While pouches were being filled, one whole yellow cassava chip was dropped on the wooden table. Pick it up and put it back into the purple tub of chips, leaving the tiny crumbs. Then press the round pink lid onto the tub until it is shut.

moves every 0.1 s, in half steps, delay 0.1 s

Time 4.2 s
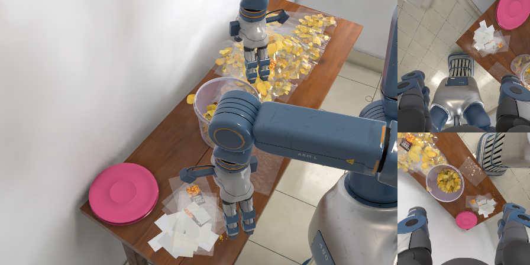C552 R528682455500600500526500403115t500428616i515570617m485570617e604621438 L513682359500600500474500597115t500572616i515429617m485429617e586629334

hold
R500504500 L500504500
R500516500e500516500 L500516500e500516500
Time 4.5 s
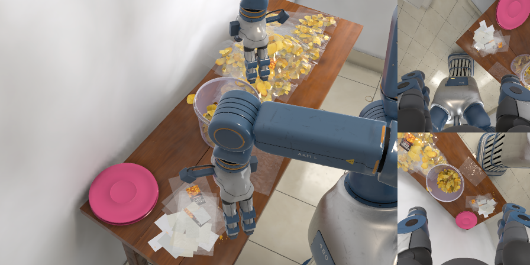C552 R528682455500600500526500403115t500428616i515570617m485570617e604621438 L513682359500600500474500597115t500572616i515429617m485429617e586629334

R501532501e500534500 L500532500e500534500
R501544501e500542500 L500544500e500542500
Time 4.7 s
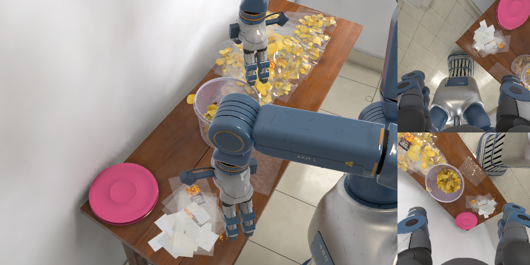C552 R528685455500600500526500403115t500428616i515570617m485570617e603623438 L513685359500600500474500597115t500572616i515429617m485429617e586630334

R500548500e500540500 L500548500e500540500
R500544500e500540500 L501544499e500538500
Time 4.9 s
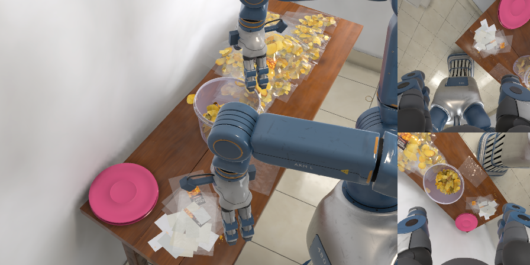C552 R528690455500600500526500403115t500428616i515570617m485570617e603627438 L513690359500600500474500597115t500572616i515429617m485429617e586635334

R500540500e500540500 L501540499e501540499
R501540499e500540500 L501538501e500540500
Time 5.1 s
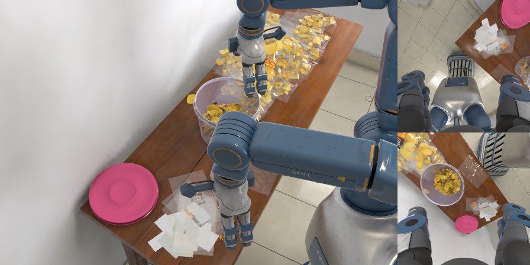C552 R528695455500600500526500403115t500428616i515570617m485570617e603632438 L513695359500600500474500597115t500572616i515429617m485429617e586639334

R501538499e500540500 L501538501e500540500
R500536500e500540500 L500538500e500540500
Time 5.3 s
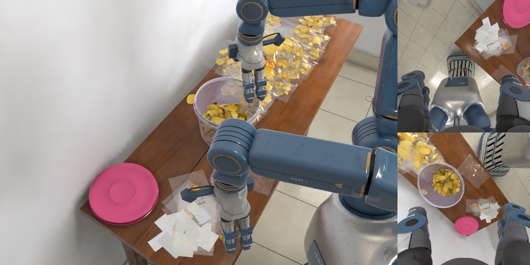C552 R528700455500600500526500403115t500428616i515570617m485570617e603636438 L513699359500600500474500597115t500572616i515429617m485429617e586643334

R500536500e500540500 L500536500e500540500
R500530500e501540499 L500528500e500540500
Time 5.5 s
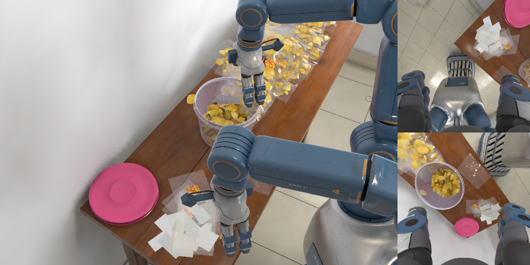C552 R528703455500600500526500403115t500428616i515570617m485570617e603641438 L513703359500600500474500597115t500572616i515429617m485429617e586648334

R501514501e501526499 L500516500e500526500
Re501508501
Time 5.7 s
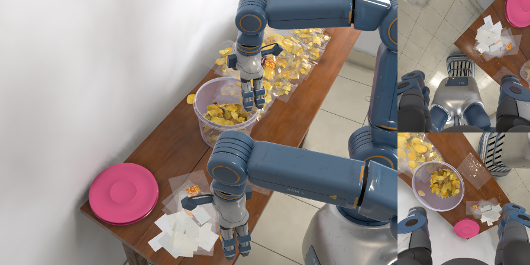C552 R528707455500600500526500403115t500428616i515570617m485570617e603645438 L513706359500600500474500597115t500572616i515429617m485429617e586653334

hold
hold
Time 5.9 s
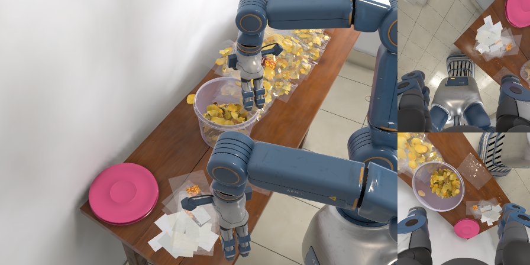C552 R528707455500600500526500403115t500428616i515570617m485570617e604647438 L513706359500600500474500597115t500572616i515429617m485429617e586654334

R500502500
hold
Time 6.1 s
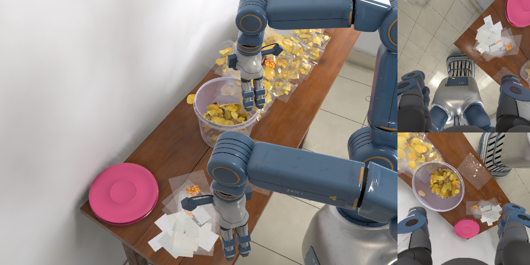C552 R528707455500600500526500403115t500428616i515570617m485570617e604646438 L513707359500600500474500597115t500572616i515429617m485429617e586653334

hold
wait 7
R492508515500512500500i500499500m500499500
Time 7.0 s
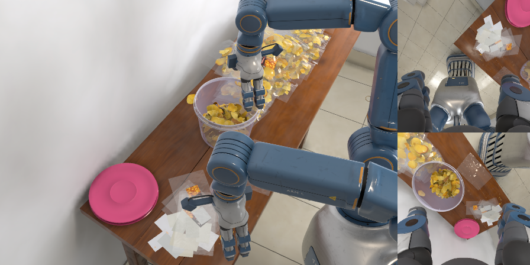C552 R528707455500600500526500403115t500428616i515570617m485570617e604646438 L513707359500600500474500597115t500572616i515429617m485429617e586654334

R482516529500524500500t500506500i500493500m500493500
R474522541500536500500t500512500i500488500m500488500
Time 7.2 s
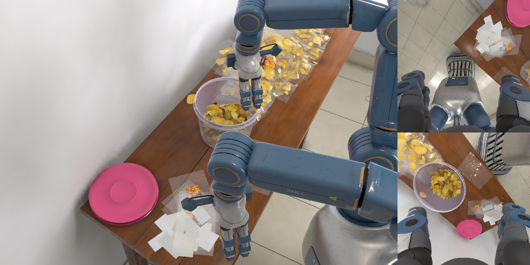C552 R527708457500600500520500402115t500428616i515570618m485570618e602646438 L513707359500600500474500597115t500572616i515429617m485429617e586654334

R469526550500544500500i500489500m500489500
R466532558500548500500t500510499i500490499m500490499
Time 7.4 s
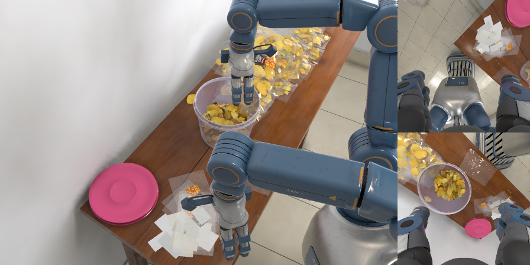C552 R524711462500600500505500400104t500436617i515562618m485562618e598647439 L513707359500600500474500597115t500572616i515429617m485429617e586653334

R462534563500552500500t500510499i500490499m500490499
R461534564500554500500t500511500i500489500m500489500
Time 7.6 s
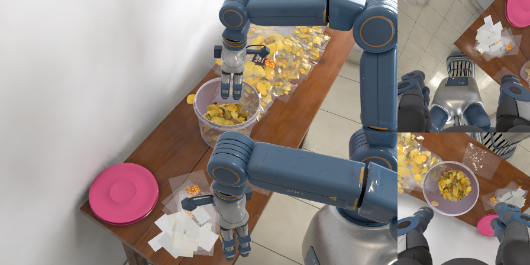C552 R520715469500600500485500401093t500441616i515557618m485557618e592648441 L513707359500600500474500597115t500572616i515429617m485429617e586653334

R462534563500554500500t500512499i500488498m500488498
R462534563501554501500t500512497i500488496m500488496
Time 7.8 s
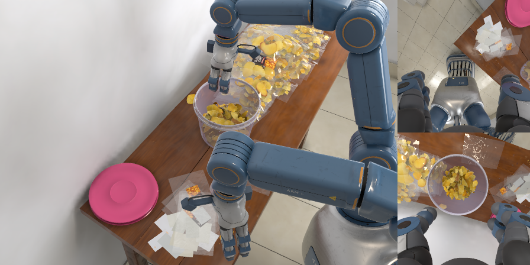C552 R515719476501600499465500406081t500447616i515551617m485551617e585651443 L513707359500600500474500597115t500572616i515429617m485429617e586653334

R462534563501554501500t500512494i500488494m500488494
R462534563500554500500t500511494i500491495m500491495
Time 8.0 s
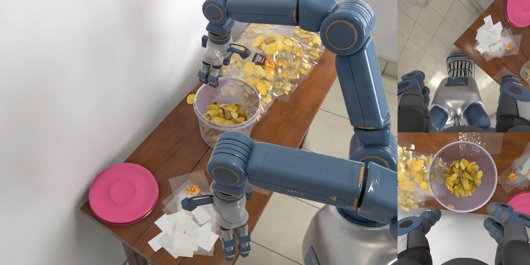C552 R511722483500600499446500416067t500454615i515543615m485543615e579654445 L513707359500600500474500597115t500572616i515429617m485429617e586653334

R462534563501554499500t500504499i500497500m500497500
R462534563501554499500t500500499i500499499m500499499
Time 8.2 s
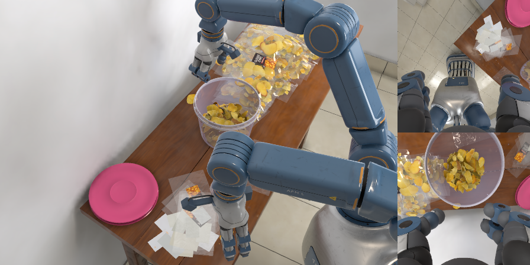C552 R507726491501600499429500429055t500461611i515538612m485538612e572658448 L513707359500600500474500597115t500572616i515429617m485429617e586653334

R462534563500554500500t500502498i500498499m500498499
R463538561501552501500t500506498i500495498m500495498
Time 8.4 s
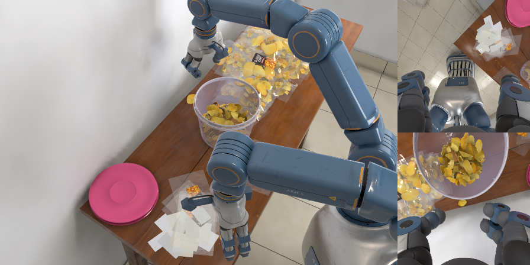C552 R502730498501600499416501446055t500460611i515538613m485538613e564664451 L513707359500600500474500597115t500572616i515429617m485429617e586653334

R465544557503552500500t500501499i500499499m500499499
R471554550501554499500t500501499i500499499m500499499
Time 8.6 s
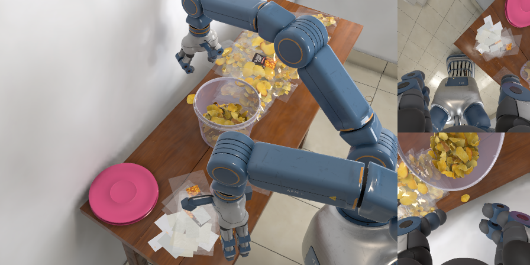C552 R498735504501600499407501464050t500463610i515536611m485536611e558672454 L513707359500600500474500597115t500572616i515429617m485429617e586653334

R475564539500554500500t500506497i500496498m500496498
R482572529501554501500t500499500i500501500m500501500
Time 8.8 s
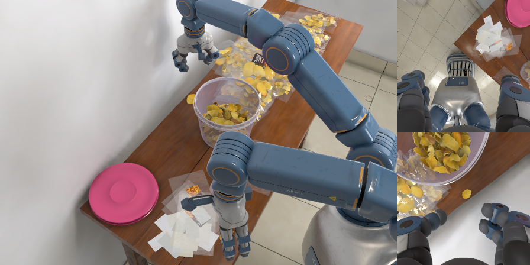C552 R495741509502600499401502485050t500463609i515535611m485535611e552681457 L513707359500600500474500597115t500572616i515429617m485429617e586653334

R487576520501554501500t500504499i500497499m500497499 L503498500
R493578510500554500500t500498499i500500499m500500499
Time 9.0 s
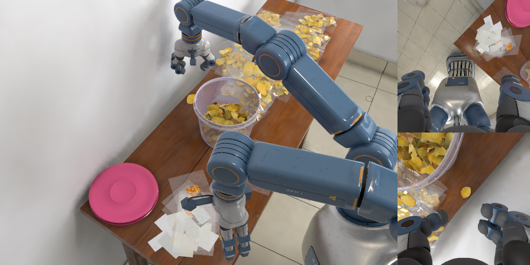C552 R494748512502600499400502501046t500466608i515534610m485534610e549688460 L513707359500600500474500597115t500572616i515429617m485429617e586653334

R499578504501552499500t500499499
R500572500503548500500
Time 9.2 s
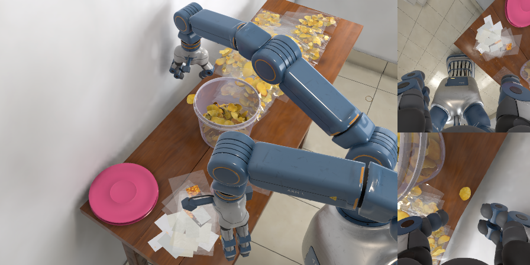C552 R493759513502600498404502527046t500466608i515534610m485534610e547692461 L513707359500600500474500597115t500572616i515429617m485429617e586653334

R501560499501542501500
R503544500500532500500
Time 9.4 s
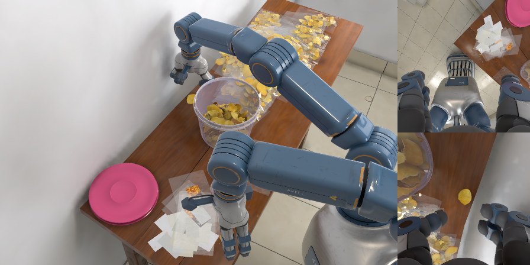C552 R493765513502600499408502540047t500465608i515534609m485534609e546695461 L513707359500600500474500597115t500572616i515429617m485429617e586653334

R501532501500520500500
R500518500500512500500
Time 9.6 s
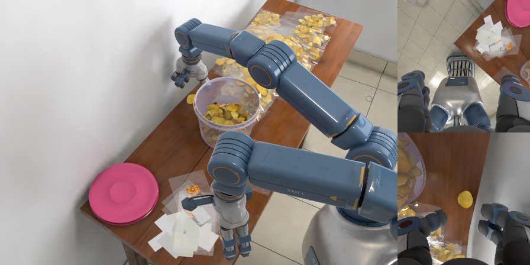C552 R493770513502600499414502551047t500464608i515534609m485534609e545697461 L513707359500600500474500597115t500572616i515429617m485429617e586653334

R500506500
R500500500
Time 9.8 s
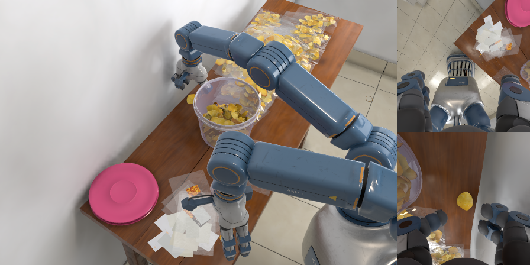C552 R493773513502600499417502556047t500464608i515534609m485534609e545698461 L513707359500600500474500597115t500572616i515429617m485429617e586653334

hold
hold
R500514500
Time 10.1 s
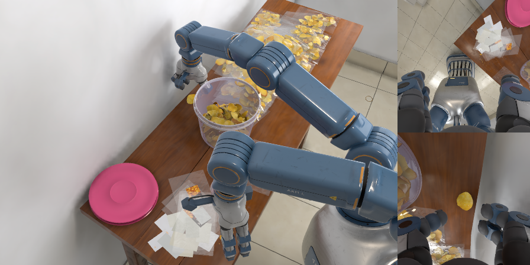C552 R493773513502600499417502556047t500464608i515534609m485534609e545698461 L513707359500600500474500597115t500572616i515429617m485429617e586653334

R500530500500496500500
R500538500
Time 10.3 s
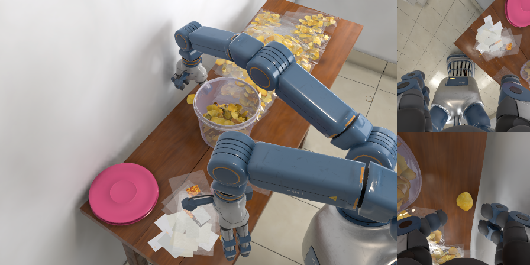C552 R493774513502600499417502556047t500464608i515534609m485534609e544699461 L513707359500600500474500597115t500572616i515429617m485429617e586653334

R500536500500496500500
R500532500500496500500
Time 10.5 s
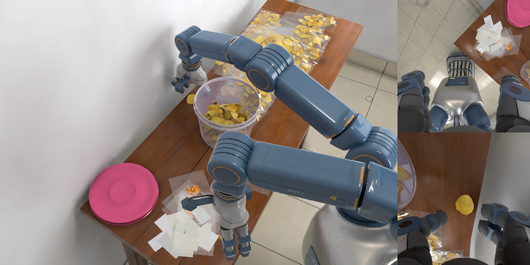C552 R493778513502600499416502555047t500464608i515534609m485534609e544701462 L513707359500600500474500597115t500572616i515429617m485429617e586653334

R501526501501496501500
R501522501
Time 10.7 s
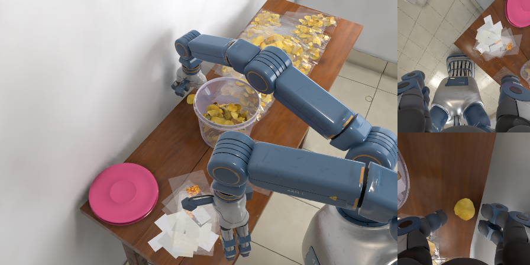C552 R493782513502600499415502553047t500464608i515534609m485534609e543703462 L513707359500600500474500597115t500572616i515429617m485429617e586653334

R500514500500500500500
R500508500
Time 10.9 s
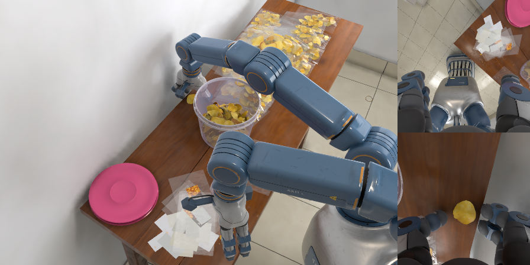C552 R493785514501600499415502552047t500464608i515534609m485534609e543704462 L513707359500600500474500597115t500572616i515429617m485429617e586653334

R500508500
hold
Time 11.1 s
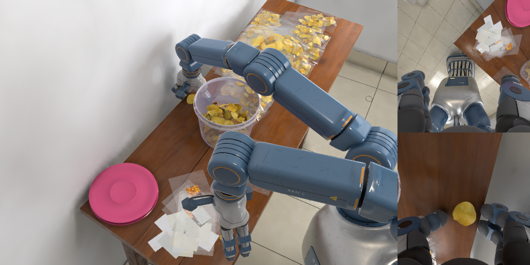C552 R493785514502600499415502552047t500464607i515534609m485534609e543705462 L513707359500600500474500597115t500572616i515429617m485429617e586653334

Rt500500501
hold
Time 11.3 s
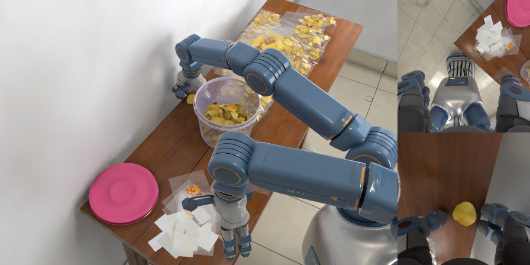C552 R493785513502600499415502552047t500464607i515534609m485534609e543705463 L513707359500600500474500597115t500572616i515429617m485429617e586653334

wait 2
R500506500t500502501i500497500m500497500
Rt500504501i500495500m500495500
hold
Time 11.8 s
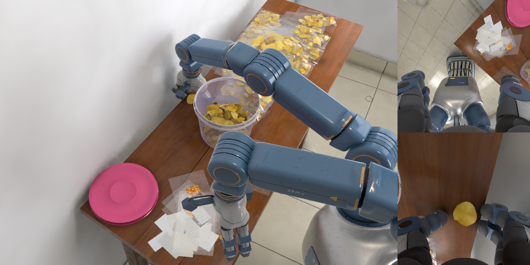C552 R493785513502600499415503552045t500465607i515533609m485533609e543705463 L513707359500600500474500597115t500572616i515429617m485429617e586653334

Rt500505500i500495500m500495500 L499500501
Rt500505500i500495500m500495500
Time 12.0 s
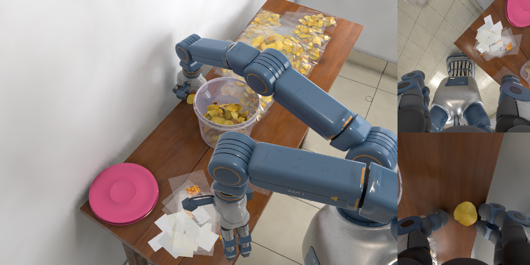C552 R493785513502600499415503552041t500466608i515530609m485530609e543705463 L513707359500600500474500597115t500572616i515429617m485429617e586653334

Rt500505500i500495500m500495500
Rt500505500i500495500m500495500
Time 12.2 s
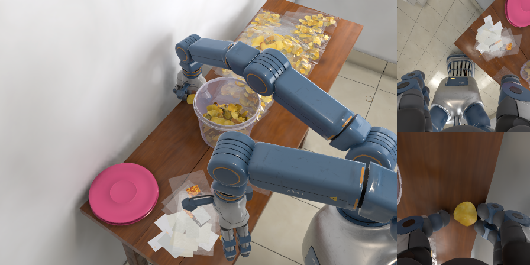C552 R493785513502600499415503552036t500469608i515528609m485528609e543705463 L513707359500600500474500597115t500572616i515429617m485429617e586653334

Rt500504500i500495500m500495500
Rt500504501i500495500m500495500
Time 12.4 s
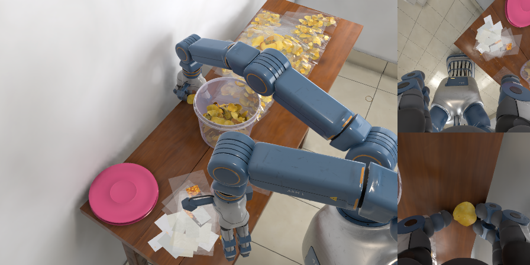C552 R493785513502600499415503552031t500471607i515525609m485525609e543705463 L513707359500600500474500597115t500572616i515429617m485429617e586653334

Rt500504501i500495500m500495500
Rt500499501i500499500m500499500
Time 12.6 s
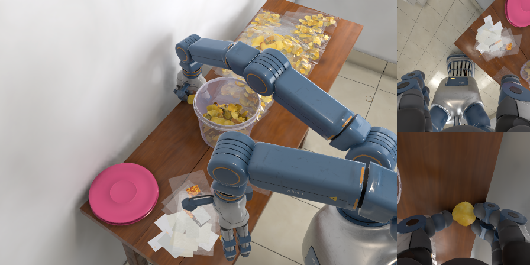C552 R493785513502600499415502552028t500473607i515523610m485523610e543705462 L513707359500600500474500597115t500572616i515429617m485429617e586653334

Rt500501499i500499499m500499499
hold
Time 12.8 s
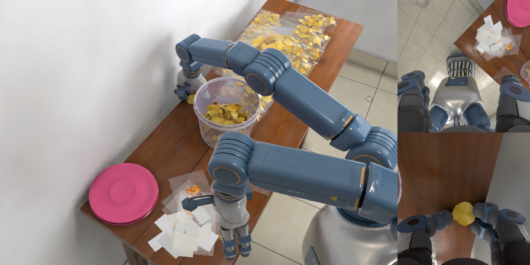C552 R493785513502600499415502552027t500473608i516522610m484522610e543705462 L513707359500600500474500597115t500572616i515429617m485429617e586653334

Rt500503499i499498499m501498499
hold
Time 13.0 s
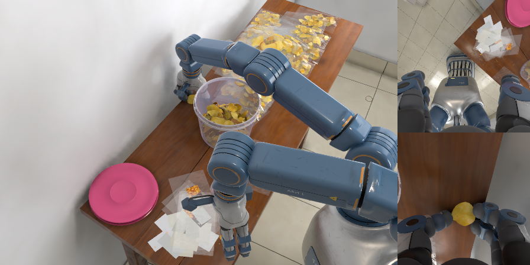C552 R493785513502600499415502552027t500473607i516522609m484522609e543705462 L513707359500600500474500597115t500572616i515429617m485429617e586653334

hold
R500500500t500502500
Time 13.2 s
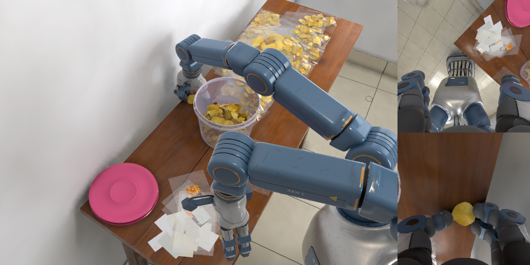C552 R493785513502600499415502552027t500473607i515522609m484522609e543705462 L513707359500600500474500597115t500572616i515429617m485429617e586653334

R500496500
R499490499
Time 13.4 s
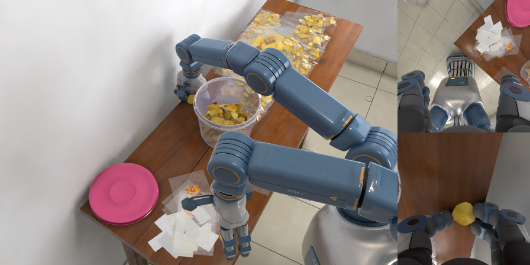C552 R493785513502600499415502552026t500473607i515522609m484522609e543704462 L513707359500600500474500597115t500572616i515429617m485429617e586653334

R500484500
R500480500
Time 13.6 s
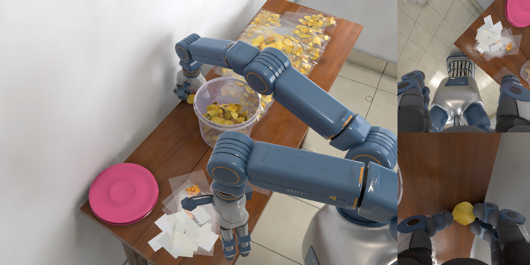C552 R493784513502600499415502552026t500473607i515522610m485522609e543704462 L513707359500600500474500597115t500572616i515429617m485429617e586653334

R500478500
R500476500
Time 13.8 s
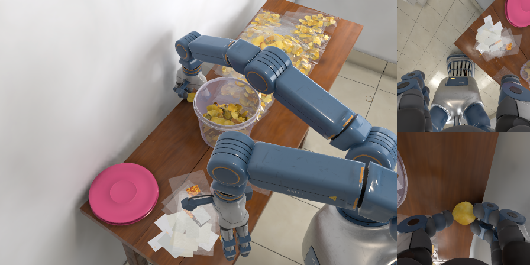C552 R493782513502600499415502552026t500473607i515522610m485522609e543703462 L513707359500600500474500597115t500572616i515429617m485429617e586653334

R500474500
R500472500
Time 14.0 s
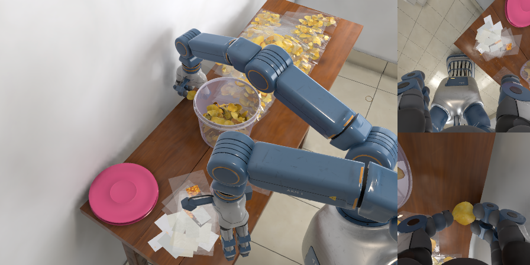C552 R493779513502600499415502552026t500473607i515522610m485522609e544701462 L513707359500600500474500597115t500572616i515429617m485429617e586653334

R500474500
R500484500
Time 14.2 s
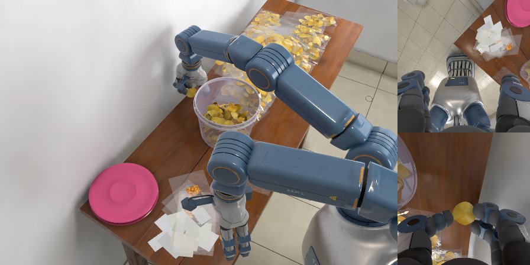C552 R493776513502600499415502552026t500473607i515522610m485522609e544700462 L513707359500600500474500597115t500572616i515429617m485429617e586653334

R500492500
hold
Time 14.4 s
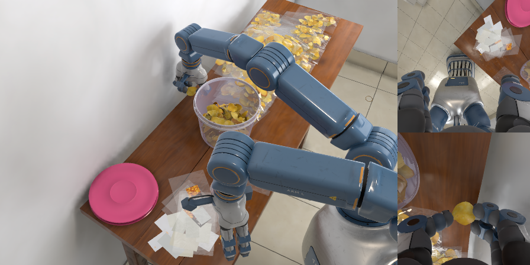C552 R493775513502600499415502552026t500473607i515522610m485522609e544699461 L513707359500600500474500597115t500572616i515429617m485429617e586653334

hold
hold
R500486500 L490508505502504504500t500495500i500506500m500506500
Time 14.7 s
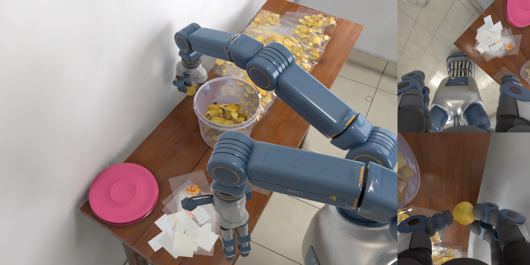C552 R493774513502600499415502552026t500473607i515522610m485522609e544699461 L513707359500600500474500597115t500572616i515429617m485429617e586653334

R500472500 L479518511506508508500t500489500i500511500m500511500
R500458500 L470526516508510512500t500488500i500512500m500512500
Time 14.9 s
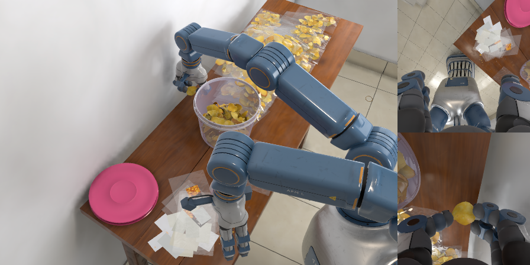C552 R493773513502600499415502552026t500473607i515522610m485522609e545698461 L512707359499600501475499597115t500571616i515431618m485431618e586654334

R501450499 L463530520508512515500t500489499i500510499m500510499
R501444501 L457536523508514518500t500490499i500510499m500510499
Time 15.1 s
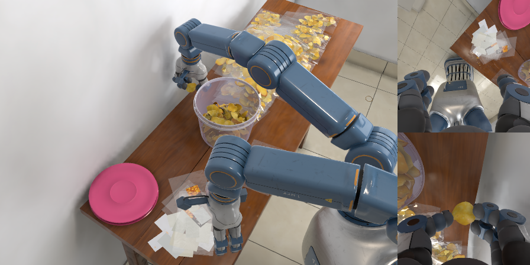C552 R493769513502600499415502552026t500473607i515522610m485522609e545696461 L509710361495600504479495598102t500563617i515439618m485439618e585654334

R501440501 L454538524509514519500t500489500i500511500m500511500
R501438501 L452538524509514519500t500488500i500512500m500512500
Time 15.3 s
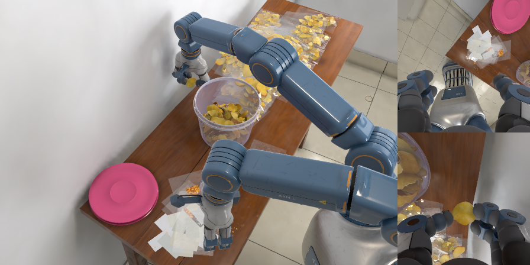C552 R493763513502600499415502552026t500473607i515522610m485522609e546694461 L504714364488599507485491598091t500558616i515444617m485444617e583655334

R500438500500502500500 L453538525508514521500t500488500i500512500m500512500
R500438500501512501500 L453540525508514521500t500488500i500512500m500512500
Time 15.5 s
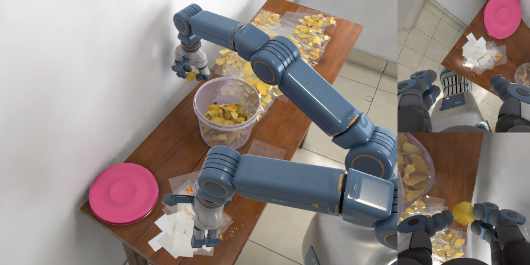C552 R493756513501600499415502552026t500473607i515522610m485522609e547692460 L498719366482598512491487599079t500551616i515450617m485450617e581657335

R501438499503526506500 L453540525508516521500t500488500i500512500m500512500
R507440493505538507500 L454540524505516521500t500497500i500502500m500502500
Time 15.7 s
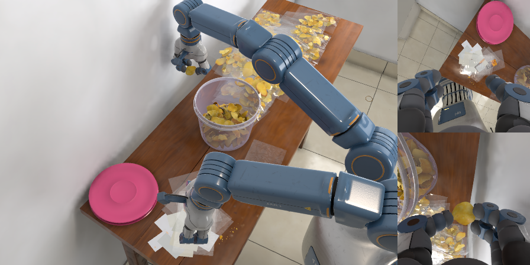C552 R493749514501600500417501556026t500473607i515522610m485522609e548690460 L493723369475596516498483599066t500545616i515457617m485457617e579659335

R511440488505546507500 L454538524505514521500t500491498i500508499m500508499
R516444482505550510500 L454538524507514522500t500496500i500504500m500504500
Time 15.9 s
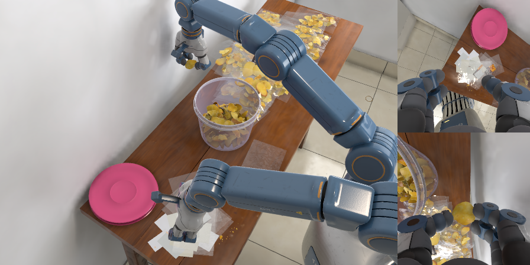C552 R493742513498600502426498567026t500473607i515522610m485522609e549685458 L488728372469593519505481598055t500539616i515462618m485462618e576661335

R523452472503550511500 L452540524505514524500t500494499i500505499m500505499
R529462462503548511500 L453540522504512522500t500499500i500501500m500501500
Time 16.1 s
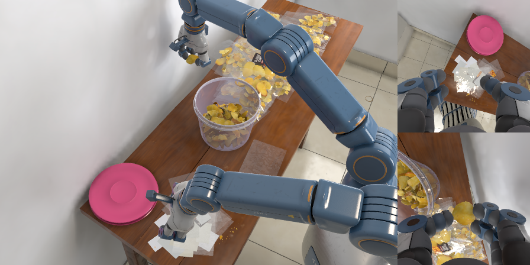C552 R494737512496600503436495577026t500473607i515522610m485522609e552678455 L484731374464591522510480597052t500538616i515463617m485463617e573663335

R535474459503548511500 L453538525504512522500i500501500m500501500
R537484456502550513500 L453538525504514522500
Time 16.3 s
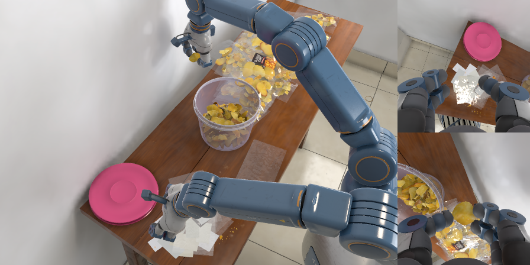C552 R498731507492599507457490590026t500473607i515522610m485522609e558669450 L477737377456586527519479596047t500535615i515466617m485466617e569667336

R540492453499550513500 L452540524504514522500
R540498450499548513500 L452540524504512525500
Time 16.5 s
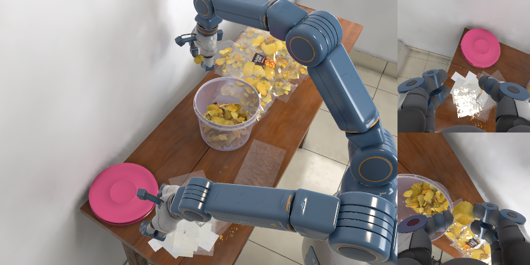C552 R502730502488599510475488596026t500473607i515522610m485522609e565661445 L472741380451582531525480595047t500535615i515466617m485466617e566671336

R539500451499548513500 L453540525504510525500
R540500453498550514500 L453538525503510524500
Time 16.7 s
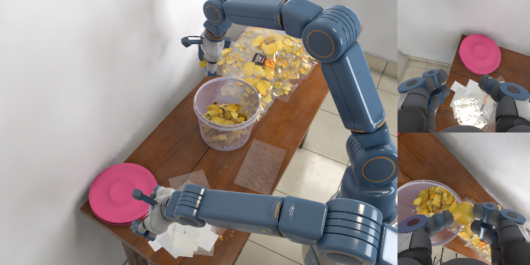C552 R506729496485598512494487599026t500473607i515522610m485522609e572656443 L466746383446577534532481593047t500535615i515466617m485466617e562675336

R540502453497548516500 L452538524501512525500
R539508451495548517500 L453538525501510525500
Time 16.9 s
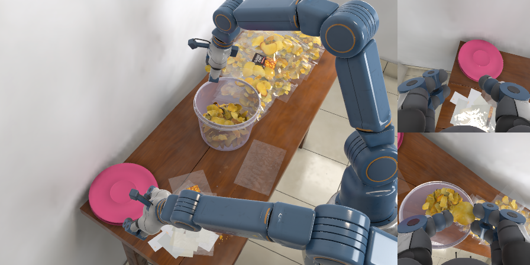C552 R510729491482597515514488598026t500473607i515522610m485522609e581652442 L461751386440571537537483591047t500535615i515466617m485466617e558681336

R537512453494548516500 L454538524503510524500
R531518460495544514500 L459536522501508523500
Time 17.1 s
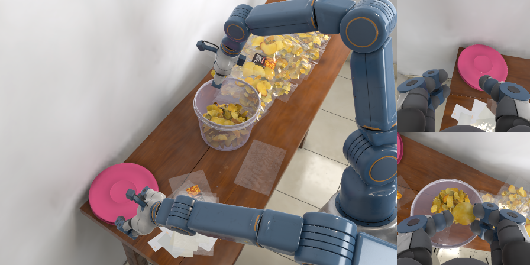C552 R515730485478596517532491594026t500473607i515522610m485522609e590649443 L456755388435565540542487590047t500535615i515466617m485466617e554687336

R524522470496538513500 L463532517501506520500
R515524484496528510500 L472522516501506514500
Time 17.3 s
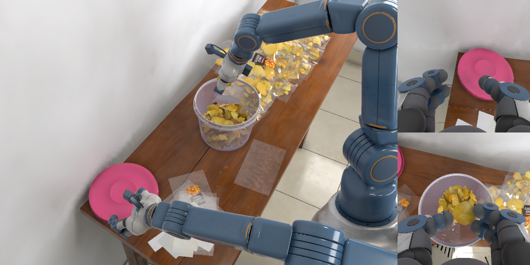C552 R518732482476595518545494589026t500473607i515522610m485522609e597649444 L452758390433561542545489588047t500535615i515466617m485466617e551695336

R507520493496518507500 L481514509499504510500
R503512497497510503500 L489508506499502507500
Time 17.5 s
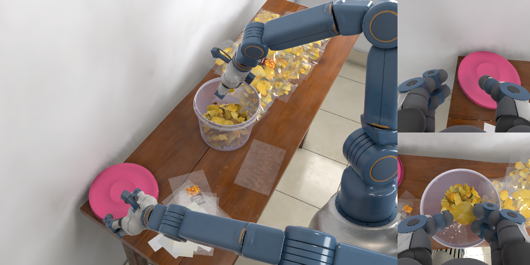C552 R520735479474594521558498582026t500473607i515522610m485522609e599649444 L448762393429555544549492587047t500535615i515466617m485466617e549700336

R501506501499506501500 L496504502
hold
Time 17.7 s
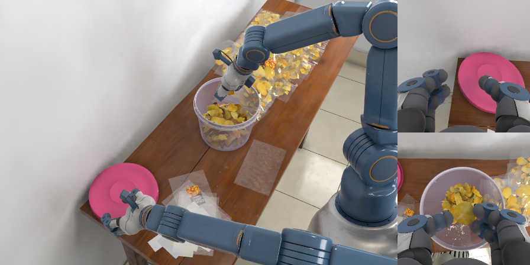C552 R520737478473594521561500579026t500473607i515522610m485522609e599649444 L446763393428554545550494587047t500535615i515466617m485466617e548703337

L500500500
hold
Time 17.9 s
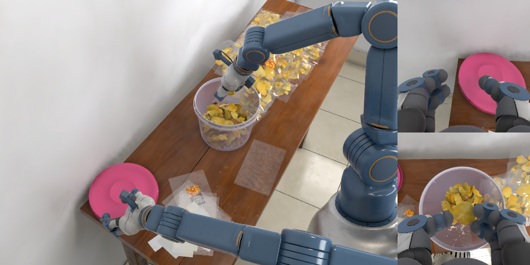C552 R520737478473594521562500578026t500473607i515522610m485522609e599649444 L446763393428553545550494587047t500535615i515466617m485466617e548703337

hold
R500514500
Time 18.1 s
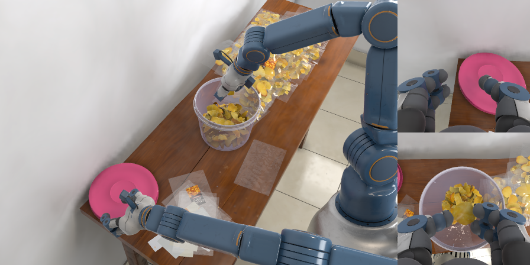C552 R520737478473594521562500578026t500473607i515522610m485522609e599649444 L446763393428553545550494587047t500535615i515466617m485466617e548703337

R500530500
R499548501
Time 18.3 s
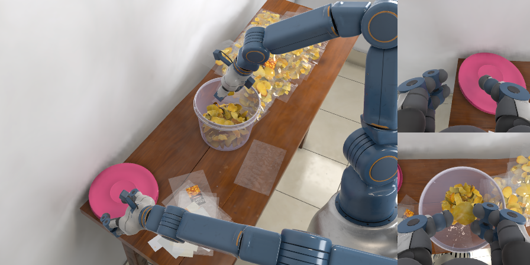C552 R520737478473594521562500578026t500473607i515522610m485522609e598649444 L446763393428553545550494587047t500535615i515466617m485466617e548703337

R497560503
R497566503
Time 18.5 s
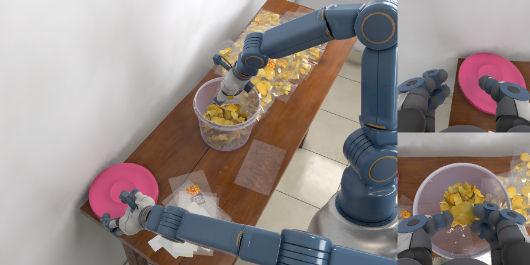C552 R520743479473594521562500578026t500473607i515522610m485522609e594649443 L446763393428553545550494587047t500535615i515466617m485466617e548703337

R497566503
R499566501
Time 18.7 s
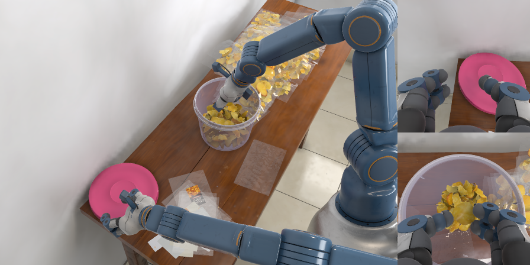C552 R520749479473594521562500578026t500473607i515522610m485522609e588650442 L446763393428553545550494587047t500535615i515466617m485466617e548703337

R499562501
R499546501
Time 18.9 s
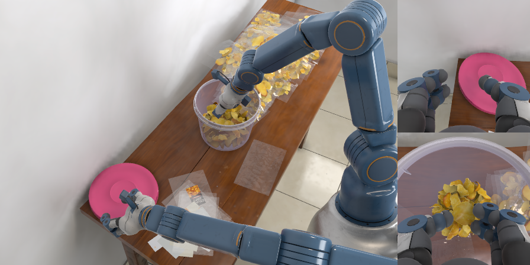C552 R519757479473594521562500578026t500473607i515522610m485522609e581652442 L446763393428553545550494587047t500535615i515466617m485466617e548703337

R500528500i499499499m501499499
R500512500t500501500i500499500m501500500
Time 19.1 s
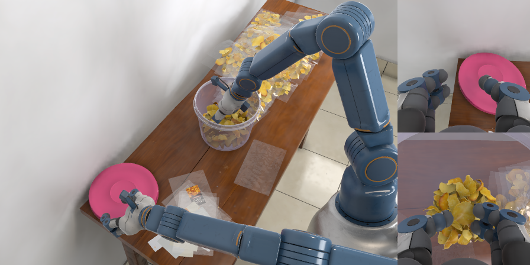C552 R519764479473594521562500578026t500473607i515522610m485522609e576654442 L446763393428553545550494587047t500535615i515466617m485466617e548703337

Rt500499500i500501500m500501500
Rt500498500i500502500m500501500
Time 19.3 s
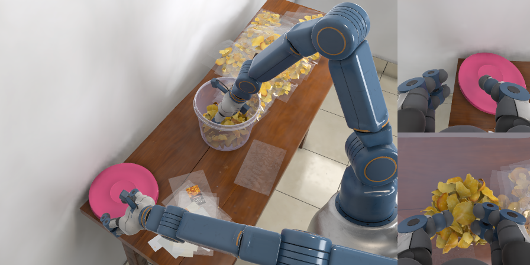C552 R519766479473594521562500578026t500473608i515522610m485522609e574654442 L446763393428553545550494587047t500535615i515466617m485466617e548703337

Rt500497500i500502500m500502500
Rt500497500i500503500m500503500
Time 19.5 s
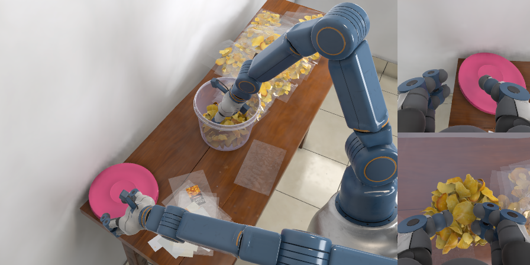C552 R519766479473594521562500578028t500472608i515523610m485523610e574654442 L446763393428553545550494587047t500535615i515466617m485466617e548703337

Rt500493500i500509500m500509500
Rt500492501i500510500m500511500
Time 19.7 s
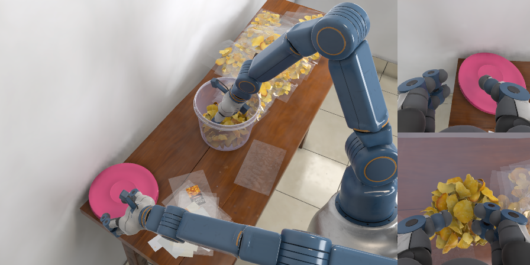C552 R519766479473594521562500578031t500471608i515524610m485524610e574654442 L446763393428553545550494587047t500535615i515466617m485466617e548703337

Rt500495500
hold
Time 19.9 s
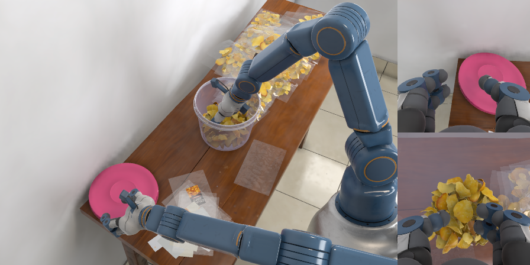C552 R519766479473594521562500578039t500467608i515529610m485529610e574654442 L446763393428553545550494587047t500535615i515466617m485466617e548703337

hold
hold
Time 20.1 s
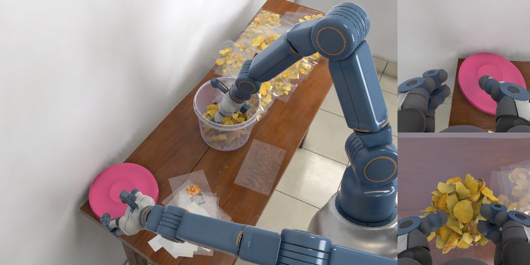C552 R519766479473594521562500578046t500465608i515533610m485533610e574654442 L446763393428553545550494587047t500535615i515466617m485466617e548703337

hold
hold
R501476499
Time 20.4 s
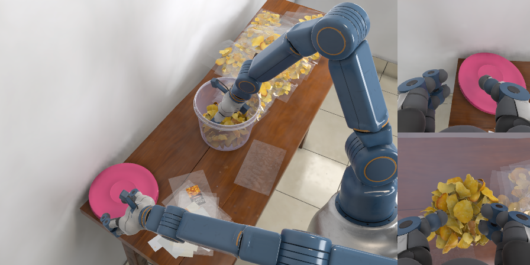C552 R519766479473594521562500578047t500465608i515534610m485534610e574654442 L446763393428553545550494587047t500535615i515466617m485466617e548703337

R500452497
R498430496
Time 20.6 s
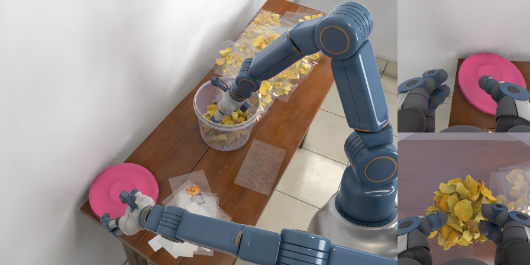C552 R519764479473594521562500578047t500465608i515534610m485534610e576653442 L446763393428553545550494587047t500535615i515466617m485466617e548703337

R495416493
R487408491502498504500
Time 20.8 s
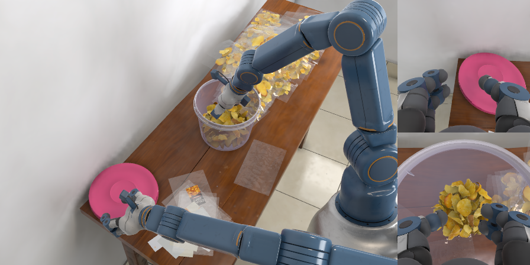C552 R518754478473594521562500578047t500465608i515534610m485534610e582651441 L446763393428553545550494587047t500535615i515466617m485466617e548703337

R474410484503496508500
R448428474503494511500
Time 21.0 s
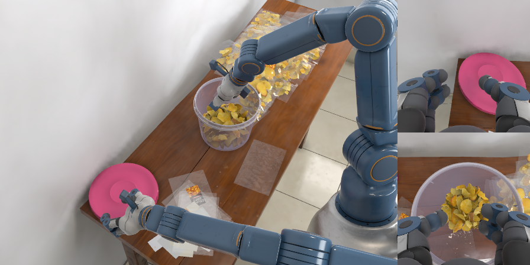C552 R517743477470593522561501579047t500465608i515534610m485535610e591649443 L446763393428553545550494587047t500535615i515466617m485466617e548703337

R423454466502492513500
R410480462502492513500
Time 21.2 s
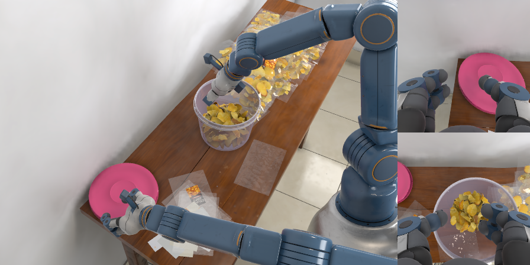C552 R510736474466591522559503581047t500465608i515534610m485535610e594649443 L446763393428553545550494587047t500535615i515466617m485466617e548703337

R406496461505494513500
R407510459506494514500
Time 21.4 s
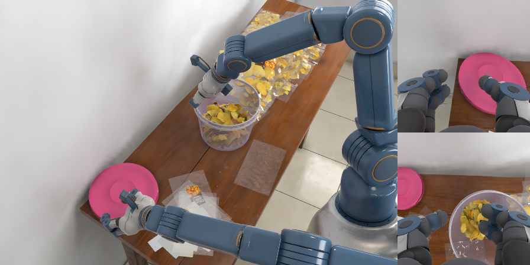C552 R502735471462590522557504582047t500465608i515534610m485535610e588649441 L446763393428553545550494587047t500535615i515466617m485466617e548703337

R409522461505492515500
R412536463504492514500
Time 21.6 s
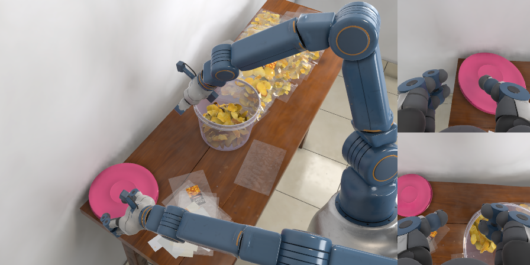C552 R489737465456587523554505584047t500465608i515534610m485535610e580650438 L446763393428553545550494587047t500535615i515466617m485466617e548703337

R416546467504494514500
R421554469505494515500
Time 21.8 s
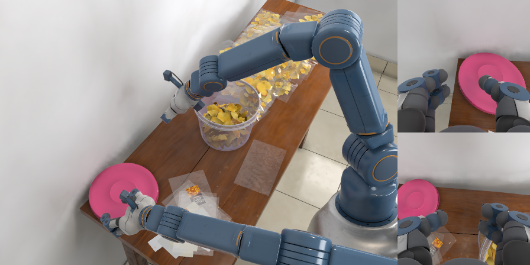C552 R479741461451584523552507585047t500465608i515534610m485535610e571653434 L446763393428553545550494587047t500535615i515466617m485466617e548703337

R422560470506494514500
R424562471506494514500
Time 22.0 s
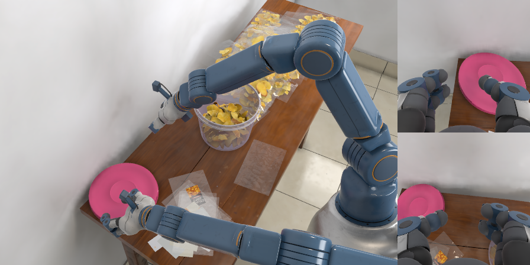C552 R470747458446581524549507587047t500465608i515534610m485535610e562657430 L446763393428553545550494587047t500535615i515466617m485466617e548703337

R425564470505494515500
R425562470505494515500
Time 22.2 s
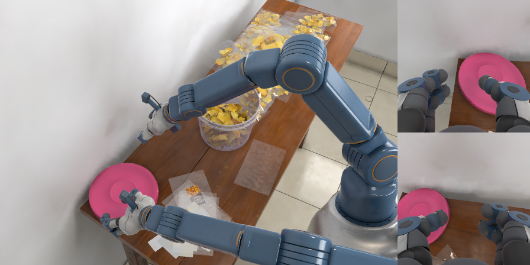C552 R461755454442578524547508588047t500465608i515534610m485535610e553662425 L446763393428553545550494587047t500535615i515466617m485466617e548703337

R426560471506494514500 L499504501
R432556474506494511500 L490530508
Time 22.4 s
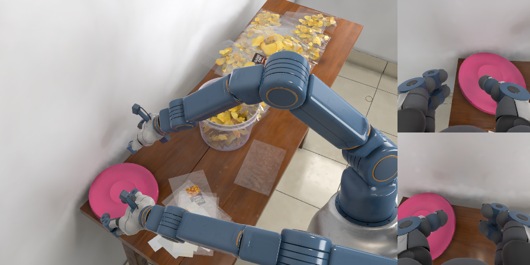C552 R455760452438575524545509589047t500465608i515534610m485535610e544669420 L446763393428553545550494587047t500535615i515466617m485466617e548703337

R442548477505496510500 L484552512
R457536485 L488538511
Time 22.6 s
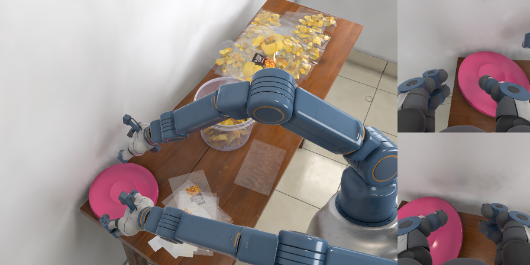C552 R447766448435572524543508590047t500465608i515534610m485535610e538677416 L445766394428553545550494587047t500535615i515466617m485466617e548706338

R471524490
R487510494 L501496501
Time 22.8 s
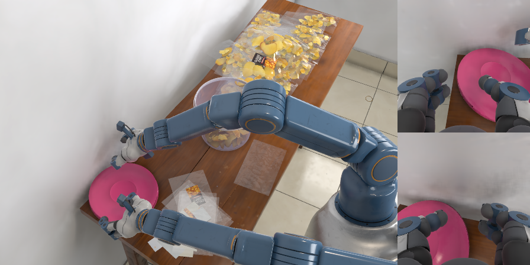C552 R441771446433570524542508590047t500465608i515534610m485535610e534682413 L443771395428553545550494587047t500535615i515466617m485466617e547712339

R496504499
R497502500
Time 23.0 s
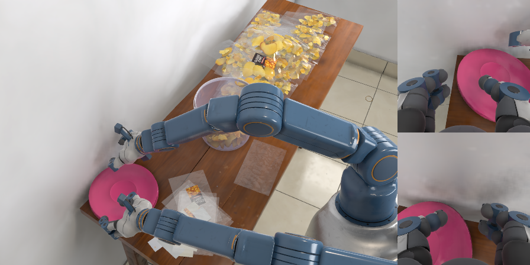C552 R439772446433570524542509590047t500465608i515534610m485535610e532685413 L443771395428553545550494587047t500535615i515466617m485466617e547712339

hold
hold
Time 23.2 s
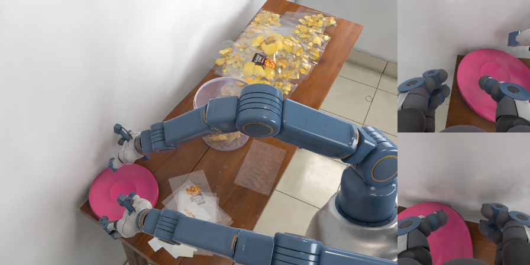C552 R439773446433570525542508590047t500465608i515534610m485535610e532685413 L443771395428553545550494587047t500535615i515466617m485466617e547712339

R503498500
hold
hold
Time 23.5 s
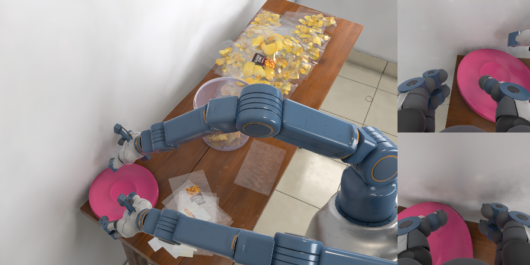C552 R439773446433570525542508590047t500465608i515534610m485535610e532685413 L443771395428553545550494587047t500535615i515466617m485466617e547712340

hold
R501498501 L501498501
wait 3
R503510500 L503510500
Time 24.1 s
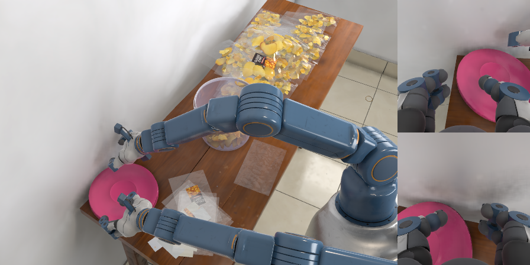C552 R439772446433570525542508590047t500465608i515534610m485535610e532685413 L444771396428553545550494587047t500535615i515466617m485466617e547712340

R504524498 L506524503
R504532496 L503534506
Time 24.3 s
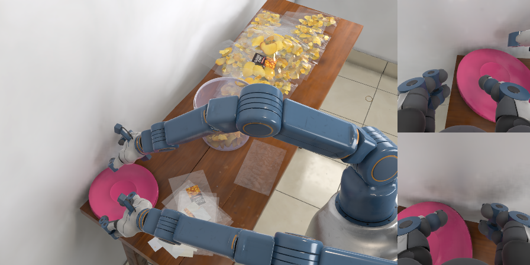C552 R440773446433570525542509590047t500465608i515534610m485535610e532685413 L444772396428553545550494587047t500535615i515466617m485466617e547713340

R501532493 L502534507
R500526492 L502526507
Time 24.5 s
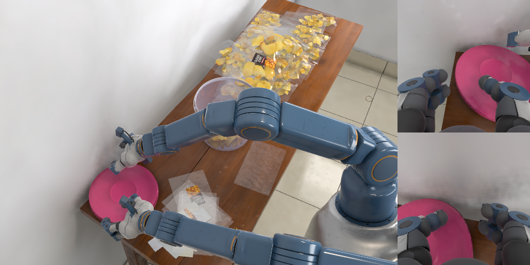C552 R440776446433570525542508590047t500465608i515534610m485535610e531688411 L444775396428553545550494587047t500535615i515466617m485466617e546715340

R500518492 L502518507
R501512490 L502510510
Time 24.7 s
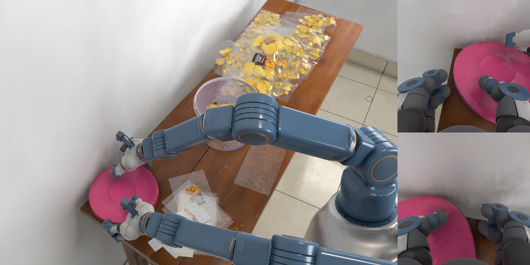C552 R440780444433570524542509590047t500465608i515534610m485535610e530690410 L444779397428553545550494587047t500535615i515466617m485466617e546718341

R499506489 L502506513
R499502489 L501502511
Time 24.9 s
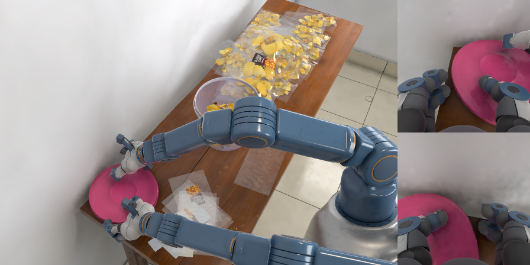C552 R440782443433570524542508590047t500465608i515534610m485535610e529691409 L444780398428553545550494587047t500535615i515466617m485466617e546719342

R501500490 L501500511
R501500490 L502498510
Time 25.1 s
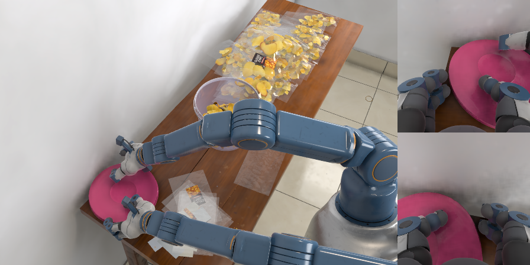C552 R440782442433570525542508590047t500465608i515534610m485535610e529692408 L444781399428553545550494587047t500535615i515466617m485466617e546720343

R500500492 L503498508
R501500493m499499499 L502500507
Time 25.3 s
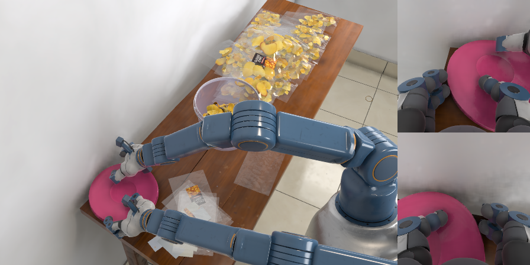C552 R440782441433570525542508590048t500465608i515534610m486535610e529692407 L444781400428553545550494587047t500535615i515466617m485465617e547720344

Rm498497499
R500494497 L502496504
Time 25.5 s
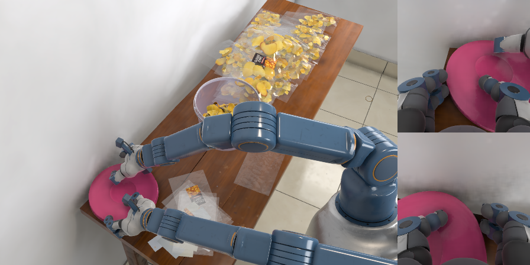C552 R440782441433570525542508590048t500465608i515534610m486537610e529692406 L444780401428553544549494587048t500535615i515466617m485464617e547720345

R499488499m498496499 L502488504m500503500
R500482497m498495499 L500480503m500504500
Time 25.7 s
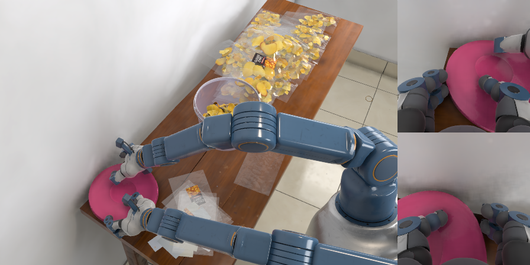C552 R440782441433570525542508590048t500465608i515534610m485537610e529691406 L444780401428553544549494587048t500535615i515466617m485463618e547720345

R500476497 L503476503m501505499
R500470497m499494499 L503472503m501506499
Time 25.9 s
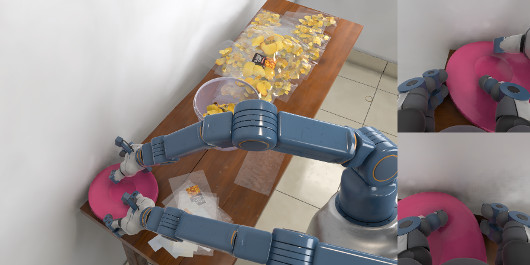C552 R440781441433570525542508590048t500465608i515534610m485537610e530690407 L444779401428553544549494587048t500535615i515466617m484463618e547719345

R500466497 L500468503m501507499
R500472497m499494498 L503474503
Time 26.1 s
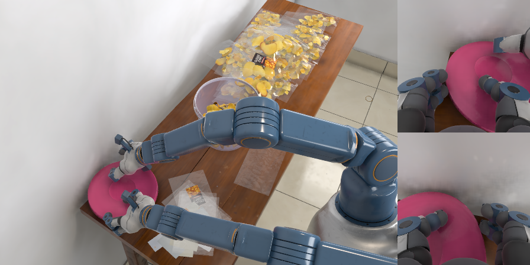C552 R440777441433570525542508590048t500465608i515534610m484536610e531688407 L444775401428553544549495587048t500535615i515466617m484463618e547716345

R498480496 L503480503m501507499
R498488496 L502488504m501507499
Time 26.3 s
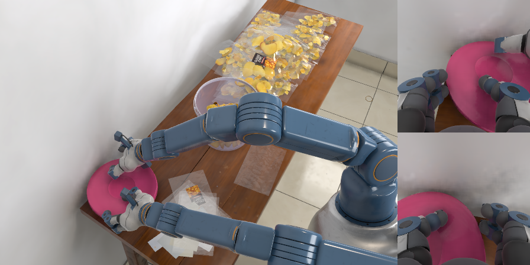C552 R440774441433570525542508590048t500465608i515534610m484536610e532686408 L444773401428553544549495587048t500535615i515466617m484464618e547714344

R498492496m499494498
L502496504m502508498
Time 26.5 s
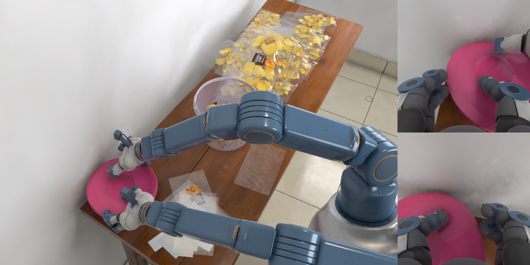C552 R440773441433570525542508590048t500465608i515534610m484535610e532685408 L444772401428553544549495587048t500535615i515466617m484464618e548713344

hold
hold
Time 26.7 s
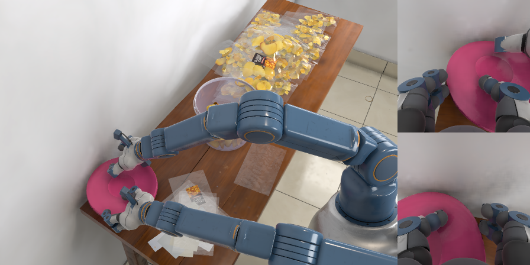C552 R440773441433570525542508590047t500465608i515534610m485535610e532685408 L444771401428553544549495587048t500535615i515466617m484464618e548713344

hold
Rm500494498
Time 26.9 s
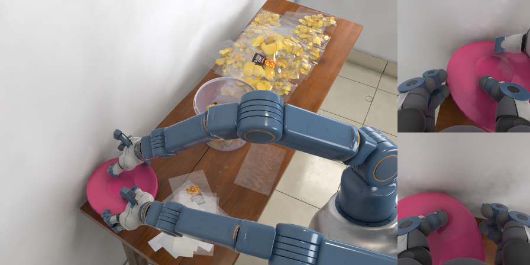C552 R440773441433570525542508590047t500465608i515534610m485535610e532685408 L444771400428554544549495587047t500535615i515466617m485465617e548713344

hold
hold
Lm501508499
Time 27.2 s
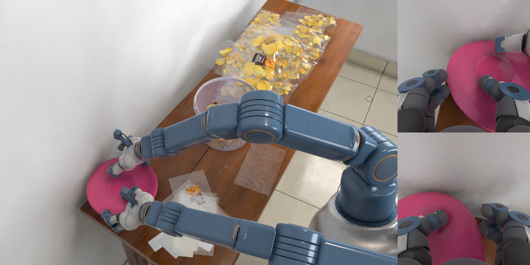C552 R440773441433570525542508590047t500465608i515534610m485535610e532685408 L444771400428553544549495587047t500535615i515466617m485465617e548713344

Rm499493497 Le503498508
hold
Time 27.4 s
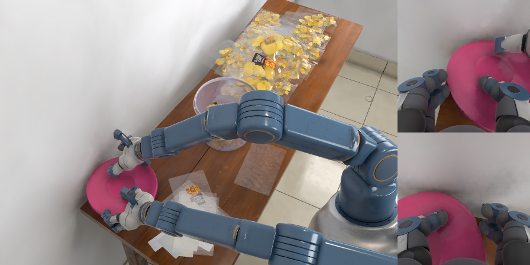C552 R440773441433570525542508590047t500465608i515534610m485535610e532685408 L444771400428553544549495587047t500535615i515466617m485465617e548713344

Le502498510
Rm498493498
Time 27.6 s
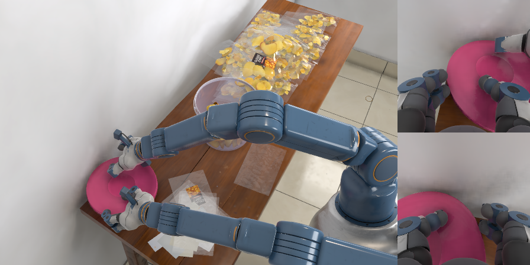C552 R440773441433570525542508590047t500465608i515534610m485535609e532685408 L444771400428553544549495587047t500535615i515466617m485466618e548712345

Lm502507498e502498510
hold
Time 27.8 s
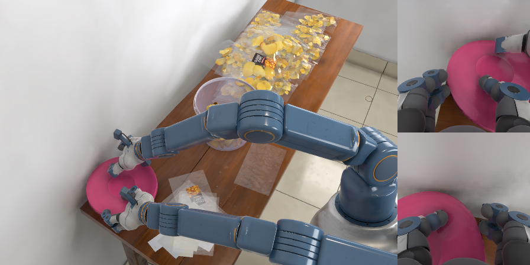C552 R440773441433570525542508590047t500465608i515534610m485534609e532685408 L444771400428553544549495587047t500535615i515466617m485466618e548712346

Le502500510
Le502500515
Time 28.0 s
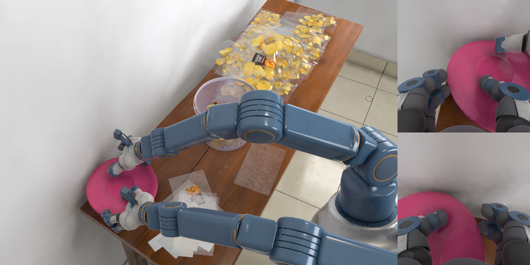C552 R440773441433570525542508590047t500465608i515534610m485534609e532685408 L444771400428553544549495587047t500535615i515466617m485466618e548712347

R498496493499500501500 Le504498517
Le505498518
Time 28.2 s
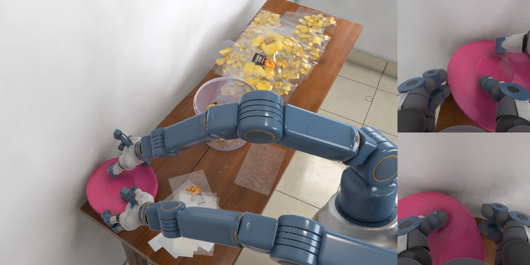C552 R440773441433570525542508590047t500465608i515534610m485534609e532685408 L444771400428554544549495587047t500535615i515466617m485466617e549711348

Le504500520
R504494496 L505494510e506494517
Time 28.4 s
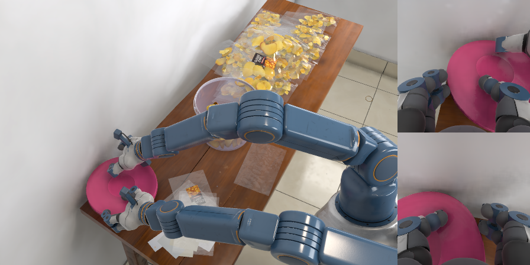C552 R440773441433570525542508591047t500465608i515534610m485534609e532685408 L444771400428553544549495587047t500535615i515466617m485466617e549711350

R514480505 L516480518e506474503
R526466516 L530468527e508456488
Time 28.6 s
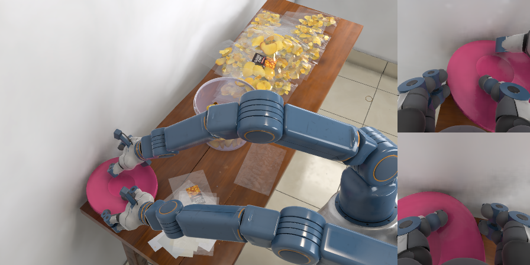C552 R440773441433570525542508590047t500465608i515534610m485534609e533685408 L444771400428554544549495587047t500535615i515466617m485466617e550710352

R538452524 L543454536e506448476
R545444530 L552446544m501506498e507446466
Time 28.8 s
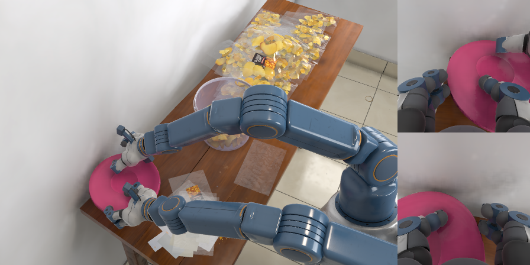C552 R443769443433570525542508590047t500465608i515534610m485534609e535681410 L447768402428553544549495587047t500535615i515466617m485466617e551706350

R553438537 L556436548e511444470
R557434538m498494497 L561434552e519442488
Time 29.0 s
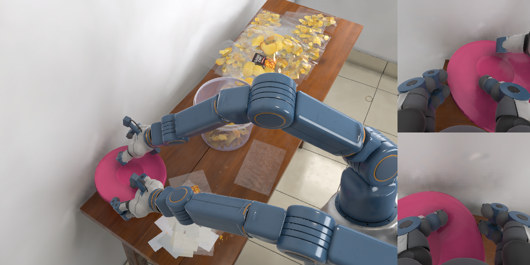C552 R448763447433570525542508590047t500465608i515534610m485534609e539675413 L452762406427553544549495587047t500535615i515466617m485466617e551700346

R557432538 L561432552e527440500
R556434540 L563434552m501506499e532442510
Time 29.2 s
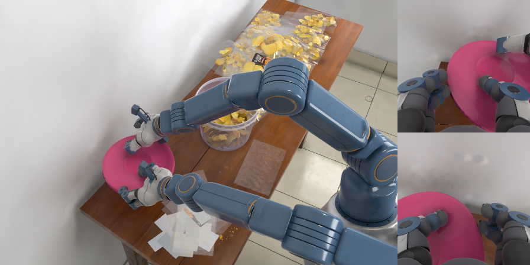C552 R454756452433570525542508590047t500465608i515534610m485534609e545668417 L458755411428553544549495587047t500535615i515466617m485466617e553693344

R556434540 L562432554e535444515
R559436542 L562436554e538448518
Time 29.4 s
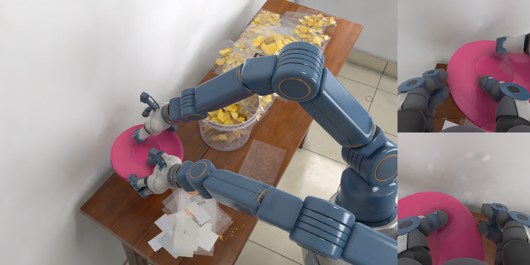C552 R460749457433570525542508591047t500465608i515534610m484534609e552662422 L465748416428553544549495587047t500535615i515466617m485465617e557687345

R562440545 L566440555
R565450548m499495498 L571450559
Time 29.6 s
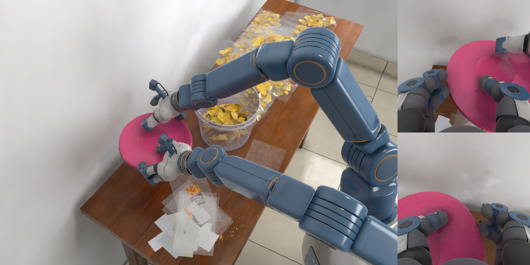C552 R467742462433570525542508591047t500465608i515534610m484534609e561657427 L471741421428553544549495587047t500535615i515466617m485465617e561681347

R570464550 L574462561m501508499
R566476546 L571476559
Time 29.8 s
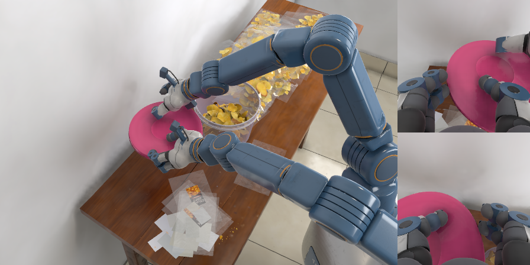C552 R474737467432570525542508591047t500465608i515534610m484534609e569653433 L479735427428553544549495587047t500535615i515466617m485465617e565676349

R547488534 L552486544
R528496520497500500500 L533494530500502500500
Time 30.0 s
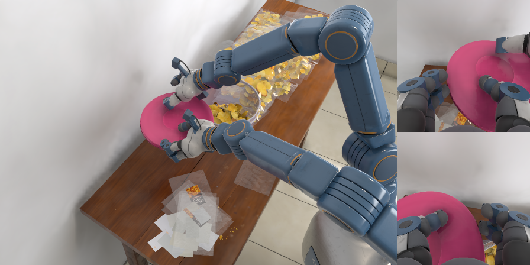C552 R482734473432570525542509590047t500465608i515534610m484535609e577651437 L486733432428553544549495587047t500535615i515466617m485465618e568673351

R518500513 L524498524
R519500515m500494499 L524496524500502500500
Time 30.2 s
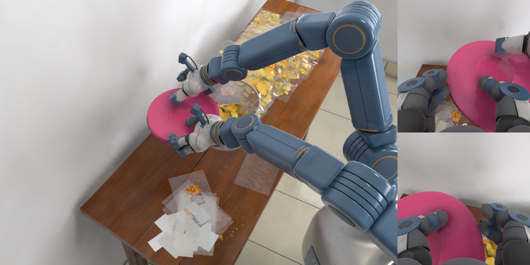C552 R485734475432570524542509591047t500465608i515534610m484535609e581651440 L490732435428554544549495587047t500535615i515466617m485465618e569673353

R520500513497500500500 L525496523m502509498
R520498513 L525498523500502500500
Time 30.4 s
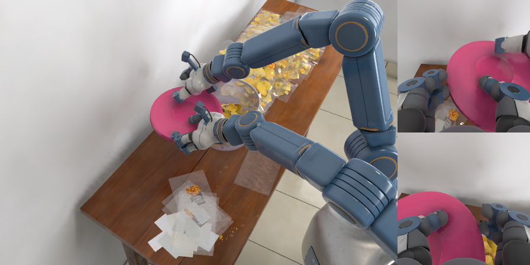C552 R487734477433570524542509590047t500465608i515534610m485535609e583651442 L492732437428554543549496587047t500535615i515466617m484465618e570672354

R522498514497500500500m499493498 L524498524
R520498513 L524498521500502500500
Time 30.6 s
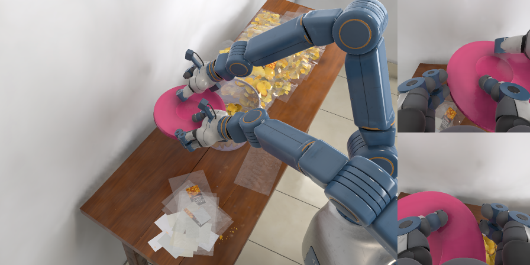C552 R490734479433570524542510590048t500465608i515534610m485536610e585651443 L494732439428554543549496587047t500535615i515466617m485465618e571672355

R519498512e518500513 L524498521
R519500512496498502500m498492497e516498512 L524496521500502500500m501508497
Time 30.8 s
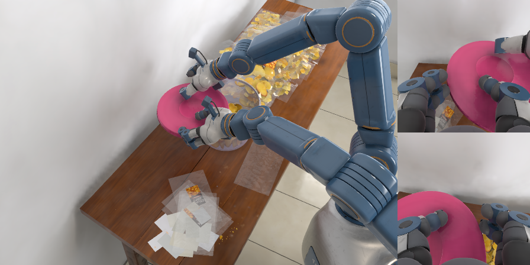C552 R492734481433570524542510590048t500465608i515534610m486536610e587651444 L496732440428554543549497587047t500535615i515466617m485465618e572671356

R519500515e515500511 L522498523
R520500513496498502500e515498508 L521498522500502500500
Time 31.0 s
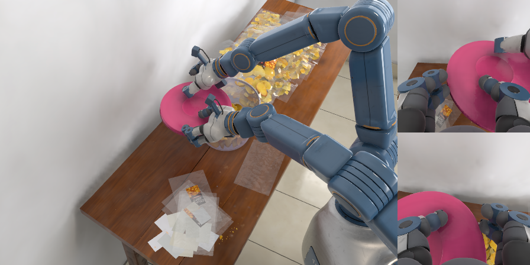C552 R494735482433570524542510590048t500465608i515534610m486536610e588651445 L499732442428554543549497587047t500535615i515466617m485466618e573671357

R520498510m498492497 L522498520499502499500
R520498510m498492497 L524498521
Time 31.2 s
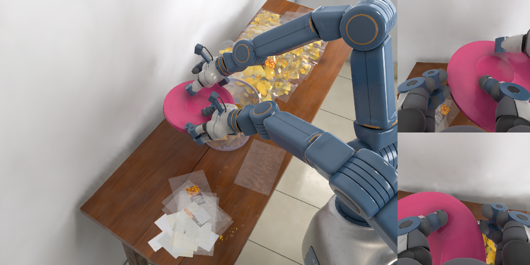C552 R496735484433571522542512590048t500465608i515534610m485535610e589651446 L500732444428554543549498587047t500535615i515466617m485466617e574671358

R519500509m498492497 L522498520500500500500
R534504520496500502500 L537500534499500501500m502507499
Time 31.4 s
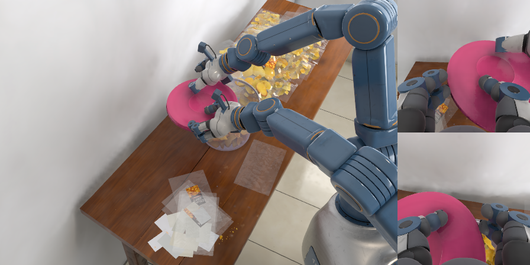C552 R498735486433571522542512590047t500465608i515534610m485535609e590651445 L503732445428555542549498587046t500535615i515466617m485467617e574671359

R557508541493500502500 L561502552496502502500
R566512549 L572506560494502500500m502507499
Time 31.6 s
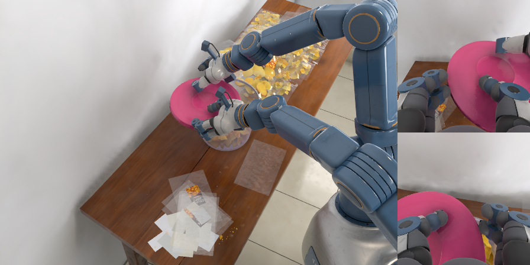C552 R501735488433571521542513590047t500465608i515534610m485535609e591650445 L506732448427555541549499587047t500535615i515466617m485466617e576670362

R560518544496500502500 L565512556
R545518530494500500500 L549514544499502499500
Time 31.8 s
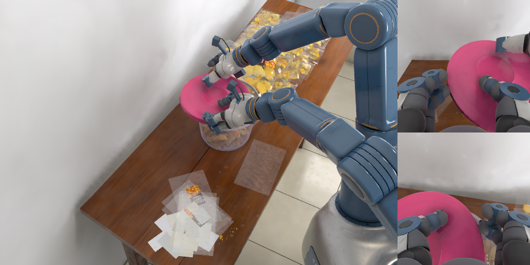C552 R509737494432571520542515590047t500465608i515534610m485534609e592650444 L513732454427556540549502587047t500535615i515466617m485466617e579671366

R529514518 L534512531
R518510510 L522506520500502500500
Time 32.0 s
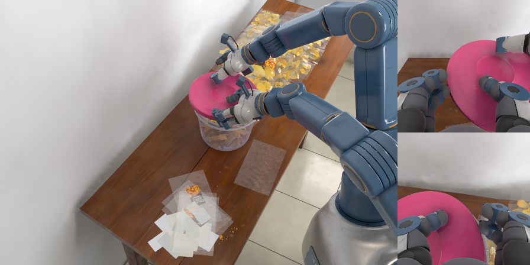C552 R514739498432571519542516589047t500465608i515534610m485534609e593650446 L519734458427557539549502587047t500535615i515466617m485465617e581672370

R509504502 L513504512
R503500497
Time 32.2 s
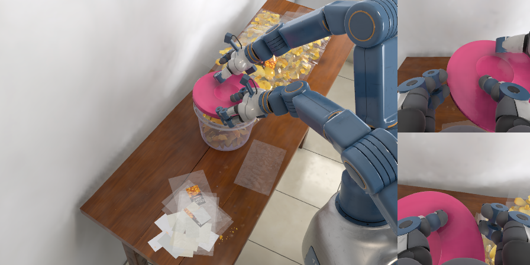C552 R517740500432571518542517589047t500465608i515534610m485534609e593651447 L521735460427557539549503587047t500535615i515466617m485465617e582672371

L505500507
hold
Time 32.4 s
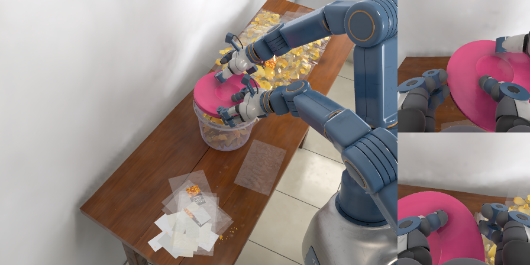C552 R517740500432571518542517589047t500465608i515534610m485534609e593651447 L521735460427557539549503587047t500535615i515466617m485465617e582672371

hold
R500500494 L503500506m501508498
R500508494 L503508506
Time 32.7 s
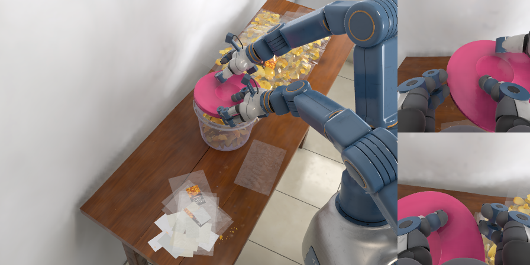C552 R517740500432571518542517589047t500465608i515534610m485534609e593651447 L522735460427557539549503587047t500535615i515466617m485465617e582673372

R500516494 L505516507
R500518494 L505518507
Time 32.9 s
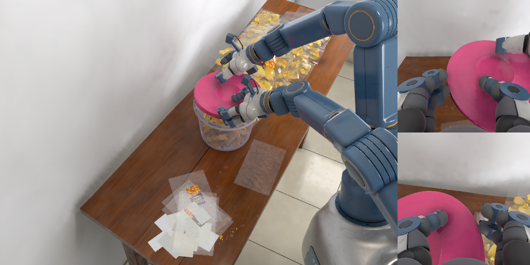C552 R517741500432571518542517589047t500465608i515534610m485534609e593651447 L522736460427557539549503587047t500535615i515466617m485465617e582673372

R500514494m499493498 L504514504
R498508490 L503508500
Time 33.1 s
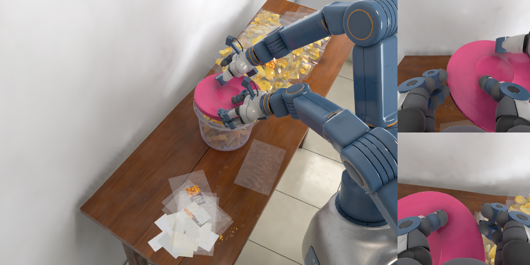C552 R517743500432571518542517589047t500465608i515534610m485534609e593652449 L522738460427557539549503587047t500535615i515466617m485465617e582674372

R498504485 L503504497
R498500485500500500500 L503504494503502500500
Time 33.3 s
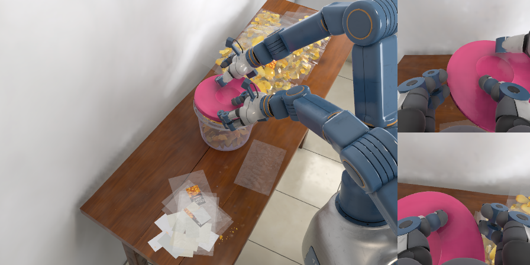C552 R517745500432571518542517589047t500465608i515534610m485534609e593652450 L522739460427557539549503587047t500535615i515466617m485465617e581674372

R498500485503500500500 L503506494506502500500
R498500487506500500500 L500510497508502500500
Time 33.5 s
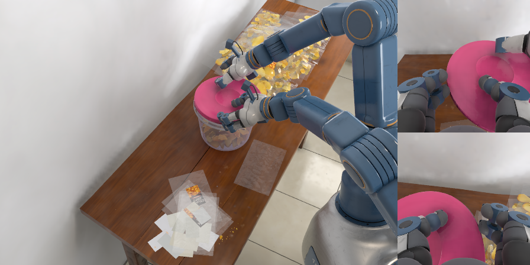C552 R517745499432571519542516589047t500465608i515534610m485534610e593652449 L522740459427556539549503587047t500535615i515466617m485465617e581673372

R498502490508500500500 L501514499511502499500m502508498
R497502492510500501500 L501516501511500499500
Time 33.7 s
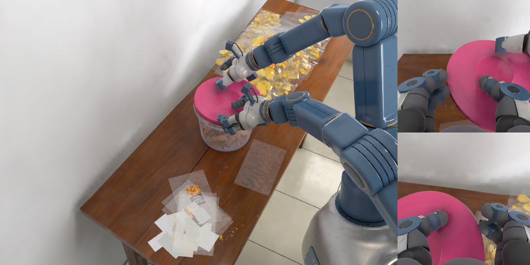C552 R517745498432571520542514590047t500465608i515534610m485534610e593652448 L522741458428555541549500587047t500535615i515466617m485465617e581673371

R498502493508500500500 L503516503510500498500
R500504500 L503510503
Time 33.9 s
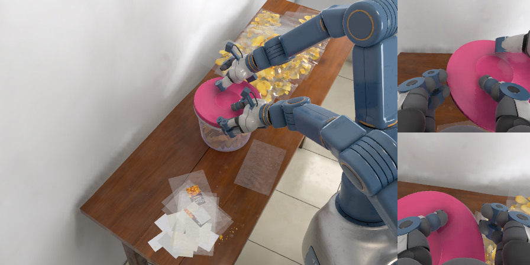C552 R517745498432570523542511590047t500465608i515534610m485534610e593652448 L521743457428554543549497587047t500535615i515466617m485466617e580673371

R500504506m498493497 L503506503503502500500
R502506510500500500500 L501506499
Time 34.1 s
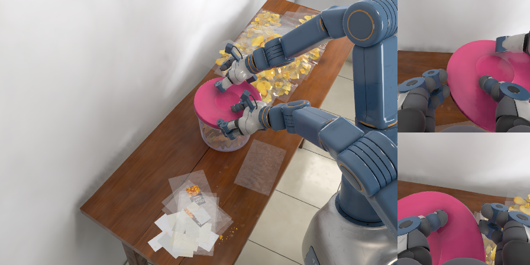C552 R517746498433570524542509591047t500465608i515534610m485534609e592652448 L522744457428554544549495587047t500535615i515466617m485466617e580674371

R502508513m498495498 L501506493m500507499
R502506510 L500504494m499504499
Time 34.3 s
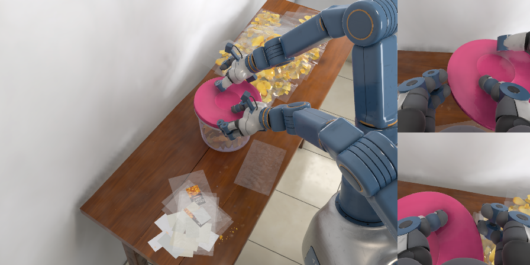C552 R517746499432569524541509591046t500464608i515534610m485532608e592652449 L522745457428553544549495587046t500535615i515466617m487468617e579674370

Rm498498499 L500504497m498502500
R502506507m498499499 Lm498500500
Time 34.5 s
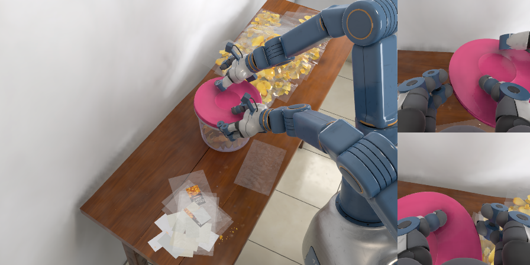C552 R517746499432569524541509591047t500463608i515534610m485530608e592653450 L522745456428553545549494587045t500536615i515466617m487471616e579674370

Rm498500500 Lt500500501m498499501
Rm498501500 Lm499497501
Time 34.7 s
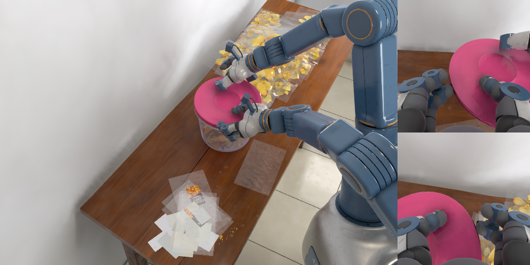C552 R517746500432569523541510591047t500463608i515534610m484530608e592653450 L522745456428553545549494587045t500536615i515466617m485471616e579674370

Rt500502501m499502501 Lm500495501
hold
R500508506t500503501m500502501 L499508501
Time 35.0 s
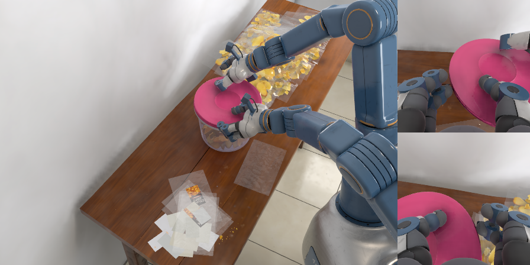C552 R517746500432569523541510591047t500463608i515534610m484531608e592653450 L522745456428553545549494587046t500536616i515466617m485469617e579674370

R500510506m501502501 L499514501
R502512507 L499518501
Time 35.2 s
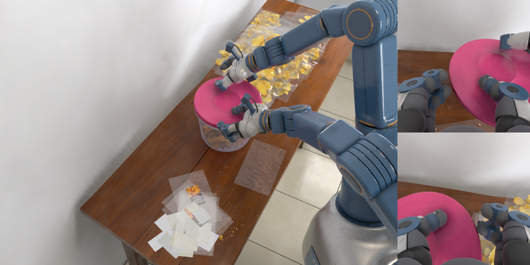C552 R517746499432569523541510591047t500464608i515534610m484532609e592653450 L522745456428553545549493587047t500536616i515466617m485467617e579674370

R500514508 L499520501
L499524501t500501500
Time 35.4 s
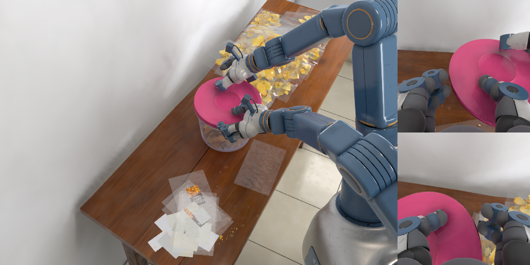C552 R517746499431569523541510591047t500464608i515534610m484533609e592653451 L522746456428552545549493587047t500535616i515466617m485466617e579674370

R502516510t500502500 L499526501
hold
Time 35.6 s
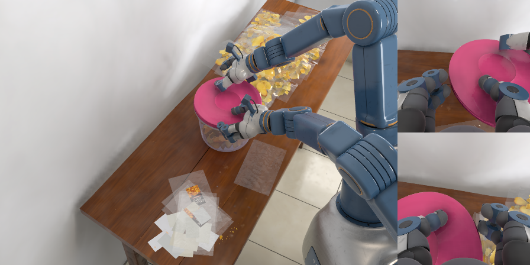C552 R517747499431569523541511591047t500464608i515534610m484533609e592653451 L522746456428551546549492587046t500535616i515466617m485466617e578674370

hold
hold
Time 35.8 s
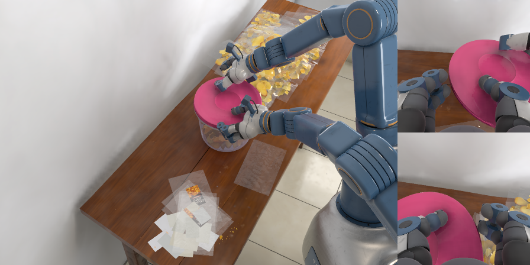C552 R517747499431569523541511591047t500464608i515534610m484533609e592653451 L522746456428551546549492587047t500535616i515466617m485466617e578674370

R502506513m500501500 L499508499
R504496514 L498492496
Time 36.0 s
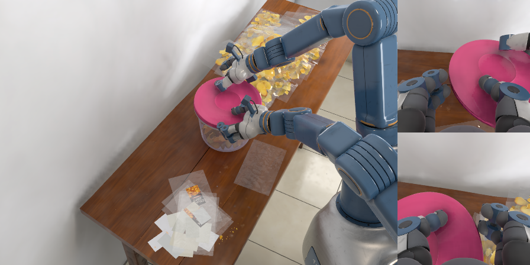C552 R517747499431569523541511591047t500464608i515534610m484533609e592653451 L522746455428551546549492587047t500536616i515466617m485466617e578674370

R504480517 L498476493
R502460515t500499502i500503501m500503502 L499458489t500503500i500497500m500497500
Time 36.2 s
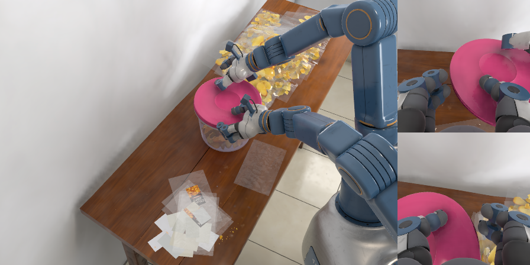C552 R517746501432570523541510590047t500465608i515534610m484534609e593653450 L522745455428553545549493587048t500536616i515466617m485466617e579673369

R509440517503500500500t500491505i500509505m500507504 L507444477t500508500i500491500m500491500
R517432520t500486508i500511507m500511507 L515432468t500513500i500486500m500486500
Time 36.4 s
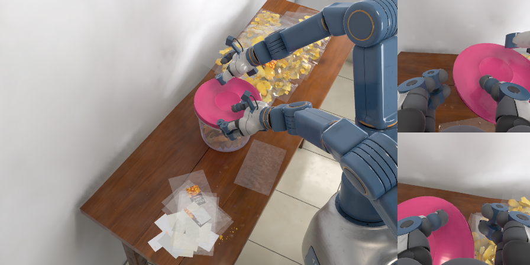C552 R518741502432569524541509591048t500465609i515535610m484535610e593651448 L522739453428553545550494587050t500537616i515465617m485465617e580671367

R529432521t500487505i500513506m500511505 L525430461t500513500i500487500m500486500
R541434521t500490504m500508504e499482450 L533434454t500509500m500490500
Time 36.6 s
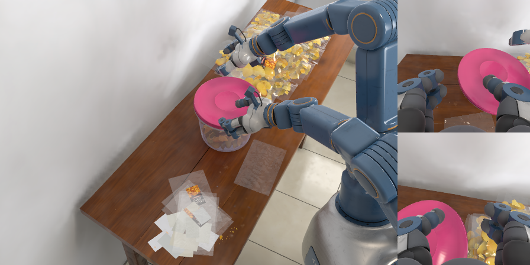C552 R520733505432569524541509591063t500457614i515542615m484541614e593649443 L524732449428553545550494587064t500544616i515458617m485458618e583665363

R548440519m500507502e499486456 L540440450
R549450517t500497501 L543450450
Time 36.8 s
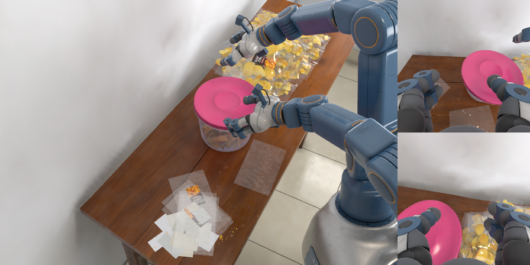C552 R525726507432569525542509590073t500451615i515548617m484546616e593647437 L528724444428553545550494587075t500550616i515453617m485452618e586660357

R539464514 L536464460
R527476511 L524476473i500499500
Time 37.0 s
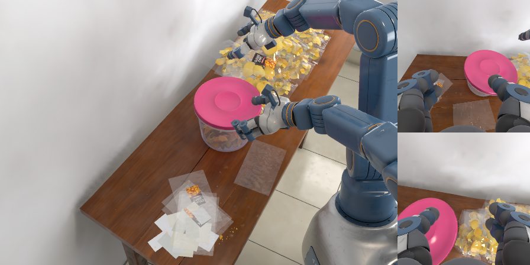C552 R530721509432569524542509590077t500449616i515549617m484549617e594646434 L533719438428553545550494587077t500551616i515451617m485451618e591655350

R514488505 L513488485
R506496503 L505496494
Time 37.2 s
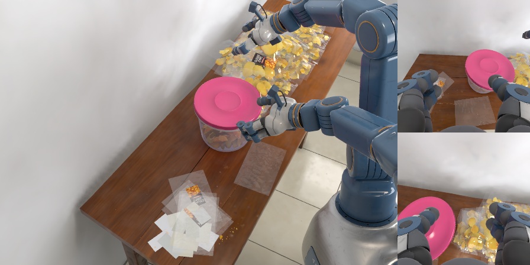C552 R533718510432569524542509591078t500449616i515549617m484550617e594645432 L535717436428553545550494587077t500551616i515451617m485451618e593652347

hold
hold
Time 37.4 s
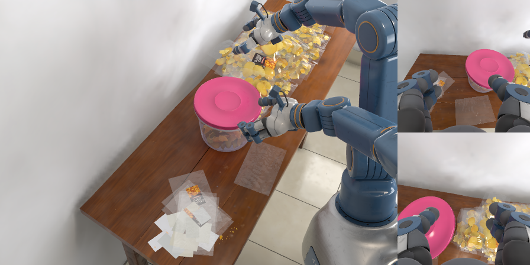C552 R533718509432569524541509591078t500449616i515549617m484550617e594645432 L535717435428553545550494587078t500551616i515451617m485451618e594652346

hold
hold
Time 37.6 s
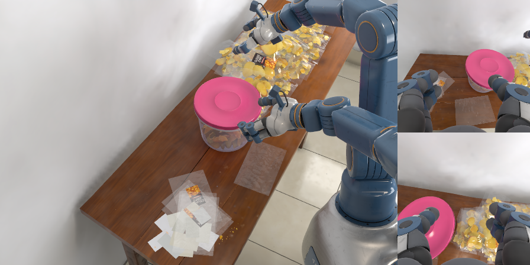C552 R533718510432569524542509591078t500449616i515549617m484550617e594645432 L535717436428553545550494587078t500551616i515451617m485451618e594652346

hold
hold
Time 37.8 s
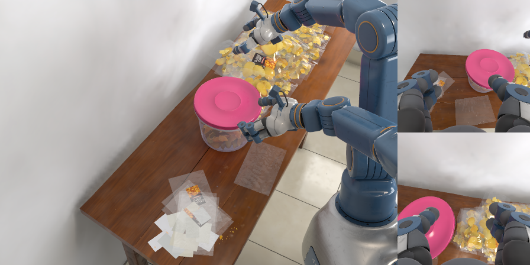C552 R533718510432569524542509591078t500449616i515549617m484550617e594645432 L535717436428553545550494587078t500551616i515451617m485451618e594652346

hold
hold
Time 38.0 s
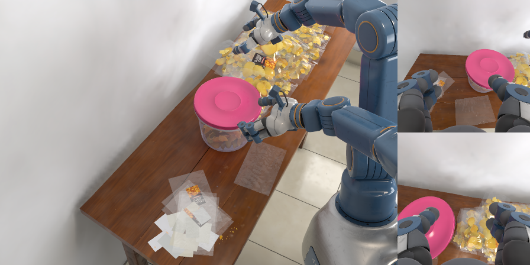C552 R533718510432569524542509591078t500449616i515549617m484550617e594645432 L535717436428553545550494587078t500551616i515451617m485451618e594652346

R500500500
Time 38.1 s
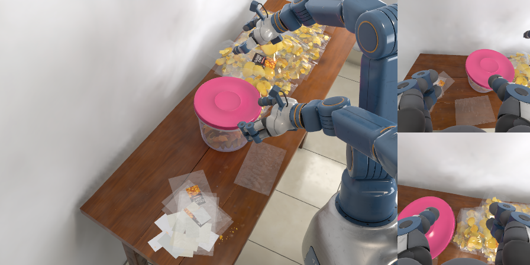C552 R533718510432569524542509591078t500449616i515549617m484550617e594645432 L535717436428553545550494587078t500551616i515451617m485451618e594652346

hold
hold
hold
hold
hold
hold
hold
hold
R500500500
done
